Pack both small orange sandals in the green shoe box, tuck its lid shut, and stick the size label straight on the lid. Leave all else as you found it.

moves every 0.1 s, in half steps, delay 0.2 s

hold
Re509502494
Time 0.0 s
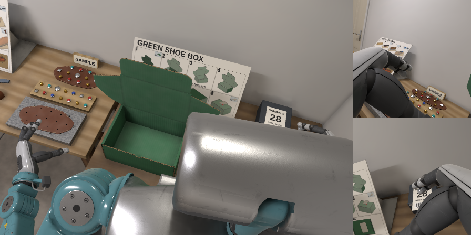C557 R603689356423552538551512585096t515488623i521606624m504606625e589703272 L421700356544541580573536442096t515512623i521394624m504394625e437672237

Re520502485
hold
hold
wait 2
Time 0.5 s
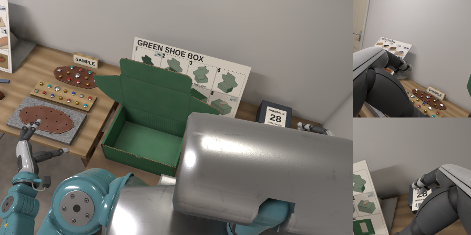C557 R603689356423552538551512585096t515488623i521606624m504606625e591704270 L421700356544541580573536442096t515512623i521394624m504394625e437672237

B497506500
B492516501
B486526501
B481536502
B476544502
B473550502
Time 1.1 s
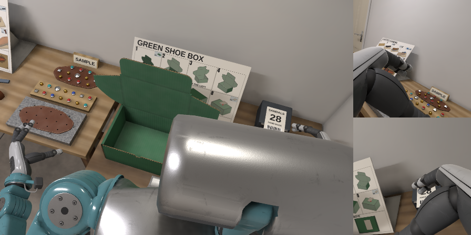C557 R594689354423552538550512585096t515488623i521606624m504606625e580704267 L412700353543541580573536442096t515512623i521394624m504394625e426672234

B472554502
B471555503
B471554503
B472551502
B475547502
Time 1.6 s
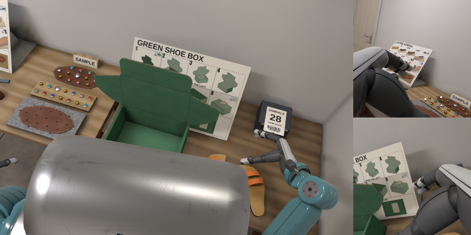C557 R561689346423552537550512586096t515488623i521606624m504606625e547704259 L379700344543541581574536443096t515512623i521394624m504394625e394672225

B479540502
B484531501
B489521501
B494510501
hold
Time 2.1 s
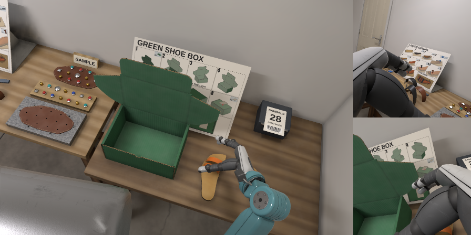C557 R536689340423552537549512586096t515488623i521606624m504606625e525704254 L353700337542541581574536443096t515512623i521394624m504394625e372672218

hold
hold
hold
hold
hold
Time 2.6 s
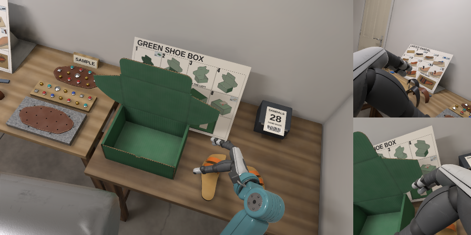C557 R535689340423552537549512586096t515488623i521606624m504606625e524704254 L352700336542541581574536443096t515512623i521394624m504394625e371672218

hold
L500500502
L505502507502500498500
L513502520503502495500
L523502535505504491500
L531504548506504487500
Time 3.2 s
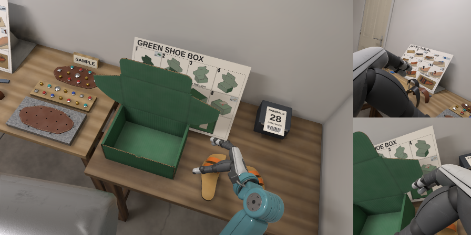C557 R535689340423552537549512586096t515488623i521606624m504606625e524704254 L352700337542540581574536443096t515512623i521394624m504394625e371673219

L541504559506506485500e486530542
L553502569506508483500e479532554
L564498580506512483500e481536563
L577494588506516483500e483538575
L588490592504518483500
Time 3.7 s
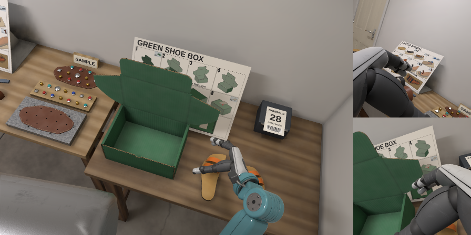C557 R535689340423552537549512586096t515488623i521606624m504606625e524704254 L364700353552529580575529441096t515512623i521394624m504394625e367683232

L601484594500522484500
L611478593498528486500
L618474586497532490500e477514608
L620468577495536497500e482506610
L625466567494540503500e480494614
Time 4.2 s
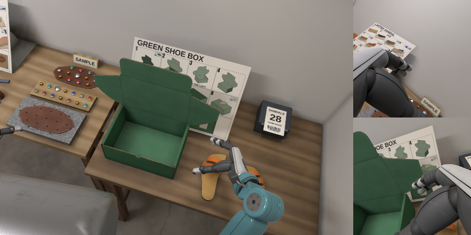C557 R535689340423552537549512586096t515488623i521606624m504606625e524704254 L392695377571519568565520426096t515512623i521394624m504394625e363690258

L619464553495540509500e478482612
L609464541494540513500e479470608
L599466528495542519500e479458602
L583468518495542521500e477448594
L566472511495538523500e478442584
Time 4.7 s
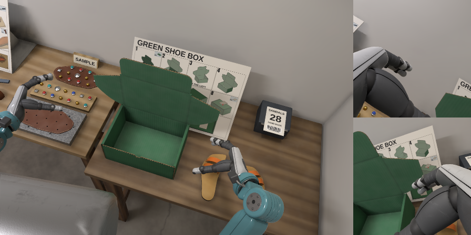C557 R535689340423552537549512586096t515488623i521606624m504606625e524703254 L424687391589526537533518408096t515512623i521394624m504394625e358685288

L547474503496536525500e476438574
L530478500498534527500e477434562
L516478498498530525500e479434552
L501476496499526522500e479436539
L493478493499522518500e480440529
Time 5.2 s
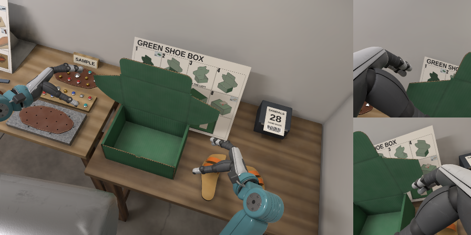C557 R535689340423552537549512586096t515488623i521606624m504606625e524703254 L438681391588547506497519402096t515512623i521394624m504394625e353669306

L485478494498518516500e481444523
L481478497498516514500e484450516
L479480497499512510500e487458510
L481482497499510508500e489464506
L483486494499508506500e490472503
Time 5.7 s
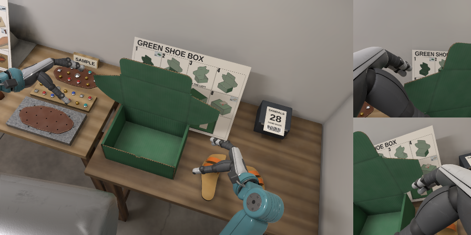C557 R535689340423552537549512586096t515488623i521606624m504606625e524704254 L435676389580560491478515404096t515512623i521394624m504394625e349657312

L487490496499506504500e492480501
L492492499e496488501
Le498494500
hold
hold
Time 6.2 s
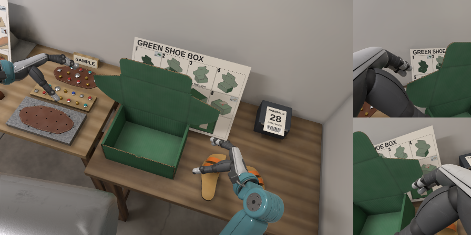C557 R535689340423552537549512586096t515488623i521606624m504606625e524704254 L431673388576563486471514405096t515512623i521394624m504394625e347650312

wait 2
R497496505500498498500
R490490514501494494500e519498507
R483484523501492490500e534496511
R478480527500488486500e543492518
R472480530499486482500e554490522
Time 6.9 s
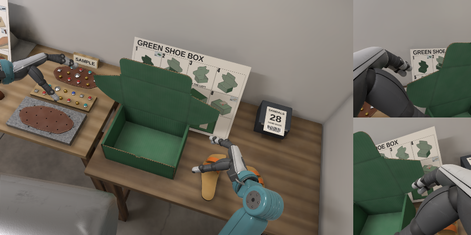C557 R533688341423554535547511588096t515488623i521606624m504606625e528703255 L431672388576563486471514405096t515512623i521394624m504394625e347650312

R466482533499484478500e564484525 L498500500
R464488531496484474500e573478528
R466496529495484468500e581470529
R471510522493486465500e585464526
R480524517491488463500e586456524
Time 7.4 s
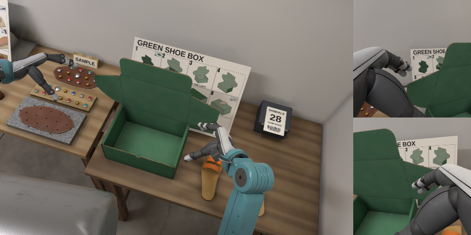C557 R525684349432570523536504593096t515488623i521606624m504606625e546698262 L431672388576563486471514405096t515512623i521394624m504394625e346650312

R494536511490490461500e587448518
R512548502488494459500e585442512
R532556495486500460500e580440507
R549560491486504462500e575436501
R564562485486506462500e570436494
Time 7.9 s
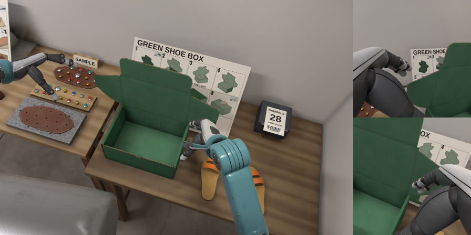C557 R525694352460591510529502596096t515488623i521606624m504606625e568684267 L431672388576563486471514405096t515512623i521394624m504394625e346650312

R576558479487508464500e561438489
R581552474487508469500e552442484
R581542472488510473500e544448483
R575534473491510477500e534456485
R563526477493508481500e524466486
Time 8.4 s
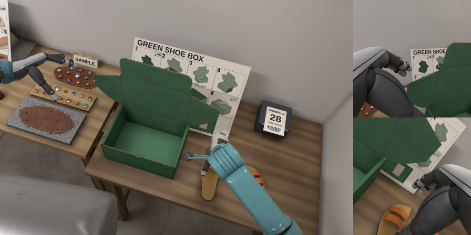C557 R545710346492600499536504593096t515488623i521606624m504606625e584668264 L431672388576563486471514405096t515512623i521394624m504394625e346650312

R546518481494506487500e517476489
R529510488497504492500e509486493
R512504496e504494497
hold
R500500500
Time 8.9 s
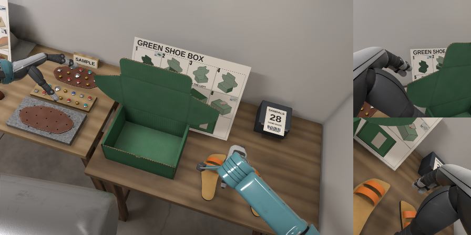C557 R558715341505600494542503591096t515488623i521606624m504606625e588662261 L431672388576563486471514405096t515512623i521394624m504394625e346650312

hold
Rt500501500i500499500m500499500 Lt500499500i500501500m500501500
R497506505t500504501i500497501 L506500501t500496501i500503501
R491514509t500501500i500497501 L513500504t500499500i500503501
R484530518t500503501i500497501m500496500 L523500509t500497501i500503501m500504500
R480544529t500504501i500497500m500498500 L534500511502502500500t500496501i500503500m500502500
R477550534t500505501i500495500m500495500 L540502514t500495501i500505500m500505500
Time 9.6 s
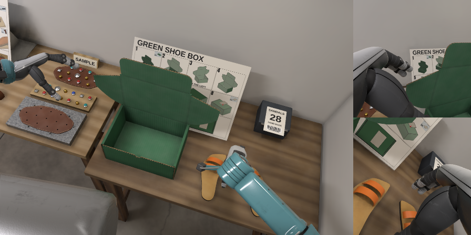C557 R557716342505600494542503591096t515491624i521603625m504605625e587663262 L432672388576563486471514405096t515509624i521397625m504395625e347650313

R475550534t500505500i500496500m500495500 L540500514t500495500i500504500m500505500
R480540527500500498500m500495500 L532500512m500505500
R486526518t500502500i500498500m500499500 L521500507t500498500i500502500m500501500
R493512509t500507501i500494500m500498500 L510500503t500493501i500506500m500502500
Rt499500500i500500499 Lt499500500i500501500
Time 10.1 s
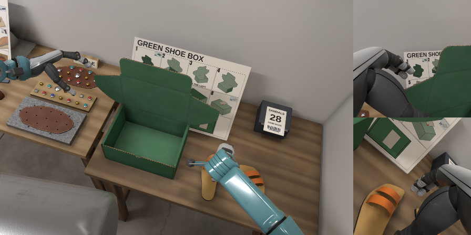C557 R552729350505600493542504591085t515497624i521597626m504598625e578672270 L442673392576563485470514406085t515503624i521403626m504402625e354653320

Rt500498500i500502500 Li500498500
Lt500503499
Rt500500499i500500501m500498500
R498504502t500503500i500496500m500499500
R499510506t500500499i500500499m500499500
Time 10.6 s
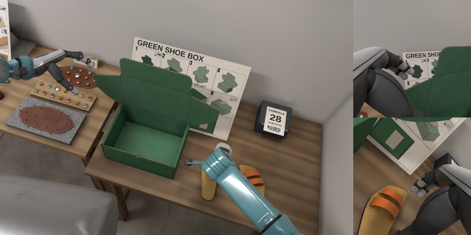C557 R551730351505600494542503591084t515497625i521596625m504597625e578672270 L443672392576563486470514406084t515502624i521404626m504403625e354653320

R498520514t500501500i500502500
R497530521500498500500t500506500i500499500m500497500
R495536523t500505500i500494500m500496500
R499540520t500505500i500496500m500495500
R500536514t500501500m500499500
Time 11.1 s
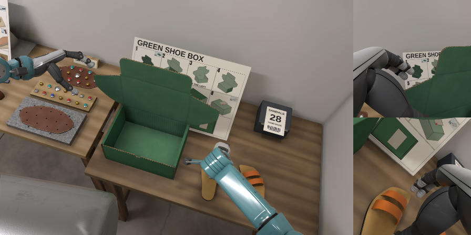C557 R551735354505600493542504591077t515502624i521594626m504594625e575675273 L443672392576564486470514406084t515503624i521404626m504403625e354653320

R499530508t500505500i500498500m500498500
R498522502t500501500i500499500
R498516500t500502500m500499500e498498502
Rt500499500i500498500m500498500e503496504
hold
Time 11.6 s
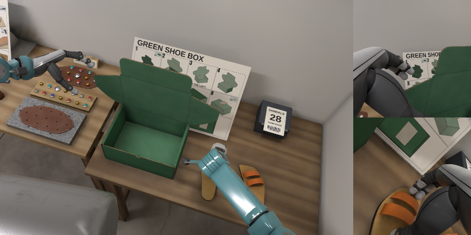C557 R550743357505600494542504591068t515506624i521590625m504590625e571677275 L443672392576564486470514406084t515503624i521404626m504403625e354653320

hold
Rt500502500i500499500m500498500
Rt500508500i500493500m500493500
Rt500512500i500488500m500488500
Rt500512500i500488500m500488500
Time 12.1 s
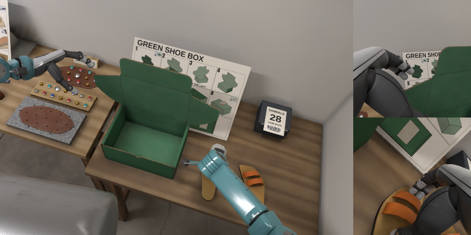C557 R550744357506600494542503591065t515507624i521588625m504587625e572677275 L443672392576563486470514406084t515503624i521404626m504403625e354653320

Rt500510500i500488500m500488500
Rt500509500i500489500m500503500
R500500500t500497500i500498500
Rt500501499i500499499m500497499
Rt501507498i500496498m500492499
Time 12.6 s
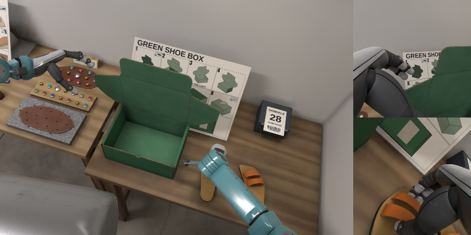C557 R550744357506600494542503591041t515519625i521573626m504579626e572677275 L443672392576563486470514406084t515503624i521404626m504403625e354653320

Rt501512498i500493499m500492499
hold
Rt500509499i500492499m500496499
Rm500495499
hold
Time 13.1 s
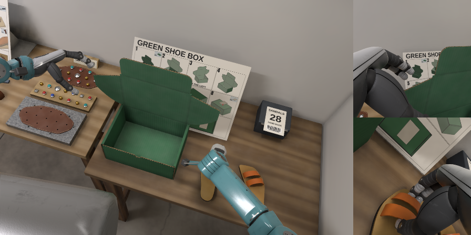C557 R550744357506600494542503591034t516523623i521571625m504573625e572677275 L443672392576563486470514406084t515503624i521404626m504403625e354653320

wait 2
R500498500
R500496500
R500492500
R500486498500498500500
R499476494500496500500
R497462490500492500500
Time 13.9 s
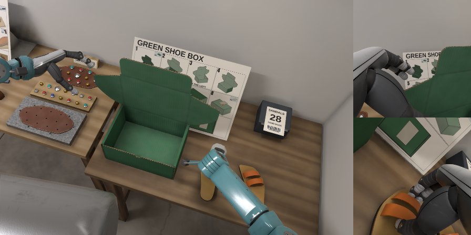C557 R550743357506600494541503591034t516523624i521571625m504572625e572677275 L443672392576563486470514406084t515503624i521404626m504403625e354653320

R492448489498486500500
R486440488498480500500
R480438489500474500500
R477440491500468500500
R473440496498464502500
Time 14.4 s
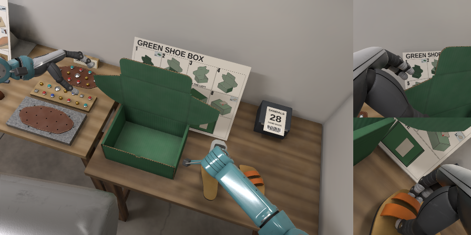C557 R548730354506600495530503595034t516523624i521571625m504572625e577672273 L443672392576563486470514406084t515503624i521404626m504403625e354653320

R469442496498462502500
R465446499500462500500
R456458504500462500500
R449470511498462500500
R442480517498462500500e487488534
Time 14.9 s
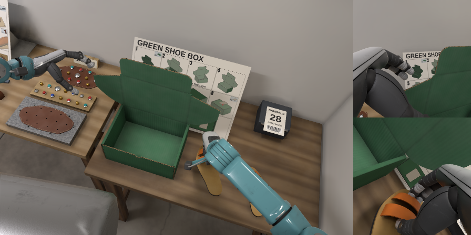C557 R538714354508600497493503600034t516523624i521571625m504572625e582664273 L443672392576563486470514406084t515503624i521404626m504403625e354653320

R436486521500464500500e481490539
R436488521500464500500
R434490522500462502500
R434490522500462502500
R434490522500462500500
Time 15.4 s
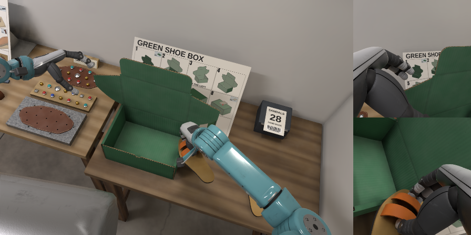C557 R522711359508600500459504591034t516523624i521571625m504572625e577663283 L443672392576564486470514406084t515503624i521404626m504403625e354653320

R434490520500462500500
R434496520500462500500
R434500518500464500500
R434504518500462500500
R434508518500462500500
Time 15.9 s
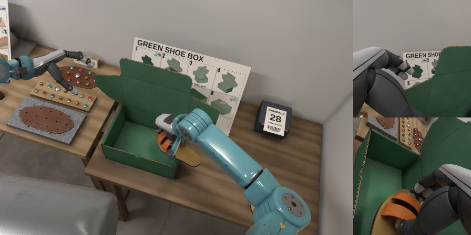C557 R504709365508600502430504571034t516523624i521571625m504572625e567662295 L443672392576564486470514406084t515503624i521404626m504403625e354653320

R434510516500462500500
R438508515500464500500
R443508514500468502500
R457506510500476502500
R473502506502486500500
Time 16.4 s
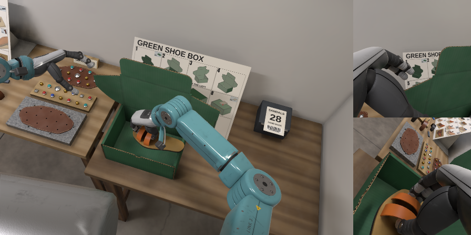C557 R487712369506600504410504544034t516523624i521571625m504572625e552662304 L443672392576564486470514406084t515503624i521404626m504403625e354653320

R488500502502494500500
hold
R500500500500500500500
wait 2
R498508498
R494520499500498500500
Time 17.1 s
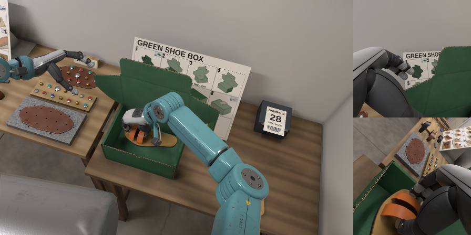C557 R483712370506600506407503537034t516523624i521571625m504572625e549662306 L443672392576563486470514406084t515503624i521404626m504403625e354653320

R490540497
R485556496500496500500
R485566494
R487570494
R493572493e479524493
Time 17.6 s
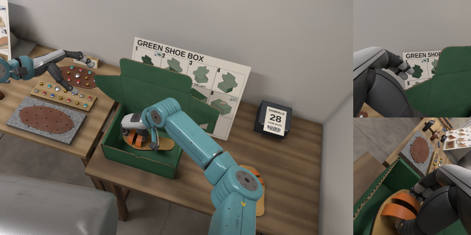C557 R481722370506600505407503535034t516523624i521571625m504572625e544667305 L443672392576564486470514406084t515503624i521404626m504403625e354653320

R497570494
R499560496
R497546496500498500500
R500530498
R500516498t501506499i499494499m500497499
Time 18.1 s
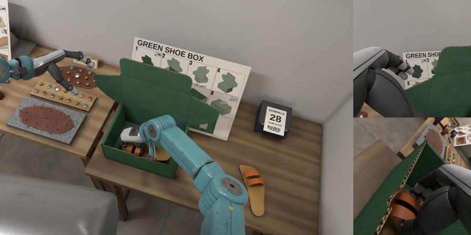C557 R479740368506600506406503535034t516523624i521571625m504572625e538673303 L443672392576564486470514406084t515503624i521404626m504403625e354653320

R500506500t500502500i500498500m500499500
R500502500t500499500i500501500m500501500
Rt500499500i500501500
Rt500499500i500502500m500502500
Rt500498500i500502500m500502500
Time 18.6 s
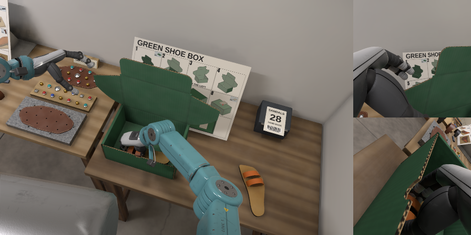C557 R479743368506600506406503534037t516521624i521573626m504573625e537674302 L443672392576563486470514406084t515503624i521404626m504403625e354653320

Rt500494500i500507500m500506500
Rt500487500i500514499m500513499
Rt500485500i500515499m500514499
Rt500491500i500509500m500509500
Ri500502500m500503500
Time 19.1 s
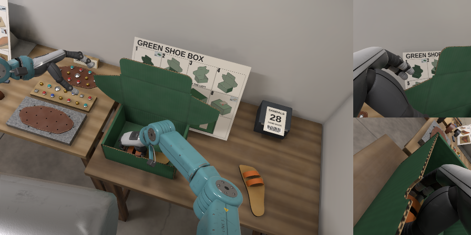C557 R479743368506600506406503535057t515511624i521584625m504584625e537674302 L443672392576563486470514406084t515503624i521404626m504403625e354653320

hold
Ri500499500m500499500
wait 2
R500492500
R500482500
R502466502500502500500
R506452501500506498500
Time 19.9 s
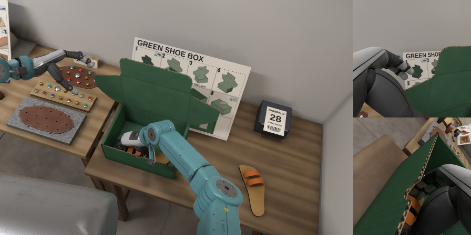C557 R479742368506600506406503535068t515505624i521589625m504589625e537673302 L443672392576563486470514406084t515503624i521404626m504403625e354653320

R514442500502514498500
R524436499504522497500
R532432499503528495500
R540434498503534493500t500499500i500501500m500501500e552472494
R552442494503536495500
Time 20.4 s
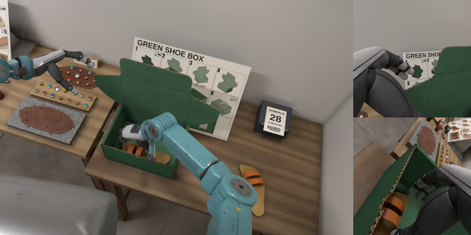C557 R483727368508599507411504546068t515505624i521589625m504589625e549668302 L443672392576563486470514406084t515503624i521404626m504403625e354653320

R565454489503534495500
R580468480503532495500t500497500i500502500m500503500 L500500500500500502500
R593478474503532495500t500498500i500501500m500501500
R601486471503532493500t500496500i500504500m500504500
R603488471503532493500t500499500i500501500m500501500
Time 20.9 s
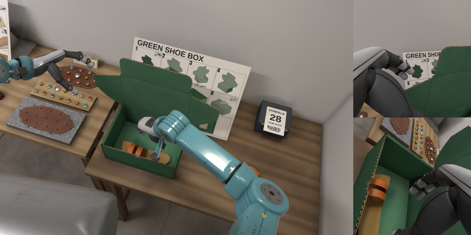C557 R501715365515599507430506571072t515503624i521590625m504591625e565664294 L443672392576564486470514406084t515503624i521404626m504403625e354653320

R603492471503530495500t500496500i500504500m500504500
R603496471503528495500t500499500i500501500m500501500
R603508471501526496500t500497500i500503500m500503500e550482442
R601518473501524496500e544482443
R599528473501520496500i500502500
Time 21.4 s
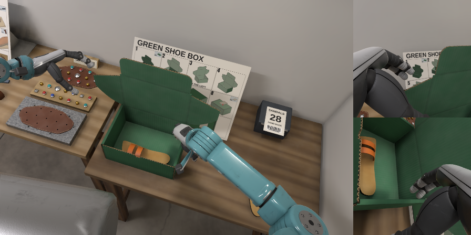C557 R529712357521598505453505588079t515500624i521594625m504594625e581661278 L443672392575564486470514406084t515503624i521404626m504403625e354653320

R599534473501518496500
R599536473502518498500
R599536475504518497500
R599534475503518495500
R599534473501520496500
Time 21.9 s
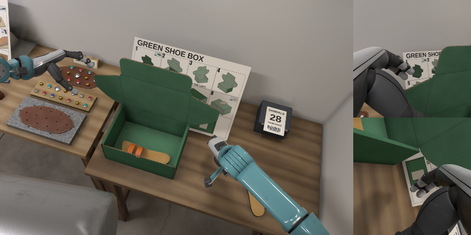C557 R556720349525597503470505595083t515498624i521596625m504596625e589658263 L443672392575564486470514406084t515503624i521404626m504403625e354653320

R593534474502518498500
R582530478502516498500
R560522483502512498500
R539514490502506498500
R520508495
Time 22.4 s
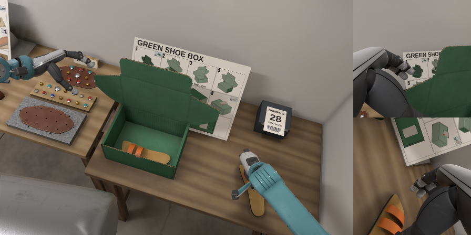C557 R580729343527596500486504599083t515498624i521596625m504596625e592656254 L443672392575564486470514406084t515503624i521404626m504403625e354653320

hold
hold
hold
R501508504500502500500t500501500i500498500m500499500
R501518510t500505500i500497500m500497500
R504532516t500505500m500499500
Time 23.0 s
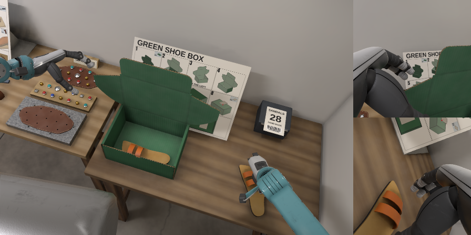C557 R583730342528596500488503599083t515498624i521596625m504596625e592656253 L443672392575564486470514406084t515503624i521404626m504403625e354653320

R505544518t500509501i500495501m500497500e487520524
R506548513t500503500i500495500m500495500
R506542511t500504500i500497500m500498500
R501532504t499500500i500500499m500498501
R500518502i500499500m500498500
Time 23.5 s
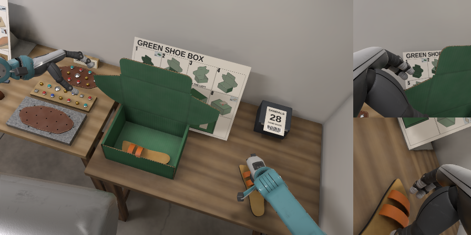C557 R585740345528596500489503599069t515506624i521589626m504591625e589661258 L443672392575564486470514406084t515503624i521404626m504403625e354653320

R500508500t500499500i500499500
hold
hold
Rt500503500i500497500m500497500
Rt500508500i500491500m500492500
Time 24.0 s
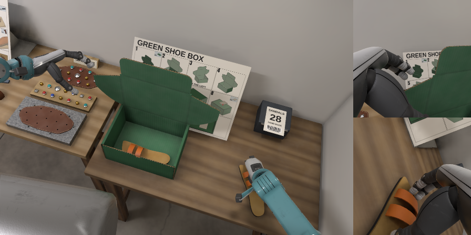C557 R585744346528596501488503599068t515505624i521589625m504589625e588663259 L443672392575564486470514406084t515503624i521404626m504403625e354653320

Rt500512500i500487500m500488500
Rt500512500i500487500m500488500
Rt500510500i500488500m500488500
Rt500509500i500488500m500501500
Rt500499500i500499500m500500499
Rt500504499i500497499m500499499
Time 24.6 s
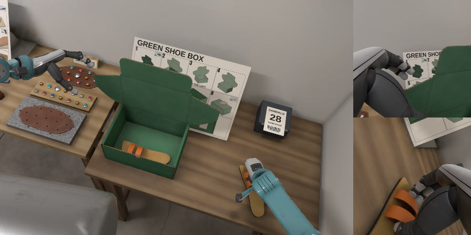C557 R585744346528596501488503599042t515518625i521576626m504575626e588663259 L443672392575564486470514406084t515503624i521404626m504403625e354653320

Rt501509498i500496499m500495499
hold
Rt500510498i500493499m500493499
Ri500492499
Rm500493499
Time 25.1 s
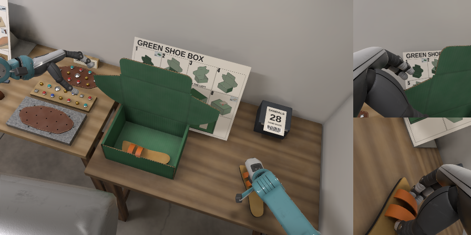C557 R585744346528596501488503599039t516521624i520574625m504576625e588663259 L443672392575564486470514406084t515503624i521404626m504403625e354653320

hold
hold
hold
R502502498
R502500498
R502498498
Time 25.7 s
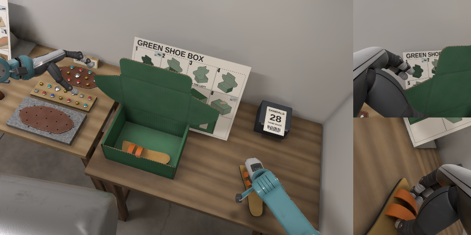C557 R585744346528596501488502599036t516522623i520572625m504575625e588663259 L443672392575564486470514406084t515503624i521404626m504403625e354653320

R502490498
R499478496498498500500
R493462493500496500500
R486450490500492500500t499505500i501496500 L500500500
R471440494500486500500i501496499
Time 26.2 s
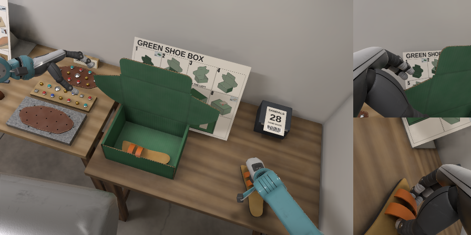C557 R585740345528596500487503599034t516523623i520571625m504574625e589661258 L443672392575564486470514406084t515503624i521404626m504403625e354653320

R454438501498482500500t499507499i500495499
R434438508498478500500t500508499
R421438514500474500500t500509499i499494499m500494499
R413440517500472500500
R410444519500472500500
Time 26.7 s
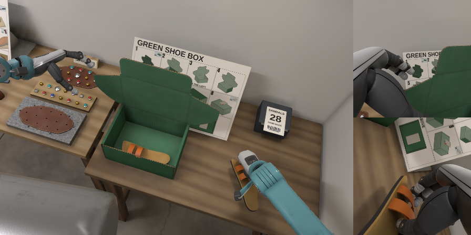C557 R571723346528596506469503595031t515525623i521570625m504572625e593654257 L443672392575564486470514406084t515503624i521404626m504403625e354653320

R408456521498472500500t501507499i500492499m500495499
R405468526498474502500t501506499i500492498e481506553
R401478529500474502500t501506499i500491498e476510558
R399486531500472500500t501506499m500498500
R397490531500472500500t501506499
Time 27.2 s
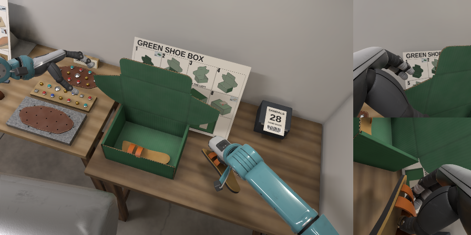C557 R545712352525596512447503585022t515529623i521568625m504566624e589656268 L443672392575564486470514406084t515503624i521404626m504403625e354653320

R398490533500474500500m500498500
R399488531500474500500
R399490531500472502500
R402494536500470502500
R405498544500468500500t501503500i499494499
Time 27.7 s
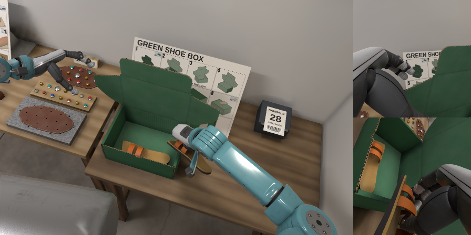C557 R518710361521596518427503568020t515530623i521567625m504564624e577660286 L443672392575564486470514406084t515503624i521404626m504403625e354653320

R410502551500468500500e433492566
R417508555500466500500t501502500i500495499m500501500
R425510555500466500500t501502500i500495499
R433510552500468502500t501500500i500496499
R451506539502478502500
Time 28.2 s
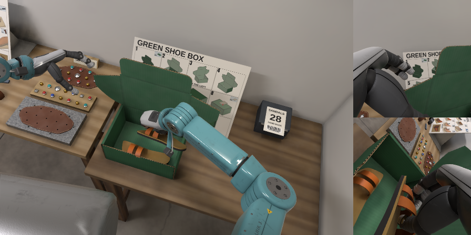C557 R495711375515596523410504543021t515530623i521567625m504564624e558659303 L443672392575564486470514406084t515503624i521404626m504403625e354653320

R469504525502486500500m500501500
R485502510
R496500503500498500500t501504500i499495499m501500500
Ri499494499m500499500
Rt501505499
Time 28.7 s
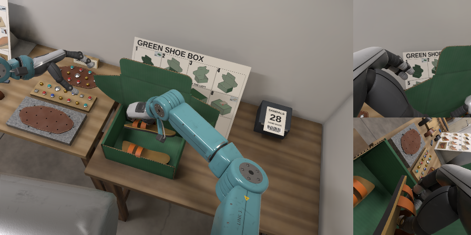C557 R487712381512596525405504531022t515528624i521567625m504565624e548659308 L443672392575564486470514406084t515503624i521404626m504403625e354653320

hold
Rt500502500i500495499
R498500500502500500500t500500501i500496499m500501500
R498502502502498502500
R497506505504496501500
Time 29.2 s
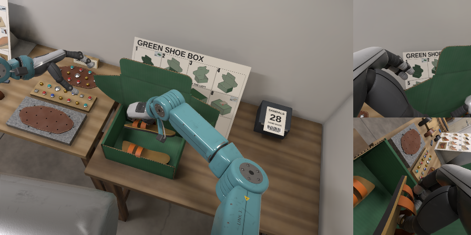C557 R487712381512596525405503532021t515529624i521567625m504564624e548659308 L443672392575564486470514406084t515503624i521404626m504403625e354653320

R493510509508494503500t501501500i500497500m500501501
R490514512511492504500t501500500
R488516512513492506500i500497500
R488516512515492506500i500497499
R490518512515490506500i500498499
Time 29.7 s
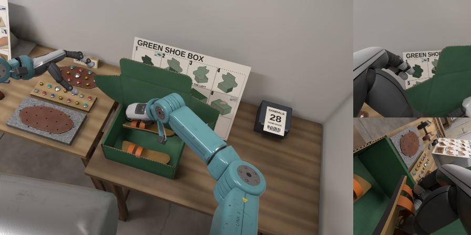C557 R485715384507594534403498526025t516526625i521568626m504566625e547662307 L443672392575564486470514406084t515503624i521404626m504403625e354653320

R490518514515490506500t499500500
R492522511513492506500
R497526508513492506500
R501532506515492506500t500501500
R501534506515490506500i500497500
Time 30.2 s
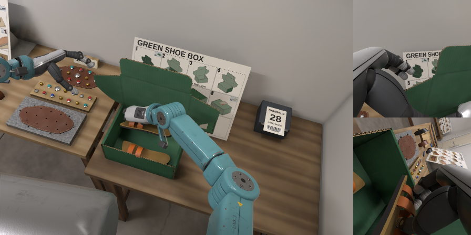C557 R482720387499589545402490518026t515525625i521568625m504566625e545666305 L443672392575564486470514406084t515503624i521404626m504403625e354653320

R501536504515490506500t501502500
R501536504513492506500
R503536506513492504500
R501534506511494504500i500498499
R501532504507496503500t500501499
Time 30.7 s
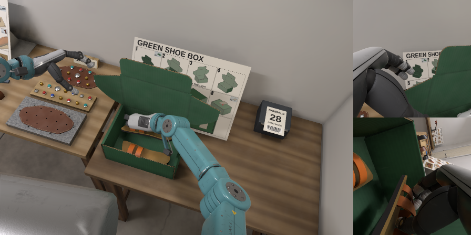C557 R482730389489582556402482507026t516525625i521568626m504566625e540675301 L443672392575564486470514406084t515503624i521404626m504403625e354653320

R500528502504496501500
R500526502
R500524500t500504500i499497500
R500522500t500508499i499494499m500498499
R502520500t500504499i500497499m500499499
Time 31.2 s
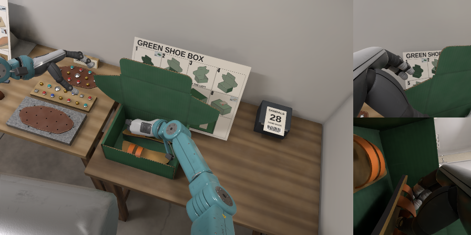C557 R482737390486579559402480504026t516525624i521568625m504566625e534677300 L443672392575564486470514406084t515503624i521404626m504403625e354653320

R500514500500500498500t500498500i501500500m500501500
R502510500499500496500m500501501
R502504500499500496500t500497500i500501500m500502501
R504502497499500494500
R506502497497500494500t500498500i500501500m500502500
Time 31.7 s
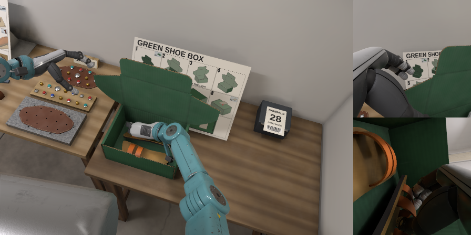C557 R482741390487580559402482504026t516525624i522568625m504566625e530677301 L443672392575564486470514406084t515503624i521404626m504403625e354653320

R506502497497502494500t500494500i500505500m500505500
R506502497497502492500t500487501i500510500m500512500
R504502497499500492500t500491501i500504500m500506500
R502500500499498494500t500490500i499507500m500508500
R502502498497500496500t500497500i499503500m500503500
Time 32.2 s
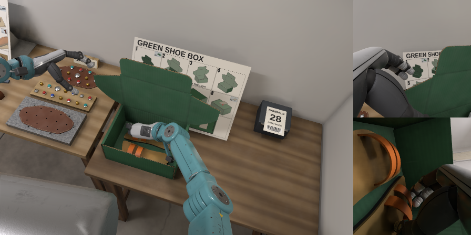C557 R484742389492581558401487505043t516517624i522576625m504575626e532677300 L443672392575564486470514406084t515503624i521404626m504403625e354653320

R502502498497500496500t500494500i500508500m500508500
Rt500490500i500512500m500512500
Rt500492500i500510500
hold
hold
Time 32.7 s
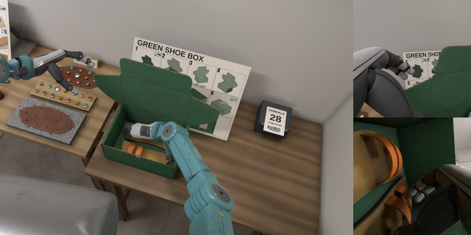C557 R484742389495582557401491504069t515504625i521589626m504589626e532676301 L443672392575564486470514406084t515503624i521404626m504403625e354653320

hold
R500492500
R500482500
R502468502500502502500e531488504
R502456500498504502500
R502454498495508507500t500505500i500497500m500498500
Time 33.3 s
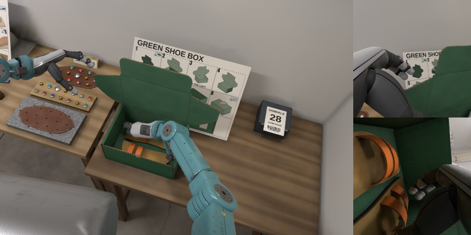C557 R484740389495582557401491505072t515503624i521590626m504590626e534676301 L443672392575564486470514406084t515503624i521404626m504403625e354653320

R499458494492514511500t500502500i500499500
R501466492488520518500t500503500i500498500 L502500502
R500472488487524520500t499500500i501500500 L502498502500500498500t500498500i500502500m500503500
R500476488485526522500i500499500 L507496505t500495501m500501500
R498474488485528522500i500501500 L514492510499500496500t500496500m500502500
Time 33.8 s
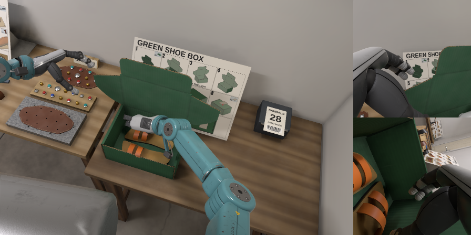C557 R484729387493585552403481518068t515506625i521588625m504589626e544673301 L443672392576564486470514406084t515502624i521404626m504403625e354653320

R498476488483528523500t500504500i500498500m500499500 L518490516497500494500t500497500
R498476488483528523500t500501500i500498500m500498500 L521488519497500494500t500490501i500506501m500504500
R500476488483528523500t500503500 L523486521499500494500t500498500i500501500m500502500
R500474488485528522500t501500500i500499500m500498500 L523484521499500492500t500496500i500506500m500505500
R500476488485528522500t500503500i500498500 L523486519497500492500i500501499m500505500
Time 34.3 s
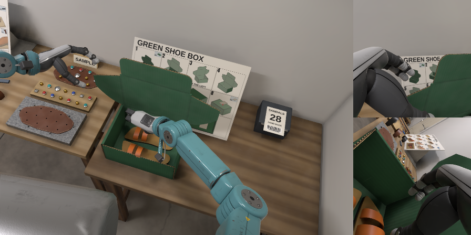C557 R484722383486590540419467548064t515508625i521587625m504587626e552674296 L448669397579560485470514406070t515493625i521409626m504408625e359654324

R500476488485528522500t500501500m500498500 L525488519497500494500t500497500i500504500m500505500
R500476488483528523500t500503500i500498500 L523486521499500494500t500497500i500504500m500505500
R500478488483528523500t500499500i499500500 L523486521499500492500t500497500i500507500m500505500
R498480486485528522500t500504500i500497500m500498500 L523488519499500492500t500497500i500504500m500505500
R497482482485528522500t500501500i500498500 L523488519499500494500t500497500i500504500m500505500
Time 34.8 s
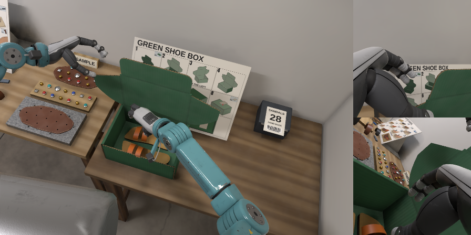C557 R484716380478592532439461569060t515510625i521585625m504585626e552679291 L454666401582555483471514405061t515491625i521414626m504414625e365655328

R497488478485526522500t500503500i500498500 L521488517499500494500t500497500i500505500m500505500
R494496475485526520500t500501500i500499500m500498500 L516490514t500496500m500505500
R494502471485528520500t500503500i500498500 L509494509500500498500i500504500
R491504469485528522500t500501500m500498500 L505496503500500498500t500499500m500501500
R491504467485528522500t500503500i500498500 Lt500491499i500507499m500503499
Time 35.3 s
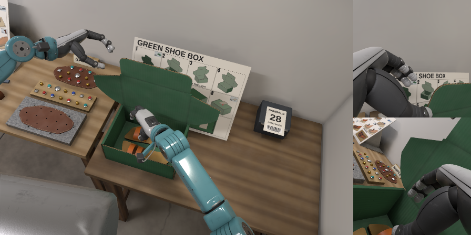C557 R483713374467590527467463587055t515512625i521582625m504583626e548688283 L459663406584551482471515405049t515486625i521421626m504422625e372656332

R491504467485528520500t500501500i500498500m500498500 Lt500498500i500502500m500501500
R491504467485528520500t500503500i500498500e481522464 Li500499500m500499500
R493504467483528523500t500501500i500498500m500497500e489516469
R493504467483526523500t500503500i500498500e494512471 Lm500499500
R491504469485526522500t500501500i500498500m500497500e488514471
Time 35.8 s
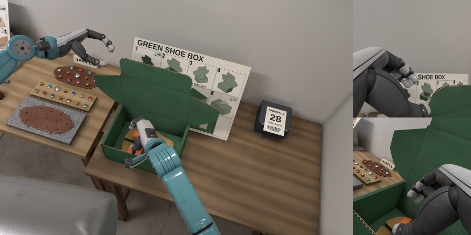C557 R480713365455586524499472596049t515515625i521579626m504580626e541696271 L459662406585550482471515405043t515482625i521425625m504423625e373656332

R491504469487526520500t500503500i500497500e488512471
R492504473486524518500t499500500i500499500e491510477
R495502479490516514500e496504486
R496502486493510507500t500499500e501502492
R499502494496506503500e502500498
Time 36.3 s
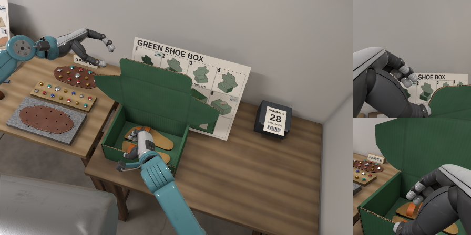C557 R477714357444579525526488596044t515517625i521577626m504577626e538700263 L460662406585550482471515405045t515483625i521424625m504423625e373656332

hold
hold
hold
R496506501t500503500i500498500m500498500 L508502499t500499500i500501500m500502500
R490516501t500508499i500495499m500497499e503498504 L516506496t500496500i500503500
R482528505t500505500i500495500m500496500 L531512491t500495500i500504500m500505500
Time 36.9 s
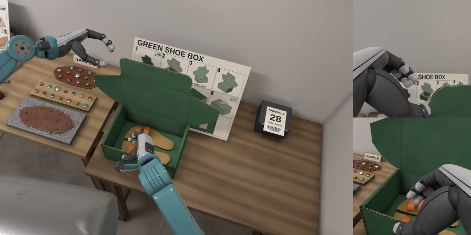C557 R477714356444579525529490595045t515517625i521577626m504577626e538700263 L460662406585550482471515405045t515483625i521424625m504423625e373656332

R479538507t500505499m500497499 L541516488t500496499i500502500m500501500
R475544506t500500501i500499500m500498500 L547516487t500490498i500506499m500503499e515502508
R477542505t500503500i500495500m500495500 L546516485t500496500i500505500m500504500e515500508
R482532505t500503500 L535512489i500504500
R488520502t500501500i500499500m500498500 L523508493t500500501i500502501m500504501
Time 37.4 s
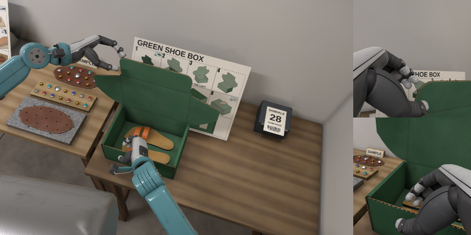C557 R471725358444579525529490595032t515523625i521571625m504571625e534701263 L470666403585550482471515405029t515474624i521431625m504428625e376657334

R494510501t500507499i500497499m500499499 L512504498i500501500m499500500
Rt500501500i500499500m500498500 L504502499t500492498i500506498m500502499
Rt500503499i500497500 Lt500499500i500501500m500502500
R500500500t500507498i500494499m500497499 Lt500499500i500502500
Rt500503500i500497500m500496500 Lt500498501i500502501m500504501
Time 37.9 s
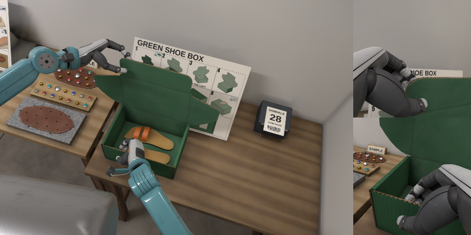C557 R470727358444579525529490595024t515528624i521566625m504567625e532701263 L474667402585550482471515405021t515470624i521435625m504432625e378658334

Ri500497500m500496500 Li500504500m500505500
Rt500500502i500498501m500497501 Lt500496500i500504500m500505500
Rt500502501i500496501m500496501 Lt500495500i500505500m500505500
Rt500504500i500496500m500495500 Li500505500m500505500
Rt500506500i500494500m500494500 Lt500496500i500505500m500505500
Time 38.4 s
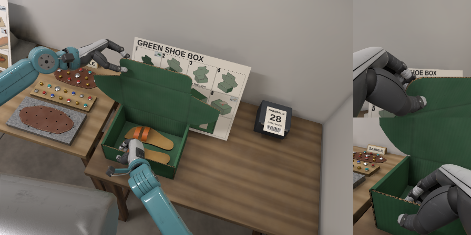C557 R470727358444579525529490595014t515532625i521561626m504562626e532701263 L474667402585550482471515405013t515467624i521440625m504439625e378658334

Ri500494500m500494500 Lt500495500i500505500m500505500
Rt500505500i500494500m500495500 Li500505500m500505500
Rt500505500i500494500m500494500 Lt500495500i500506500m500506500
Ri500498500 Lt500496499i500503499m500501499
Rt500508497i500493497m500498498 L500500498504500499500t501489496i500508496m500502498
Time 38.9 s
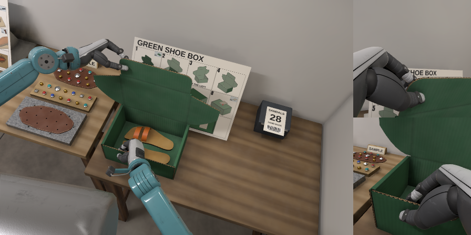C557 R470727358444579525529490595001t515538625i521554626m504554626e532701263 L474667402585550482471515405001t516462625i521445626m504446626e378658334

Rt501516494i499488495m500496497 L499502494510500497500t502481492i499512494m500504497
Rt502521491i499485493m501494496 L496502488517500493500t502479491i499513493m500505497
L494502487525500492500i498516493m500506498
Rt502521491i498484493m500493496 L495502482531500491500t501481492
L495504480535502489500
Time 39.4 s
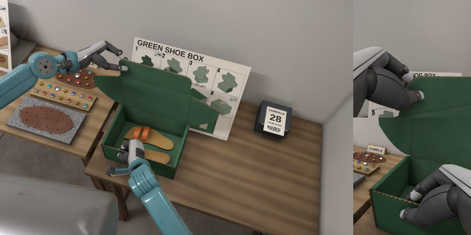C557 R470728358444579525529490595000t516540624i523552626m505552625e532701263 L473668400587548488472527408000t516459624i521446626m504448624e376661331

Rm500494497 L495508479537502489500
L497512476535500489500
L497514476535500491500
L497518476535502491500t500482493i501518492m501504498
L497522476535502491500
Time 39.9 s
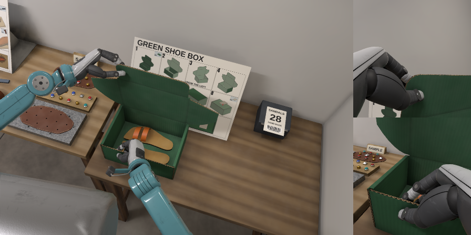C557 R470728358444579525529490595000t518538625i528551625m504551624e532701263 L471668395591541503476558422000t517458624i518445626m504449624e377676321

Ri492485493m500496498 L497526476535500489500
L497530478535500489500t498484493
L497534480535500491500t496485493m500505497
L497540482533500491500
L500544484533498491500t493488495
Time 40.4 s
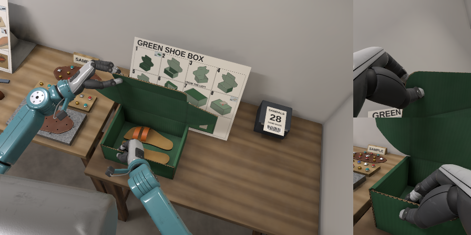C557 R469727358444579525529490595000t516539624i521552626m503552625e532701263 L469671389595529514483582445000t520455623i516443626m504448625e390692308

L500548488533498491500t497487494i504519493
L501552492533496491500
L503558495533494493500
L506560499533494493500
L509560507533494493500
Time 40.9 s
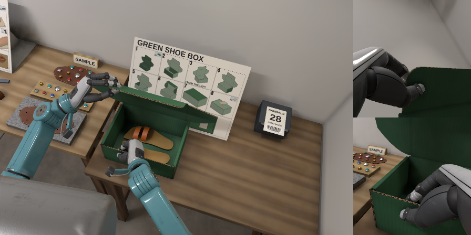C557 R470727358444579526529490595000t516539624i521552626m503552625e532701263 L468677386596515523492596471000t524452621i521441627m503445626e401696303

L512558514531494493500t496485494i498518493m502513494
L513554518527494494500
L513546520524494497500t500481491i498514494
L512534516514496500500t503481491
L512526510
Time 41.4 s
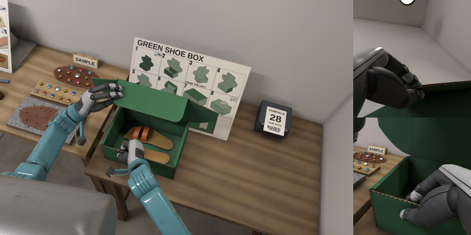C557 R470727358444579526529490595000t516539624i521552626m503552625e532701263 L469688389594496533502600505003t516457623i521443627m505434629e413689315

L506514499487502508500t506483492m499521492
L503502490475504512500t501484493i499519493
L502492484466506513500e471554425
L500482484462506514500e462544433
L500476486459504512500e459532443
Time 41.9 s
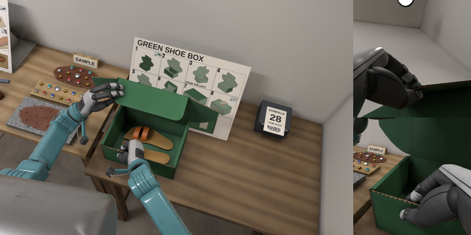C557 R470727358444579525529490595000t516539624i521552626m503552625e532701263 L469687388595502532499600497002t515456623i520444626m504435629e411693310

L503472492461502512500t503482492m501516494e460520459
L504472497463502509500e458510478
L504472501467502509500t502480491m501512495e450500493
L504478501477500505500e456496502
Rt502518493i499487495m501495498 L502486500484500504500t501484493i500513495m500507497e472496502
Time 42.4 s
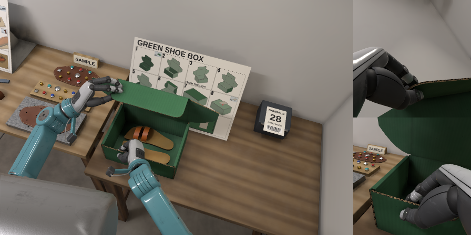C557 R470727358444579525529490595000t515539624i521552626m503552625e532701263 L469680387594521526489593465000t516457624i520445626m504441628e399697301

Rt501507498i499495498m500498499 L502494500t500494498i500505498m500502499e488498500
Rt500499500i499500500m500501500 Lt500501500i499500500m500499500
Rt500499500i499501500 Lt500502500i499499500m500498500
Rt500499500i500502500m500502500 Lt500502500i500499500m500497500
Rt500498500i500502500m500503500 Lt500502500i500498499m500497500
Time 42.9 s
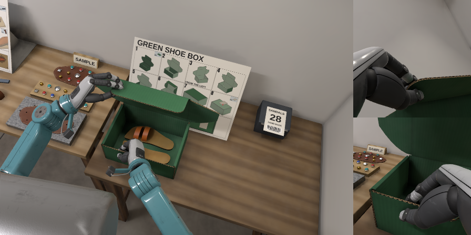C557 R470727358444579525529490595000t515537625i521553626m503553625e532701263 L469678387594525525487590459002t516459624i520443627m504441628e396697302

Rt500495500i500506500m500506500 Lt500505500i500495499m500495500
Rt500490499i500513500m500511500 Lt500511501i500489499m500493499
Ri500511499m500511500 Lt499514500i500486498m500492498
Rt500495500 Lt499511500i501488498m500495498
Li501496500
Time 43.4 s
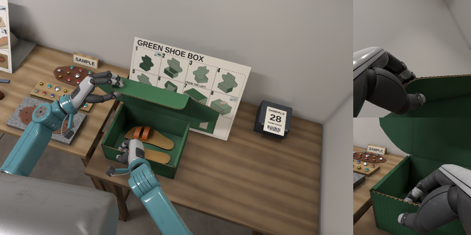C557 R470727358444579525529490595020t515529624i521564626m503564625e532701263 L469678387594525525487590459022t516469624i520432625m504432626e396697302

Rm501501500 Li501502501m500501500
Li500504501
hold
L500500500
Li500501500
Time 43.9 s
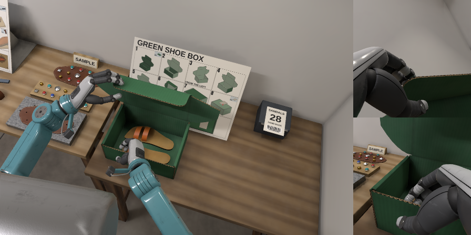C557 R470727358444579525529490595025t515527625i521567625m504567625e532701263 L469678387594525525487590459030t515475624i521430625m504430626e396697302

Lm500501499
Rt500498500i500502501m500501501 L498500500498500500500t500501500
R506490499 L490498503496500501500
R516476496i500502500m500502500 L481496507492498503500t500502500i500498500m501499499
R533458491t500496500i500503500m500504500 L464494513485496506500m501498500
R549444489t500499500i500501500m500501500 L450492517479496509500t500503500i500497500m500497500
R569442486t500495500i500505500m500505500 L447492524473496512500
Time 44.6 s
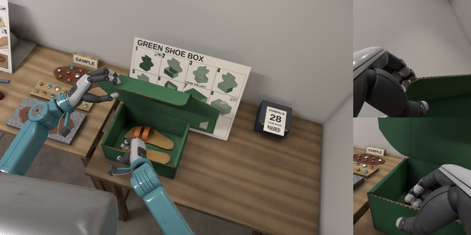C557 R472724357444579525529490595028t515525625i521569626m504569625e534701263 L466677388593527524486588455032t515477624i521430625m504430625e393696302

R585450484t500499500i500501500m500501500e581480488 L454496529470496515500t500502500i500498500m500498500
R597458484t500495500i500505500m500505500e590472483 L464500531468494517500
R601464485t500499500i500501500m500501500e588466479 L474502532468494519500t501502500i500498500m500498500
R600464490t500496500i500504500m500504500 L479504533468494519500e435416550
R599462498 L477504534468494519500t500503500i500498500m500498500
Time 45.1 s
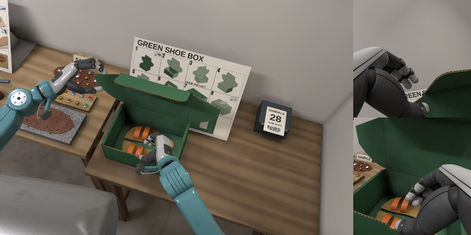C557 R496709353444579526529490595039t515520625i521574626m504574626e556695258 L454677396586547518477569431038t515480624i521426625m504426625e370682311

R598458506 L477504534468494519500i500498500m500498500
R599456512 L477504536469496521500t500502500i500498500m500498500
R599456516 L477506536467494521500t500502500i500498500m500498500
R598456520t500499500i500501500 L477506536466494519500t500502500i500498500m500498500
R589456531500500502500 L479506535468494519500i500498500
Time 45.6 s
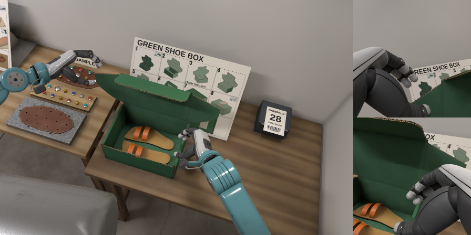C557 R523698354444579525529490595044t515517625i521577626m504577626e575682255 L447679404575565505470541414044t515483624i521423625m504423625e362661323

R581458545m500501500 L481506535468494519500t500502500i500498500m500498500
R573462560498500502500t500498500i500501500 L484504531472496518500
R565462571499500504500m500501500 L487504524480496513500
R557464575i500501500m500502500 L492502513487498508500
R553468569500500502500t501499500i500501500 L497502507
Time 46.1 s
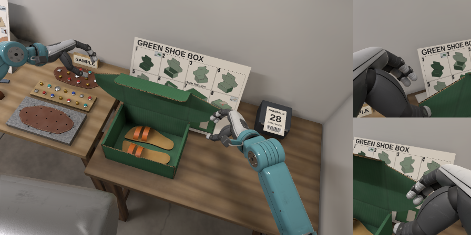C557 R544687367442578525529491595047t515516625i521578626m504578626e582671263 L442681412565575490471512405049t515485624i521421625m504421625e369653331

R538476553 L500500502498500502500
R525484535
R512492516t500499500
hold
hold
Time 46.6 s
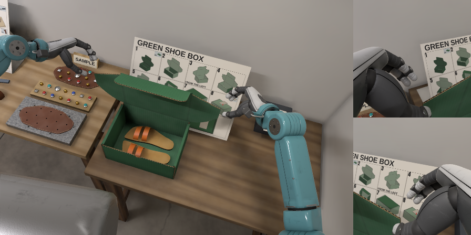C557 R553681379441577524528492596049t515515625i521579626m504579626e580667274 L442682413563577487470509405049t515485624i521421625m504421625e370652332

R494508501t500501500i500499500m500499500 L504506499500498500500t500499500i500501500m500502500
R488514504500502500500t500503500i500496500m500497500 L512514496t500496500i500502500m500501500
R477524507500504500500t500505500i500494500m500494500 L523524493500496502500t500497500m500501500
R469534509500506498500t500505500i500494500m500494500 L531534489503496504500t500496500i500505500m500506500
R465540509499506496500t500505500i500494500m500494500 L535538489503494504500t500496500i500505500m500510500
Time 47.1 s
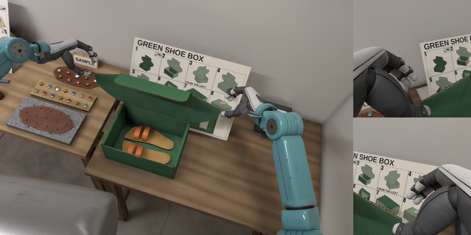C557 R551684380441577525530491595043t515517625i521575626m504576626e579669275 L444684412563577489472509404045t515483624i521422625m504422625e370653332

R467538511t500505500i500494500m500494500 L535538489500494502500t500494500i500505500m500506500
R475528508500504498500t500505500m500494500 L527528492t500497500i500505500m500504500
R484518504t500505500 L516518496500498502500t500497500i500505500m500503500
R492508501t500502499i500497499m500499499 L506510497t500497500i500505500
Rt500506499i500495499m500498499 Lt500497500i500503500
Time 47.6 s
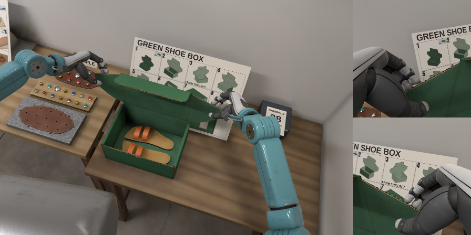C557 R544692382444578527533491594029t516524625i521568626m504568626e575673276 L451692410562578492475509403032t515478624i521430625m504431625e372656332

Rt499501500i500501500m499500500 Lt500501500i500501500m499500500
Rt499501500i500499500m500498500 Lt500497500i500503500m500502500
Rt500503500i500496500m500496500 Lt500499500i500502500
Rt500504500i500496500m500495500 Lt500496500i500505500m500504500
Rt500504500i500496500m500496500 Lt500496500i500505500m500504500
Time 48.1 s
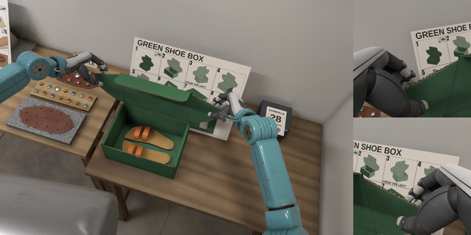C557 R543693382444578527533491594021t515528624i521564625m504565625e574673276 L452693410561579492476509403025t515474624i521435625m504434625e373657332

Rt500504500i500496500m500495500 Lt500496500i500505500m500504500
Rt500504500i500496500m500495500 Lt500496500i500505500m500504500
Rt500504500i500495500m500495500 Lt500496500i500505500m500504500
Rt500504500i500495500m500495500 Lt500496500i500506500m500505500
Rt500504500i500495500m500495500 Lt500496500i500506500m500505500
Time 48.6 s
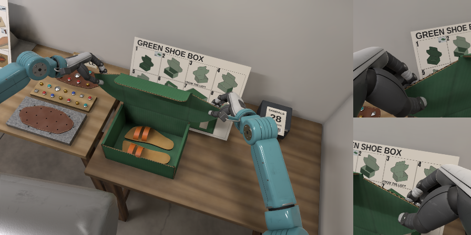C557 R543693382444578527533491594007t515534624i521557625m504557625e574673276 L452693410561579492476509403012t515469624i521443626m504440625e373657332

Rt500504500i500495500m500495500 Lt500496500i500506499m500505500
Rt500504500i500496500 Lt500496500i500504499m500505500
Rt500503499i500498499m500499499 Lt500496500i500501500m500505500
Rt501508497i499496497m500498498 Lt500499500i500502500m500500499
Rt501512495i499493496m501496497 Lt500495498i499505498m500500499
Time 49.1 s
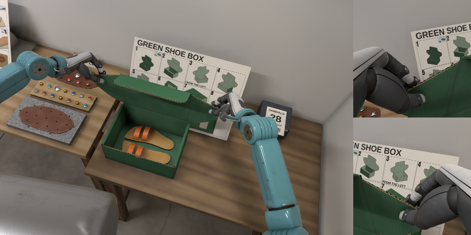C557 R543693382444578527533491594000t515537625i521552626m504552626e574673276 L452693410561579492476509403001t516464624i521448626m504448625e373657332

Rt501512496 L502500500t501490496i499509496m500502498
Ri500492497 Lt501488496i499509496
R500500500 Li499509496m500503499
R497500496498504500500 L499500494500494500500e490492497
R494500489498512498500 L498500488500488500500
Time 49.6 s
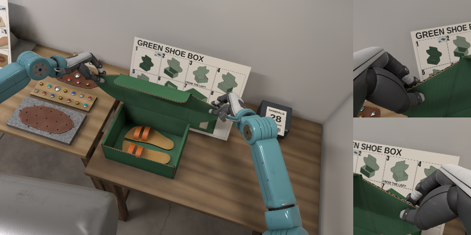C557 R543693383444578527533491594000t516539624i522552625m505552625e574673276 L452693410561579492476509403000t515462624i521449625m504448624e373657332

R489500479498520498500 L499500476498480500500
R482502472498528500500 L499502466498474500500
R477500469498532502500 L502502459498468500500
R471500470501534504500 L508500458498466498500
R466500473501536506500e470534488 L514500460497464494500
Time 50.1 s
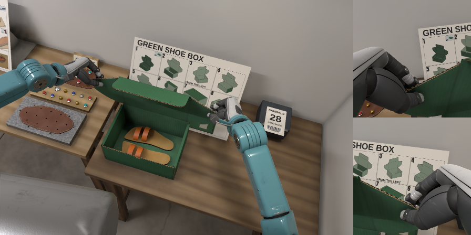C557 R541693377451579536552493585000t514539624i522551625m505553625e572678271 L451693404561579504496508400000t514462624i521449625m504448625e366657328

R462502475501536508500t504511496m500494498 L521500461497464492500
R459502480501536508500 L524500460497464492500
R457502482499536508500 L527502462497464492500
R454502487499536508500m500498499 L531502465495464493500e539534502
R452504491499536508500 L536502467495464493500e550532507
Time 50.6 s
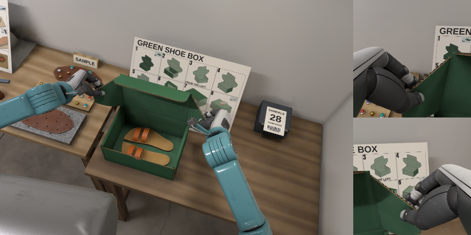C557 R533693371462576552578496563000t515538624i522553625m505551625e562687270 L454693395561576523530504405000t516462624i521447626m504450624e369666324

R449504495499536510500 L540504470495464493500e562534509
R447506498499534510500 L544506471495466493500
R451510497499528508500 L542510470495472493500
R456516492501520508500e461506512 L536516469495480491500
R465524485503512510500e485508492 L523524466496490488500t497490496
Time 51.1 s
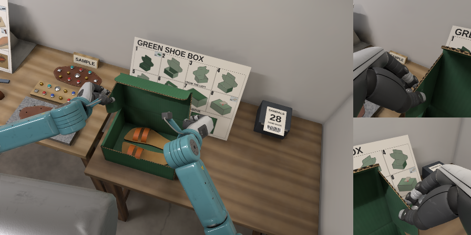C557 R522693370474573563594503535000t518538624i522555626m505550624e544693276 L462693388556573540560498420000t519463624i521444626m504450624e383675325

R474532477506504511500 L511532464498498488500
R480538473506498511500t497513496m500499500 L503538463498502488500
R484542472506496511500 L499544466498504488500t496489497
R486546476506496511500 L498548470498506488500
R489548477506496511500 L498550472498506486500e471514470
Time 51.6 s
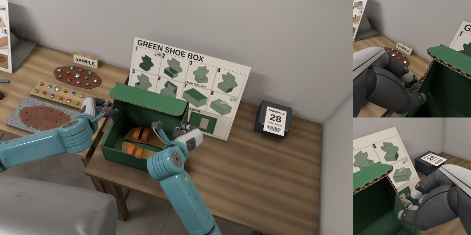C557 R518699363474567570596509527003t517536625i522557626m504551625e542697268 L462699380560567544565492424004t517465624i521443627m504449624e382681319

R491548479506496511500 L497552476498504486500
R495550480504496512500 L495552480498504488500
R497548482504496512500t502515495i498487495e514504460 L494550485498502488500
R498544486504496512500e515502463 L492546487496502488500t501485495
R497536490503496508500e510500474 L495536491497504492500
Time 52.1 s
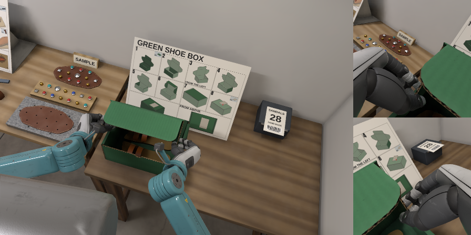C557 R517710357469559574595515528004t514536625i523556626m504554626e544700255 L460710374567559546564486424006t514467625i522444627m504448625e376685311

R497524494501496506500t503512496i498491497m500497498 L497526494497504496500t502488497i499511497
Rt501504499i499497499m500499499 Lt501496499i500503499m500501499
R498508500t500499500i500501500m500500499 L502510498498504498500t500501500i500499500m500500499
Rt500499500i501501500m500501500 L504506499t500501500i500498500m500499500
Rt500499500i501502500m500502500 L502504500498502500500t500501500i499498500m500498501
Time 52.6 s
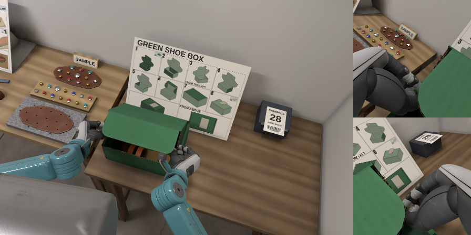C557 R517715356466556575594518529006t514534625i522557626m504554626e545700251 L459715373570556545563483424008t514468625i522443627m504448624e374686308

R498502500500500500500t500498500i500502500m500503501 Lt500502500i500498500m500497501
Rt500495499i500506499m500507500 Lt500505499i500493499m500492500
Rt501490500i499512499m500512500 Lt501509499i500484499m500487500
Rt501493499i499512498m500511499 Lt501507499i499487497m500488500
Rt501497500i498507499m500506499 Lt501502500i499493498
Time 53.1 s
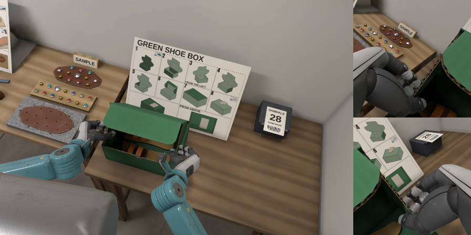C557 R516715356466556575594518529020t514528624i523564625m504562626e545700251 L459715373570556544562482424022t514474624i522434626m504439625e374686308

Ri499500500 Lt501498500i500502499
Li500504501
Ri500497501 Li500504501
hold
hold
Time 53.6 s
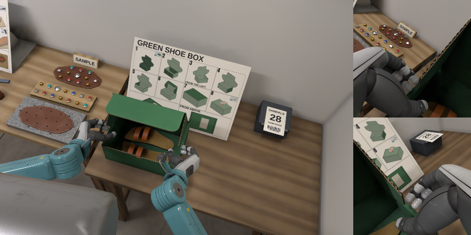C557 R516715356466556575594518529028t515525624i521569625m504568625e545700251 L459715373570556544562482424029t515475624i521431625m504432625e374686308

hold
R503498492 L493498495
R506496483t500499500i500501500m500501500 L486496488t500501500i500499500m500499500
R512490468500496498500 L475490479500502502500
R518484459497492496500t500498500i500503500m500503500 L462484477501508504500t500504500i500497500m500497500
R531476461497486494500t500497500i500503500m500503500 L453476483501516506500e437456497
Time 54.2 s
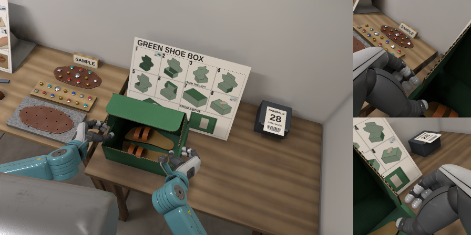C557 R518714352465557575594518530029t515524624i521569626m504569625e547700248 L456714370570557544562483423029t515475624i521431625m504431625e370685306

R540470470495478491500t500498500 L451468495501522510500i500497500m500497500e430438506
R540462486494472487500t500495500i500505500m500505500 L459462510502528514500t500505500i500495500m500495500
R535456501494468487500t500498500i500502500m500502500 L473458520500532516500t500503500i500497500m500497500
R523454517492466485500t500493500i500506500m500506500e572450534 L490456526500534516500t500507500i500493500m500493500
R513454531492466485500t500498500i500502500m500502500e560450550 L505454532502534516500t500502500i500498500m500498500
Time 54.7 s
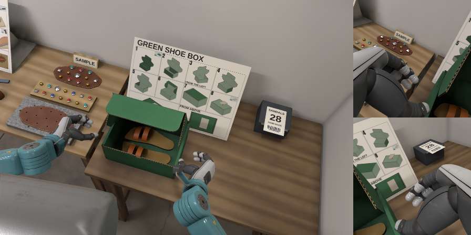C557 R526706346456563564587511548039t515520624i521574626m504574625e565691244 L446706370571564529546489412041t515481624i521425625m504425625e355670308

R505454538492466485500t500493500i500506500m500506500 L513454536503532518500t500507500i500494500m500493500
R506454540494466485500t500498500i500502500m500501500 L515454536503532518500t500502500i500498500m500498500
R506454540494466485500t501494500i500506500m500506500 L517454534502534516500t500507500i500493500m500493500
R504454540492468485500t501498500i500502500m500502500 L519452536502534516500t500502500i500498500m501499500
R502454540492468485500t500494500i500506500m500507500 L519452536500534516500t500507500i500494500m501494500
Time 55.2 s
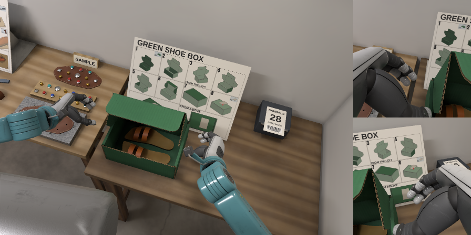C557 R528694354449574544569504573051t515514625i521580626m504580625e577679258 L449694378567574509518496402054t515487624i521419626m504418625e355658318

R502454540494466487500t500498500i500502500m500502500 L519454536500534516500t500502500i500498500m500498500
R502452540494466487500t500493500i500506500m500506500 L519454534503534518500t500507500i500493500m500493500
R502452538494468485500t500497500i500502500m500502500 L521454533503532518500t500502500i500498500m500498500
R501456536494470485500t500493500i500507500m500507500 L519456532502530516500t501507500i500494500m500494500
R503462534494472489500t500497500i500503500m500503500 L516462528502528514500t501503500i500498500m500498500e531468532
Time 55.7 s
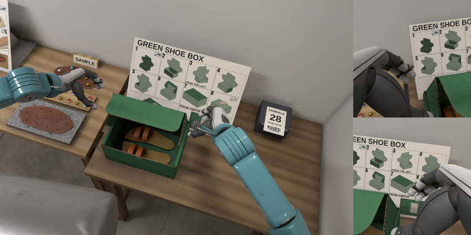C557 R529682364450584523544502590065t515507625i521587626m504587625e580668273 L453682387554584491487498401068t515495624i521411626m504411625e362648328

R500472524495478493500t500493500i500507500m500507500 L513472520501522510500t500507500i500493500m500493500e524474523
R500482514497486494500t500489500i500511500m500511500 L508482513501514506500t500511500i500489500m500489500
R501490506t500489500i500508500m500511500 L505490505
Ri500505499
Rm500502500
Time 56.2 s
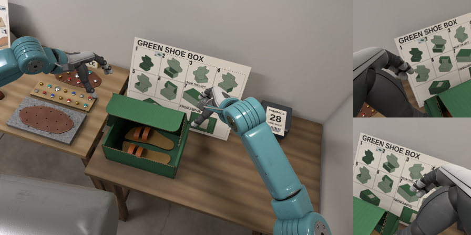C557 R529675369453588511528503596091t515494625i521600626m504600625e579662282 L456675391545588484471497404093t515507624i521398626m504400625e368643334

hold
L498500500
hold
hold
R502500502 L498502502
hold
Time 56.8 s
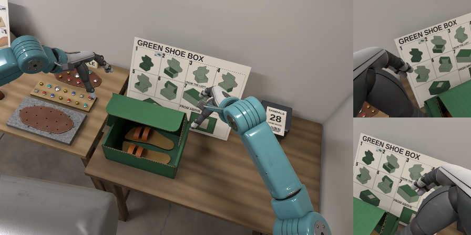C557 R529675369453588512529503596094t515492624i521601625m504602625e579662282 L456675391545588484471497404095t515508624i521398626m504398625e367643334

R500500500 L500500500
hold
hold
R489502506 L512500498
R473504512 L527502494
R454506519 L547506489
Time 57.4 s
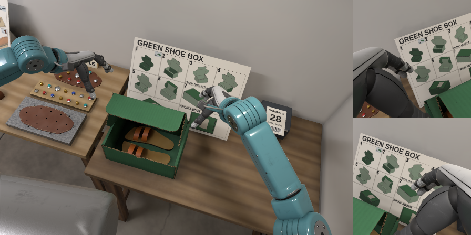C557 R529675369453588512529503596094t515492624i521601625m504602625e578662282 L456675391545588484471497404095t515508624i521398626m504398625e368643334

R441508523500498500500 L562510485
R440516519 L564516483
R445522512e471508524 L554522480500498500500
R460528500 L535530477
R472532488 L516534473
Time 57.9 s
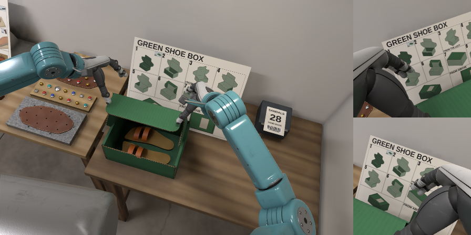C557 R516678374453588511528503596094t515492624i521601625m504602625e570665290 L470678388545588484471497404095t515508624i521398626m504398625e377646338

R482538474500500500500 L502536469
R487540469 L493538469
R491540469 L491540469
R492542471 L494542471e484516486
R494544475 L492544473e486516488
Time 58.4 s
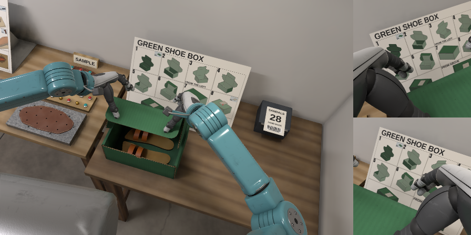C557 R510687369453588511528503596094t515492624i521601625m504602625e570670286 L472687380546588484472497404095t515509624i521398626m504398625e375652335

R495546477 L493544477e486518486
R495546479 L495546479t499499500
R493544483502500500500t500502500i500499500 L495544482502500500500t500498500m500501500
R496540486504500499500t500506501i500496501m500498500 L496540486504500499500t500496501m500502501
R497532490506500497500t500508502i499495501m500497500 L497532490508500499500t500493502i500502501m500504501
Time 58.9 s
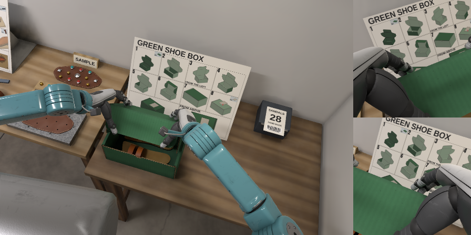C557 R508699363453588511528502596095t515491624i521601625m504603625e570676279 L471699374546588485472498404095t515508624i521398626m504397625e372657332

R499524494510500497500t500506502m500496501 L497524496512500496500
R500518498514500496500t499505501i500497501m499496501 L500518500514500496500i500502501
R500514502518500495500i500498500 L500514500515500494500m499502500
R500514502518500495500 L500512502517500493500m499502500
R502514502518500497500t500502500m500498500 L500512502517500493500
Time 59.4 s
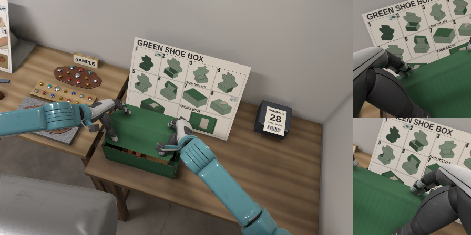C557 R508705361456588520528492596085t515497626i521596627m504600626e570680273 L470705372548587493472508404088t515504626i521401626m505400626e370662328

R502512502520500497500 L500512502519500493500t500497500
R503510504520500497500t500502500i500499500m500498500 L501512504519500493500
R501510504518500497500t499504500m500499500 L501512504517500493500
R501510504514500498500i500499500 L500510502511500494500t499498500i500499500
R500506502510500499500i500499500m500499500 L500506502508500497500t499498500m500501500
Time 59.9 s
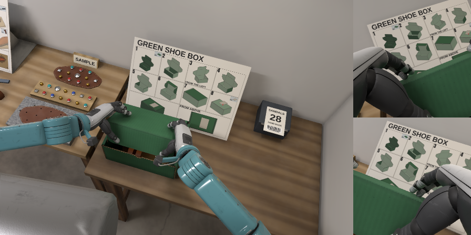C557 R508708362458585533527477593081t516499625i521594626m504597626e569683268 L470708373553585506472524407084t516501626i521403627m504402626e369668323

Rt499503500i500498500 Lt499498500
L502502500502500500500
Rt499503500m500498500 Lt499498500i500501500m500501500
Ri500499500
Rt500503500 Li500501500
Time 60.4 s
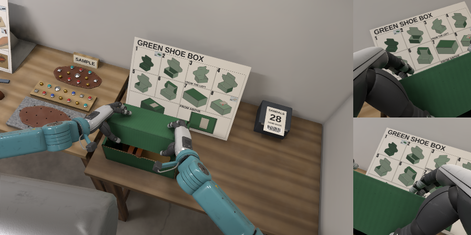C557 R508709362459583539527470592077t516501625i521592626m504596626e568685265 L470709373555583511473531409082t516500626i521402627m504403626e369671320

Ri500499500m500498500 L500500502t500498500i500501500m500502500
R500504500t499504500i500499500 L500502500502500500500
R500506498504500499500m500497500e501500496 L498506498504500497500
R499512496508500499500i500498500 L497510496508500497500t499497500
R497518492512500498500 L497518494511500494500i500501500m500502500
R497522490514500498500m500496500 L497522490513500494500e496524474
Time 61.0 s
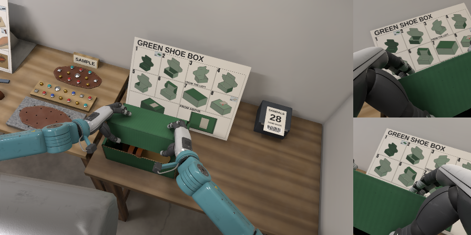C557 R508710362460582542526467591075t516503625i521591626m504596625e568686264 L470710373556582514473534410079t516498625i521404627m504403626e368673319

R497522490514498498500t500503500 L495522491511500494500m500503500e496524472
R497520490510498499500i500498500 L495518491507500495500
R497516492 L497516492506500497500t500498500
R497512494t500502500i500499500m500498500 L499512494502500500500
R497508494t500499500i500501500m500500501 L499508494498500500500i500501499
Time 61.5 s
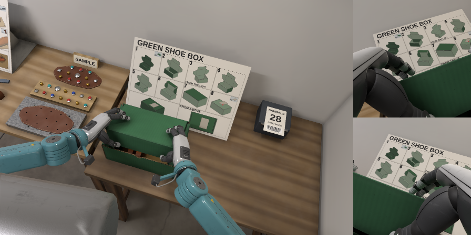C557 R507714360460578549525458587074t515503625i521590626m504595625e565689258 L469714371560577521475543413078t515497625i521405627m505404625e367678313

R497506494494500501500m500501500 L499502494492500503500t500499500i500501500m500502500
R495502495488500502500t500499500i500502500m500501500 L499500492489500506500t500500501i500499500m500501500
R495500493480502501500i500501500m500499500 L499498492483498509500t500501500m500501500
R495500491474502502500t500499500i500501500m500499500 L501500490477498511500i500498500m500500501
R493500491470500504500t500494500i500506500m500503500 L500500488473498512500m500501500
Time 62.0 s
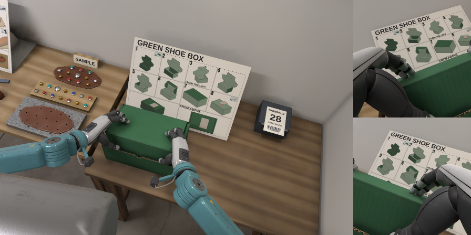C557 R506716358460580545526463589078t515502625i521591626m504599625e565690257 L469715369558580517474538411080t515498626i521405627m505402625e367677313

R495502491469500507500t500490499i500510499m500506500 L501504490471500512500t500502500i500498500m499500500
R497506492467500507500m499506500 L499506492469500511500t500508500i500495499m500497500
R497508496467500507500t500495499i500505499 L499508496467500511500t500508499i500495499m499497500e511464537
R500508500471500508500 L498508498469500509500t500507499
R502504502475500508500e506480529 L498504502473500506500
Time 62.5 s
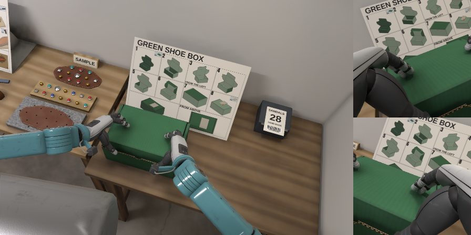C557 R505716355456587522528490596096t515493624i521601625m505606625e568685265 L468716366549587496472512405091t515504625i521401626m505396625e368670321

R508496501482500505500t500502501i500498501m500494501 L495496505480500505500t500499500
R518486497490500501500 L485486506490500503500t500492502i500502501m500503501
R531472493t500505500i500495500m500494500 L469472511t500484503i500508502m500506501
R545456491t500504500m500495500 L456456515t501473502i499516503m500510501
R555452486t500503500i500497500m500495500 L446450516t500505499i500498499m500501500
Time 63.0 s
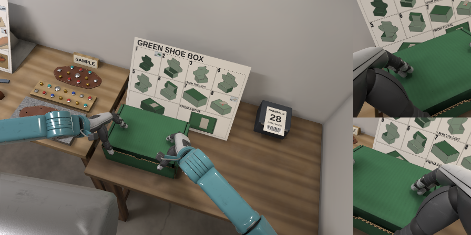C557 R507715354453588507528507596093t515493625i521601626m504603626e570681271 L466715366544588481472493404090t515504625i521400626m504397625e370663327

R560452485t500502500m500498500 L442452517t500511497i500496497m500502499
R553458486t500508501i500495501m500497500 L448458516i500495497
R539470490t500501500i500499500m500499500 L461472512t500501500i500499500m500502500
R521484495t500505500i500497500m500497500 L479484507t500484501i500510502m500507500
Rt500496499i500502499m500499500 L492494503t500501499i500501500m500501500
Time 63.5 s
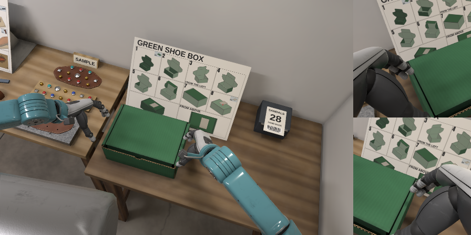C557 R522703350453588508528507596079t515501625i521594626m504597625e582671264 L451703371545588481472494404084t515502625i521403625m504403625e358652323

R502498500 Li500498499m500499500
Rm500501500
hold
Lt500501500
hold
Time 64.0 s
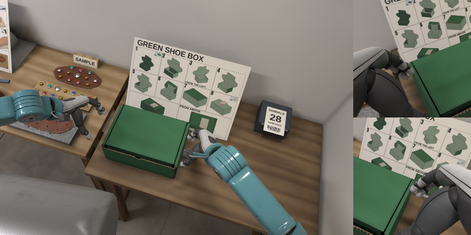C557 R523702350453588507528507596084t515497624i521596625m504596625e582670264 L450702371545588481472494404084t515503624i521404625m504404625e357652323

L502500500
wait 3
B502500505
B507500518
B512501531
B514501534
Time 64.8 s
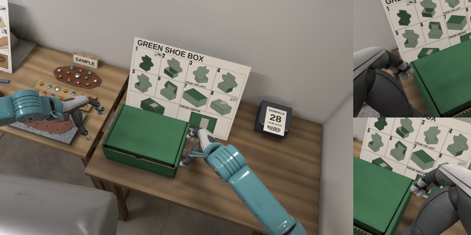C557 R521702352452588507525507597084t515497624i521596625m504596625e582670268 L448702371545588482474494404084t515503624i521404625m504404625e356652322

B510501524
hold
hold
hold
hold
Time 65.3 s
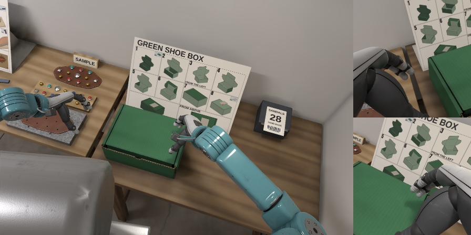C557 R514702361452588503518507598084t515497624i521596625m504596625e581670281 L439702375546588486481494402084t515503624i521404625m504404625e351652318

hold
hold
hold
R508502498502502496500t500501500m500499500
R516504497506504492500t500502500i500498500m500498500
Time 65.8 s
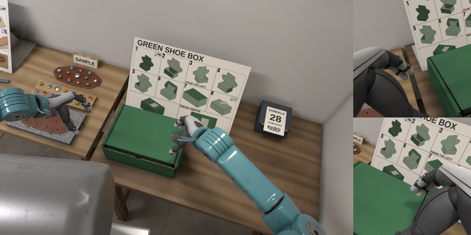C557 R514702360452588503519507598084t515497624i521596625m504596625e581670280 L440702374546588485481494402084t515503624i521404625m504404625e351652318

R530506492511506487500t500505501i500497501m500499500
R542508490517510481500t500503500i500497500m500498500
R549510487519512477500t500504500i500497500
R553512485521512475500t500510500i500494500m500496500
R557514485521512475500t500502500i500498500m500496500
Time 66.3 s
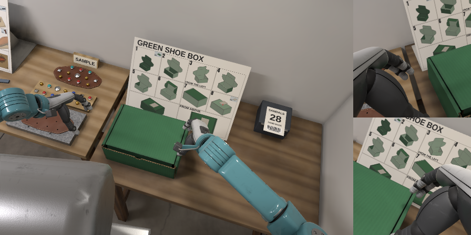C557 R523704359465592516526493596076t515502624i521592625m504594625e584669274 L440702375546588485481494402084t515503624i521404625m504404625e351652318

R557514485521514473500t500507500i500495500
R557514487523514473500t500499500i500499500
R555514487523514473500t500502500i500499500m500499500
R555514487521514473500t500510500i500494500m500495500
R557514487521514473500t500502500i500496500e504498468
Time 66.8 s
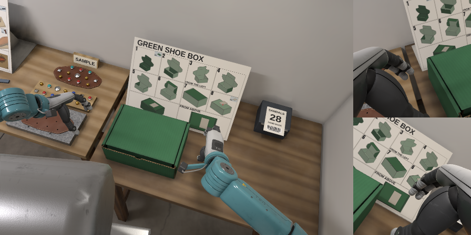C557 R539708356492592538532467589066t515508625i521587626m504590625e587669262 L440702375546588485481494402084t515503624i521404625m504404625e351652318

R557516487523514473500m500495500e502500470
R557516487523514473500t500502500i500498500m500499500
R557518487521514473500t500511499i500493500m500497500
R558516489521514473500t500503500i500496500m500495500
R558516489523514473500
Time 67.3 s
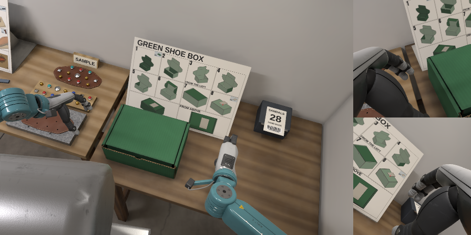C557 R556711353519582554531442576052t515515625i521581626m505585625e587670254 L440702375546588485481494402084t515503624i521404625m504404625e351652318

R558518489523514473500t500502500i500498500m500499500
R558518489523514475500t500509499i500494500m500499500
R558518489521512475500t500502500i501497500m500495500
R558518493521512475500e488516501
R558520501519512477500t500498500i500499500m500495500
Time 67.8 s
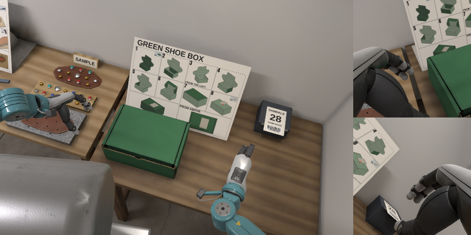C557 R571715350542564564524424560041t515521624i521575626m505580625e584673250 L440702375546588485481494402084t515503624i521404625m504404625e351652318

R561524517513510483500t500504500i500496500m499500500
R564530533509506488500t501509499i500493499m500500499
R569536551t500501500i500498500m500499500
R569538561i500501500m500497500
R565536561
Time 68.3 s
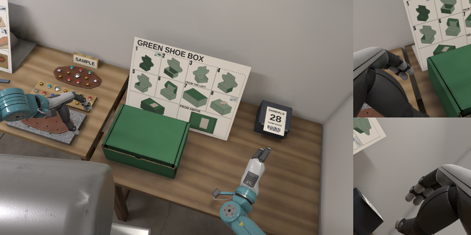C557 R590722357557547568514413548032t516525624i521570625m504576625e579680255 L440702375546588485481494402084t515503624i521404625m504404625e351652318

R557532553m500498500
R540524540i500501500
R525514525
R513506511
R504502504
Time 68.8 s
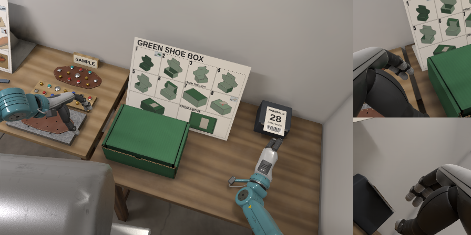C557 R602729368557547568515413548035t515522624i521572625m504573625e574683266 L440702375546588485481494402084t515503624i521404625m504404625e351652318

hold
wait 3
R500500498
hold
hold
hold
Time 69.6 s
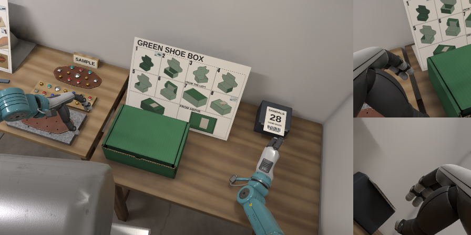C557 R603730369556547568515413548036t515522624i521573625m504573625e573683268 L440702375546588485481494402084t515503624i521404625m504404625e351652318

R500500508
R501502516
R500504530
R502504544
R503504550t500504500i500497500m500499500
R505504550t500502500i500498500m500498500
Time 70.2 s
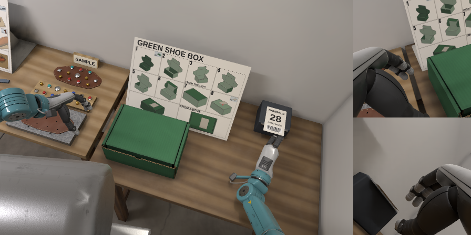C557 R604730374557547568515413548036t515522624i521573625m504573625e570684274 L440702375546588485481494402084t515503624i521404625m504404625e351652318

R506502544t500502500m500499500
R508500536500498500500t500506499i500496499m500497500
R507500524t500502500i500497500m500496500
R503500514t500504500i500497500m500499500
R500500506t500499500i500500501m500499500
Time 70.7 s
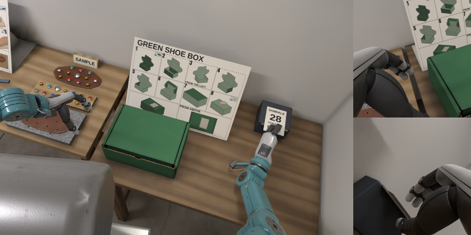C557 R605731385556547568514413548027t515527624i521569625m504570625e563684287 L440702375546588485481494402084t515503624i521404625m504404625e351652318

Rt500503500i500498500m500499500
Rt500499500i499500500
Rt500501500i500497500m500498500
Rt500503500i500495500m500496500
Ri500495500m500496500
Rt500503500i500494500m500495500
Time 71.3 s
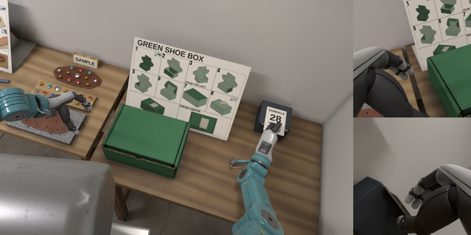C557 R606731386556547568514413548023t515528624i521566626m504567625e562684288 L440702375546588485481494402084t515503624i521404625m504404625e351652318

Rt500503500i500494500m500495500
Rt499503500i500494500m500495500
Rt499503500i500494500m500495500
Rt500503500i500494500m500495500
Rt500504500i500498499m500495500
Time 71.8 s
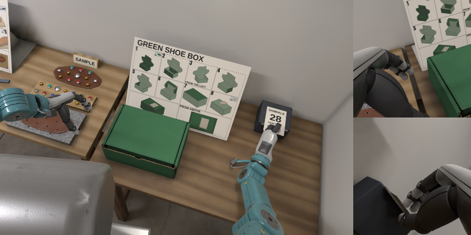C557 R606731386556547568514413548009t515533624i521557626m504559625e562684288 L440702375546588485481494402084t515503624i521404625m504404625e351652318

Rt500504500m500495500
Rt500504500i500500499m500495500
Rt500501500i500499500m500499500
Rt500504498i500494498m500499499
Rt501510496i499490497m500497498
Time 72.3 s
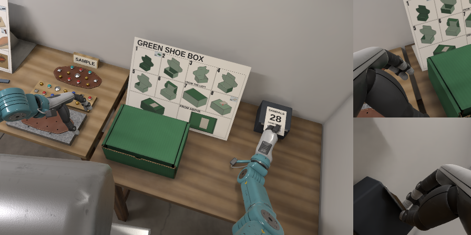C557 R606731386556547568514413548001t515537624i521555626m504552626e562684288 L440702375546588485481494402084t515503624i521404625m504404625e351652318

Rt501514494i499488495m500496497
hold
Rt502513496m500495498
Rt501512496
hold
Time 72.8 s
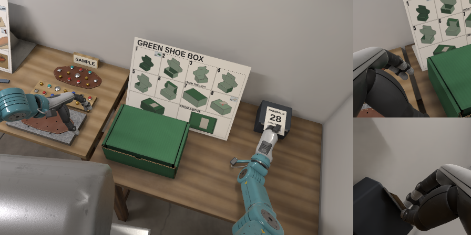C557 R606730386556546569514413547000t515540623i521554625m504552624e562683289 L440702375546588485481494402084t515503624i521404625m504404625e351652318

hold
R500498502
R500492502
R500482502
R500470502
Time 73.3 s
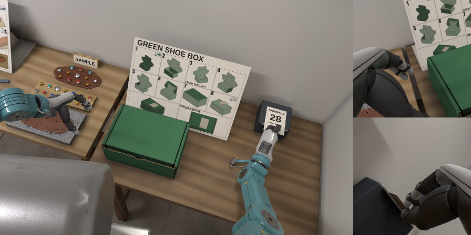C557 R606730386556546569514413547000t515540623i521553625m504551625e562683288 L440702375546588485481494402084t515503624i521404625m504404625e351652318

R500462502
R500456502
R500452500t501509497i499493498
R500450498
R497444490
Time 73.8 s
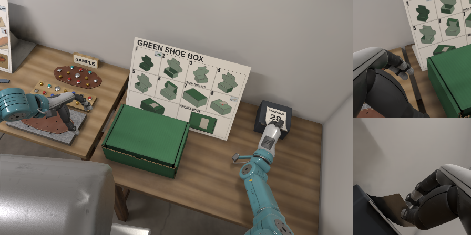C557 R606721387556547568514413548000t515540623i521551624m504551625e571681281 L440702374546588485481494402084t515503624i521404625m504404625e351652318

R493440480e540476460
R484440467e542474452
R474448453t502511496e539476446
R459462438i500493497e533478442
R446472429t502512495i499492496m501496497e527478443
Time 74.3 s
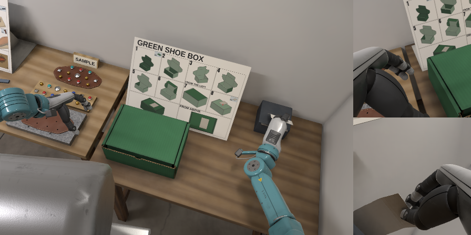C557 R604707383556547568514413548000t515540623i521551625m504551625e579676272 L440702375546588485481494402084t515503624i521404625m504404625e351652318

R440478421t502513495m501495497e523478445
R438484417t502513496
R438484417
R438484417
R442484423
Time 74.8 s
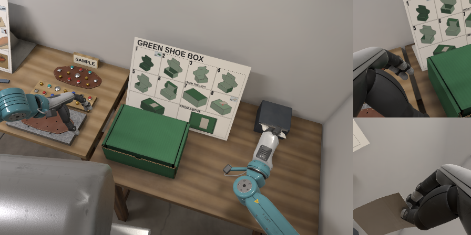C557 R588699361556547568514414548000t515541623i520551625m505551624e587669254 L440702375546587485481494402084t515503624i521404625m504404625e351652318

R448486433
R461490450
R476494467
R489498485
Re502498504
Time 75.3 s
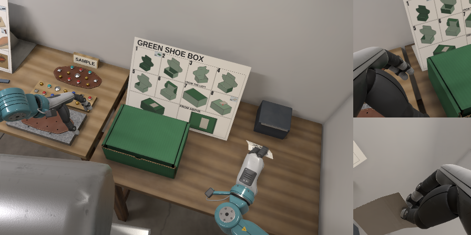C557 R575695344556547568514414548000t515541624i520552625m505551625e588666246 L440702375546588485481494402084t515503624i521404625m504404625e351652318

hold
hold
B499501499
B494507489
B485518472
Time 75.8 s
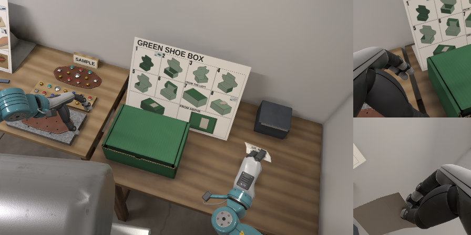C557 R574695343556547568514413548000t515541624i520552625m505551625e589666247 L440702375546588485481494402084t515503624i521404625m504404625e351652318

B476529456
B472533450
B475530455
B483520469
B494508487
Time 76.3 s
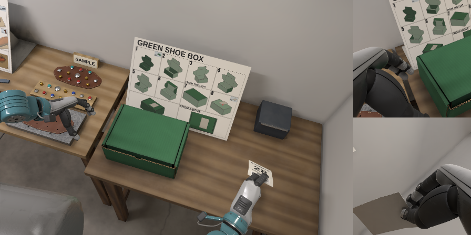C557 R571695318565547560520413545000t515541624i520552625m505551625e571666218 L442702367544588479468494405084t515503624i521404625m504404625e346652325

hold
hold
hold
hold
hold
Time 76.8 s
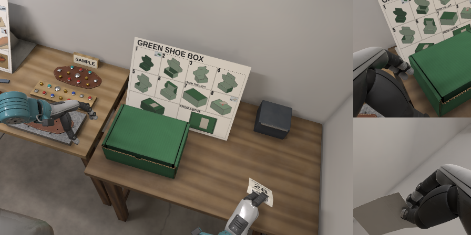C557 R570695312567547558522413545000t515541624i520552625m505551625e568666215 L443702366543588478465493407084t515503624i521404625m504404625e346652326

hold
R490500509
R475500518500498500500
R454502533500494500500
R438502545500494498500 L503500503t500497500i500502500m500503500
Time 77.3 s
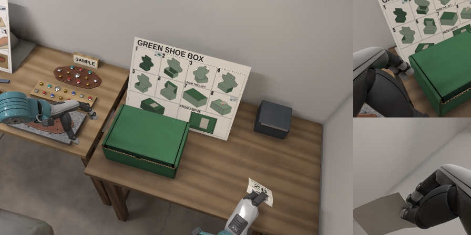C557 R568695313567547558522413545000t515541624i520552625m505551625e566669216 L443702366543588478465494407084t515503624i521404625m504404625e346652326

R424502554500492498500 L510502508502498498500t500496500m500501500
R417502560500490498500t501512496i500491497e454560552 L517502512501496494500t500488501i500507501m500504500
R416502562500492498500e452556558 L525504519502496491500t500496500i500504500m500504500
R414502563500492498500e448552559 L531504526504494491500t500494500i500506500m500507500
R414502563500490500500e446546560 L534506525504494491500t500492499i500509499m500511500
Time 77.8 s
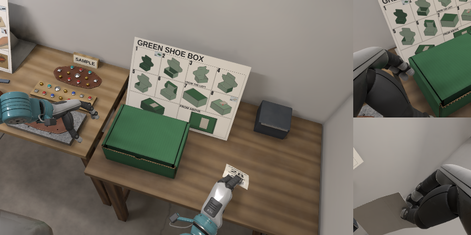C557 R550695327564546562518413546000t515541624i520552625m505551625e555685227 L446702368546586479466495406072t515495625i521409626m504407625e348654327

R416502562500490500500e446538560 L535506527504494489500t500490500i500510500m500512500
R416502562500490500500e444532562 L535506527504494489500t500490500i500511500m500512500
R414502563498490498500e443526562 L535504527504492489500t500496500i500503500m500501500
R414502563498490498500e440520561 L535506527504492489500t501485498i500510499m500504499
R415502560500490500500e438514561 L537506526504494489500t500499500i500505500m500505500
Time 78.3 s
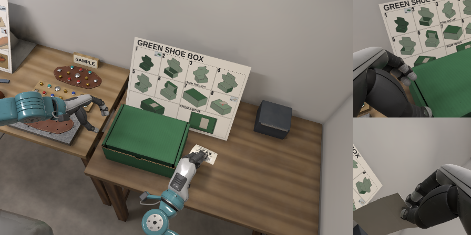C557 R527696344559546566514413548000t515541624i521551625m505551625e540695244 L455704376555582484471501404046t515484625i521422626m504423625e356659330

R415502560500490500500e438508561 L535506527504494491500t500496500i500509500m500511500
R416502562500490498500e438502561 L535504527504492491500t499499500i500504500m500504500
R421502559500492498500e441498557 L533504525504492491500t499497500i500505500m500505500
R430502551500492500500e448494549 L530504522504494491500t500497500i500505500m500505500
R449500536498494500500 L520504516503496493500t500497500i500505500
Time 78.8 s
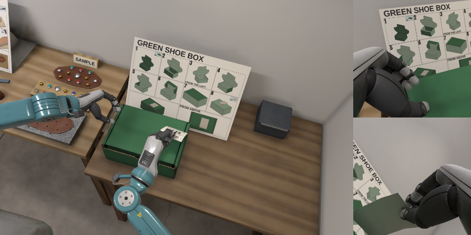C557 R506697359555545570509413549000t515541624i521551625m505551625e526697258 L464705382562578489476506403031t515477624i521431625m504430625e363663331

R466500522498496500500 L514502509501498496500t500496500i500505500m500505500
R484500510 L507502505502498498500i500505500m500505500
L502500502t500496500i500505500m500505500
Lt500496500i500505500m500505500
R502500500 Lt500496500i500505500m500505500
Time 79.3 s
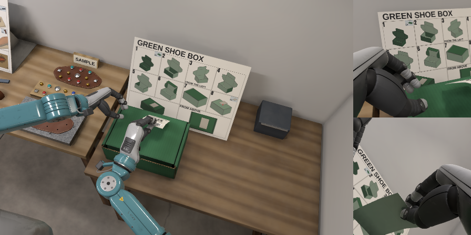C557 R494697368552546572506414550000t515541624i521551625m505551625e516696266 L470706386567574493480509402018t515472624i521439626m505438625e369667331

Lt500496500i500506500m500505500
Lt500496500i500506500m500505500
Lt500496500i500505500m500505500
R500500502 Lt500496500m500504499
Lt500496500m500503499
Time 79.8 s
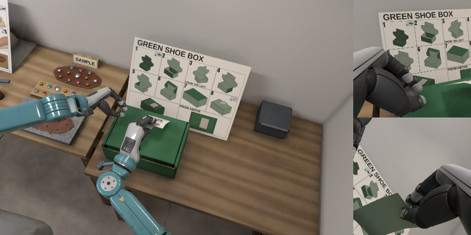C557 R494697368552546572506414550000t515541624i521551625m505551625e516696266 L470705386567574493480509402004t515466624i521447626m505446626e369667331

Lt500496500m500502500
Lt500496500
Lt500495500
R500502500 Lt500497499i500503499
R500504502500498500500t501513494m500496498 Lt501487495i499510496m500504498
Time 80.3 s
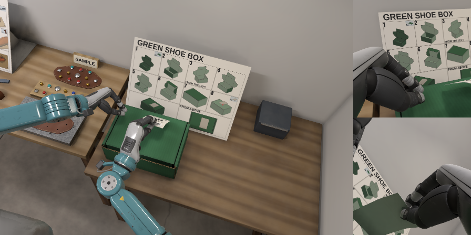C557 R494697369552546572506414550000t515541624i521551625m505551625e516696266 L470705386567574493480509402000t515461625i521449626m505450625e368667331

R501508504500498502500 Lt502478490i499516493m500507496
R501514506500498502500 Lt504468483i498522488m500510494
R501520506500498502500
R500524502500498502500
R499528496
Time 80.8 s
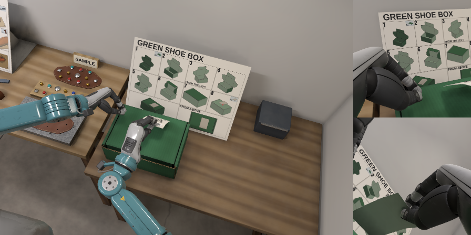C557 R494699369551546573507414550000t515541623i521551625m504551625e517696266 L470705386567574493480509402000t513457623i519450625m502453623e368667331

R498530490
R495530487 L504500499
R494530483 L510502498
R496530482 L528508496
R496530484 L552512492
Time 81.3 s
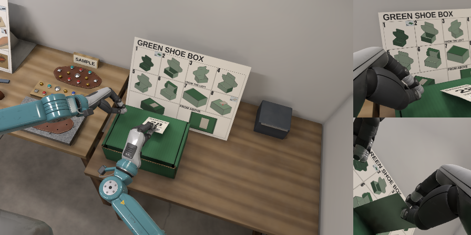C557 R493707368550546573507414550000t515541623i521551625m504551625e515697264 L470705386567574493480509402000t513455622i521451625m503453623e369667331

R497530488 L577516488
R498528490 L593520485
R498524490 L593524485e585518497
R498518492 L579528486
R497512497 L557528489
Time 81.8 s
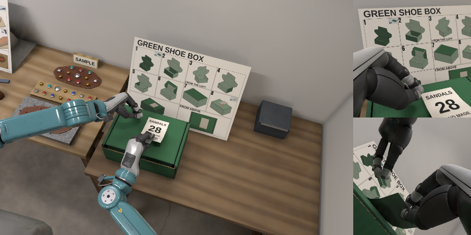C557 R493715364550546573507414550000t515541623i521551625m504551625e514698262 L488710383567574493480508402000t513455622i521451625m503453623e387672331

R498508498 L535530492
L518528496
R500500498 L505526497
L500520500
L500520498
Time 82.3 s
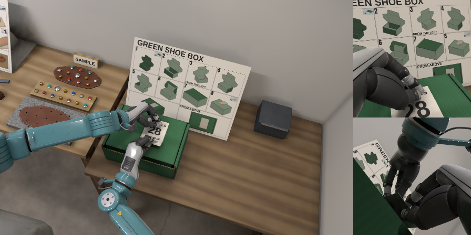C557 R492717363550546573507413550000t515541623i521551625m504551625e513698262 L499717381566574493480509402000t513455622i521451625m503453623e397675329

hold
L498514498
hold
hold
R500496500t500506498i500496498m500498499
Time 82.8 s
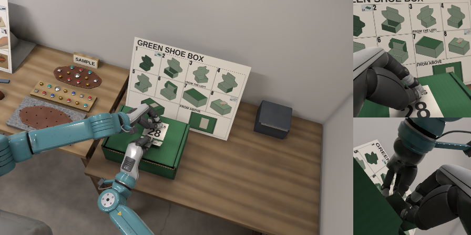C557 R492717363550546573507414550000t515541623i521551625m504552625e514698262 L500718381567574493480509402000t514454622i521450625m504456621e398676328

R500494502t500501500i500500501m500499500 Lm501504499
R501492504t500499500i500501500m500501500
R501490504
R501490504i500501499
R501492504t500505499i500501500m500499500
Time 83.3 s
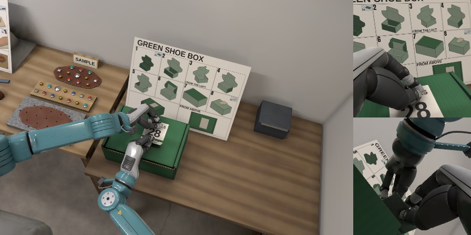C557 R492716364550546573507414550000t515536624i520550625m504552625e514698262 L499719381567574493480509402000t514454622i521450625m504457621e398676328

R500494502t499500498i500505498m500505500
Rt499493499i500516498m500513500
Rt499491499i500514498
Rt499492499i501512501
R500500500t500494500i501504502
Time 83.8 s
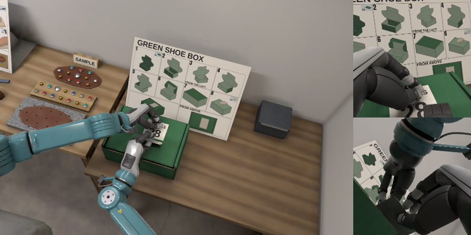C557 R493715364550546573507414550014t515530624i520558624m504561625e514698262 L499719381567574493480509402000t514454622i521450625m504457621e398676328

R500500500
R499500496
R499502494t499500500
R498502490t499502500
R497500488t499503500
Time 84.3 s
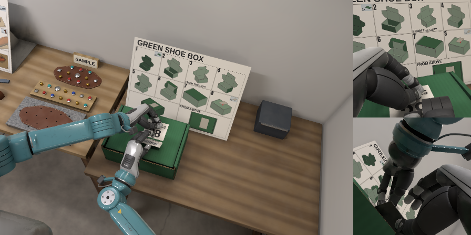C557 R492714364550546573507414550028t516522624i521565625m504565625e514698262 L499719381567574493480509402000t514454622i521450625m504457621e398676328

R495498487t499504500
R495498487
R495498487t498505499
R495498487
R495498487t498505499
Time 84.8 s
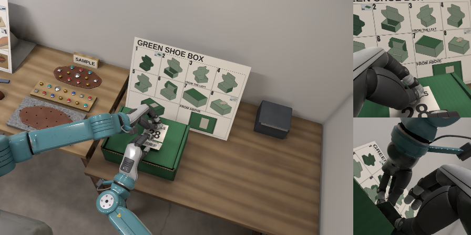C557 R492715361550546573507413550027t516523625i521565625m504565625e514699260 L500719381567574493480509402000t514455622i521450625m504458620e398676328

R495498487t498505499
R495498487t497505499
R495498487
R495498487
R496498484t500501500e507500494
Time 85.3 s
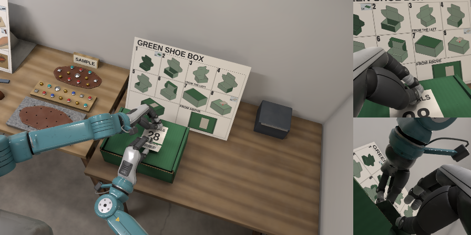C557 R491715358550546573507413550023t515527624i521565625m504565625e515700258 L500719381567574493480509402000t514454622i521450625m504459620e398676328

R497502486
R497502488
R498502492
R499500494
hold
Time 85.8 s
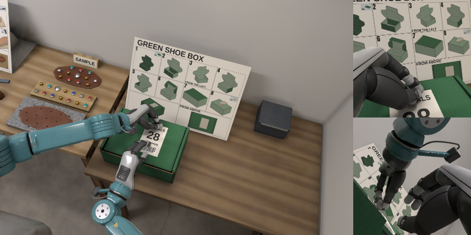C557 R490714354550546573507414550022t514528624i521565625m504565625e516700256 L500719381567574493480509402000t514454622i521450625m504459620e398676328

hold
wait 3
R501502504
hold
hold
hold
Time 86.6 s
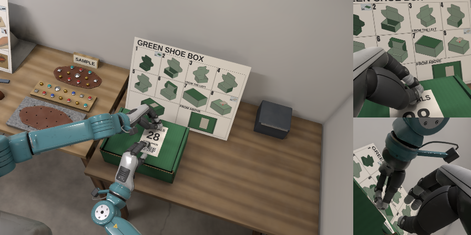C557 R490714354550546573507414550022t514528624i521565625m504565625e516700256 L500719381567574493480509402000t514454622i521450625m504459620e398676328

R509498494t501498500i500502500m500502500 L498510500
R520494487t501497500i500503500m500504500 L497510497
R538490477t500492500i500508500m500508500 L493510489
R554488467t500497500i500503500m500503500 L491512478m501502499
R566484456t500494500i500506500m500506500 L488512464
R571480453498498502500t500498500i500502500m500502500 L485514454498502500500
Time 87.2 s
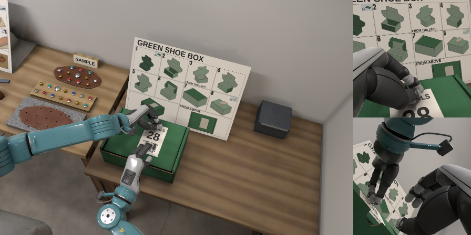C557 R497712349550546573507414550033t515523624i521571625m504571625e523700250 L499719379567574494480509402000t514454622i521450625m504457621e396677327

R576474456498498509500t500492500i500507500m500507500e581476451 L485514452e470518484
R581466461495496515500t500497500i500502500m500502500e586466454 L486514450500502502500m500504498
R588460463490494521500t500493500i500506500m500506500e591454448 L486514450500502502500
R588456463487494525500t500498500i500502500m500502500e593442448 L486514448
R579456468489494525500t500493500i500507500m500507500e584436456 L484512450498502500500
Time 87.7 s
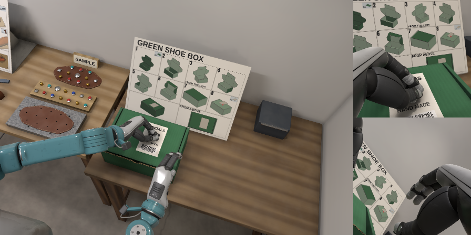C557 R515706339544553573513416553044t515517624i521576625m504577625e540695239 L496719368567574493479510403000t515454622i521449626m505457621e391681323

R564462475490494521500t500498500i500502500m500502500e572436465 L485512454
R543476484493496514500t500494500i500506500m500506500 L486508464
R525486492498498509500t500490500i500510500m500510500 L485500473
R510494498t500486500i500514500m500514500 L484484485
R502498500500500500500m500510500 L481466496500502500500t504474486
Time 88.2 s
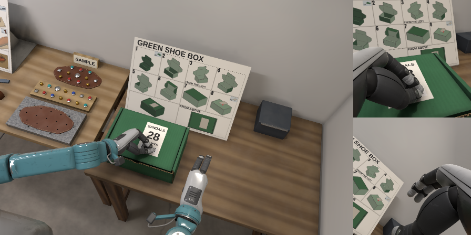C557 R532697331528566570525425561063t515508624i522586626m504587625e561678228 L492720356567574492478509403000t515454622i521449626m505457621e384686318

L470460503t503482491i498516492m500499500
R500502500 L460462505t501496498i499505497m499493502
L446468506t500512502i500492500m499488503
L437474504t500508503i499497500m499490504e438474506
L431478504t499512502i500493500m500489503
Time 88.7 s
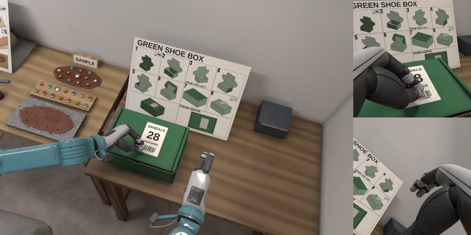C557 R532697331528566570525425561084t515497624i522596626m504596625e562678228 L483711357566574492478509403000t516455622i522446626m504452622e374682320

L430478506t500505501i500497500
L428480506t500508500i500493500m500491500
L430480506t500502500i500499500m500497500
L430480506t500506500i500494500m500494501
L429482504t500502500i500498500m500498500
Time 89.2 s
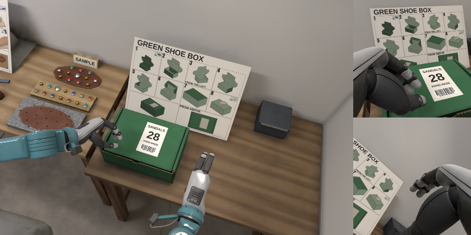C557 R532697331528566570525425561084t515497624i522596626m504596625e562678228 L464705358567574492478509403015t515468624i521438626m504438625e356674319

L433482503t500507500i500493500m500493500e440454487
L442484505t500502500i500498500m500498500e448454489
L458488506t500506500i500494500m500494500
L474492502t500510500i500490500m500490500
L486496501t500515500i500485500m500485500
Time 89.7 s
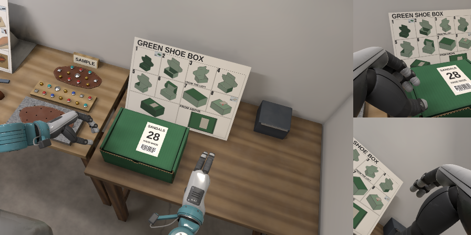C557 R532697331528566570525425561084t515497624i522596626m504596625e562678228 L449701359567574492478509403025t515473624i521433626m504433625e343665316

Lt500517500i500483500m500483500
Lt500518500i500483500m500483500
Lt500515500i500486500m500486500
hold
hold
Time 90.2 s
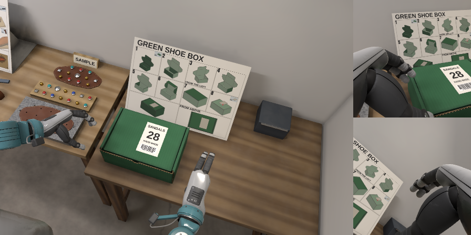C557 R532697331528566570525425561084t515497624i522596626m504596625e562678228 L446700360566574491477509403071t515496625i522409626m504410625e340662315

hold
R502500498
hold
hold
hold
hold
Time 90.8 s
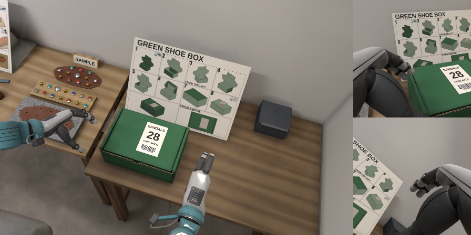C557 R532697331528566570525425561084t515497624i522596626m504596625e562678227 L446700360566574491477509403083t515503625i522404626m504404625e340662315

hold
hold
hold
hold
hold
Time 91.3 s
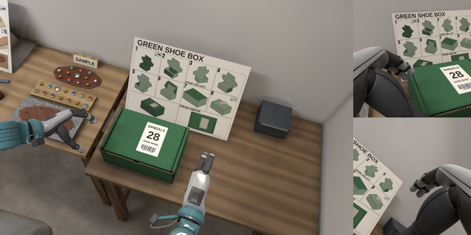C557 R532697331528566570525425561084t515497624i522596626m504596625e562678227 L446700360566574491477509403083t515503625i522404626m504404625e340662315

hold
hold
hold
hold
hold
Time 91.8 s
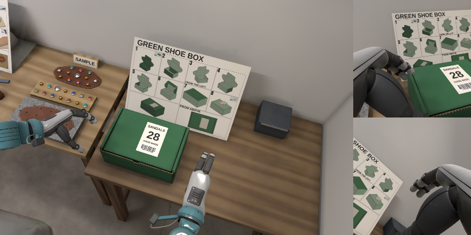C557 R532697331528566570525425561084t515497624i522596626m504596625e562678227 L446700360566574491477509403083t515503625i522404626m504404625e340662315

done
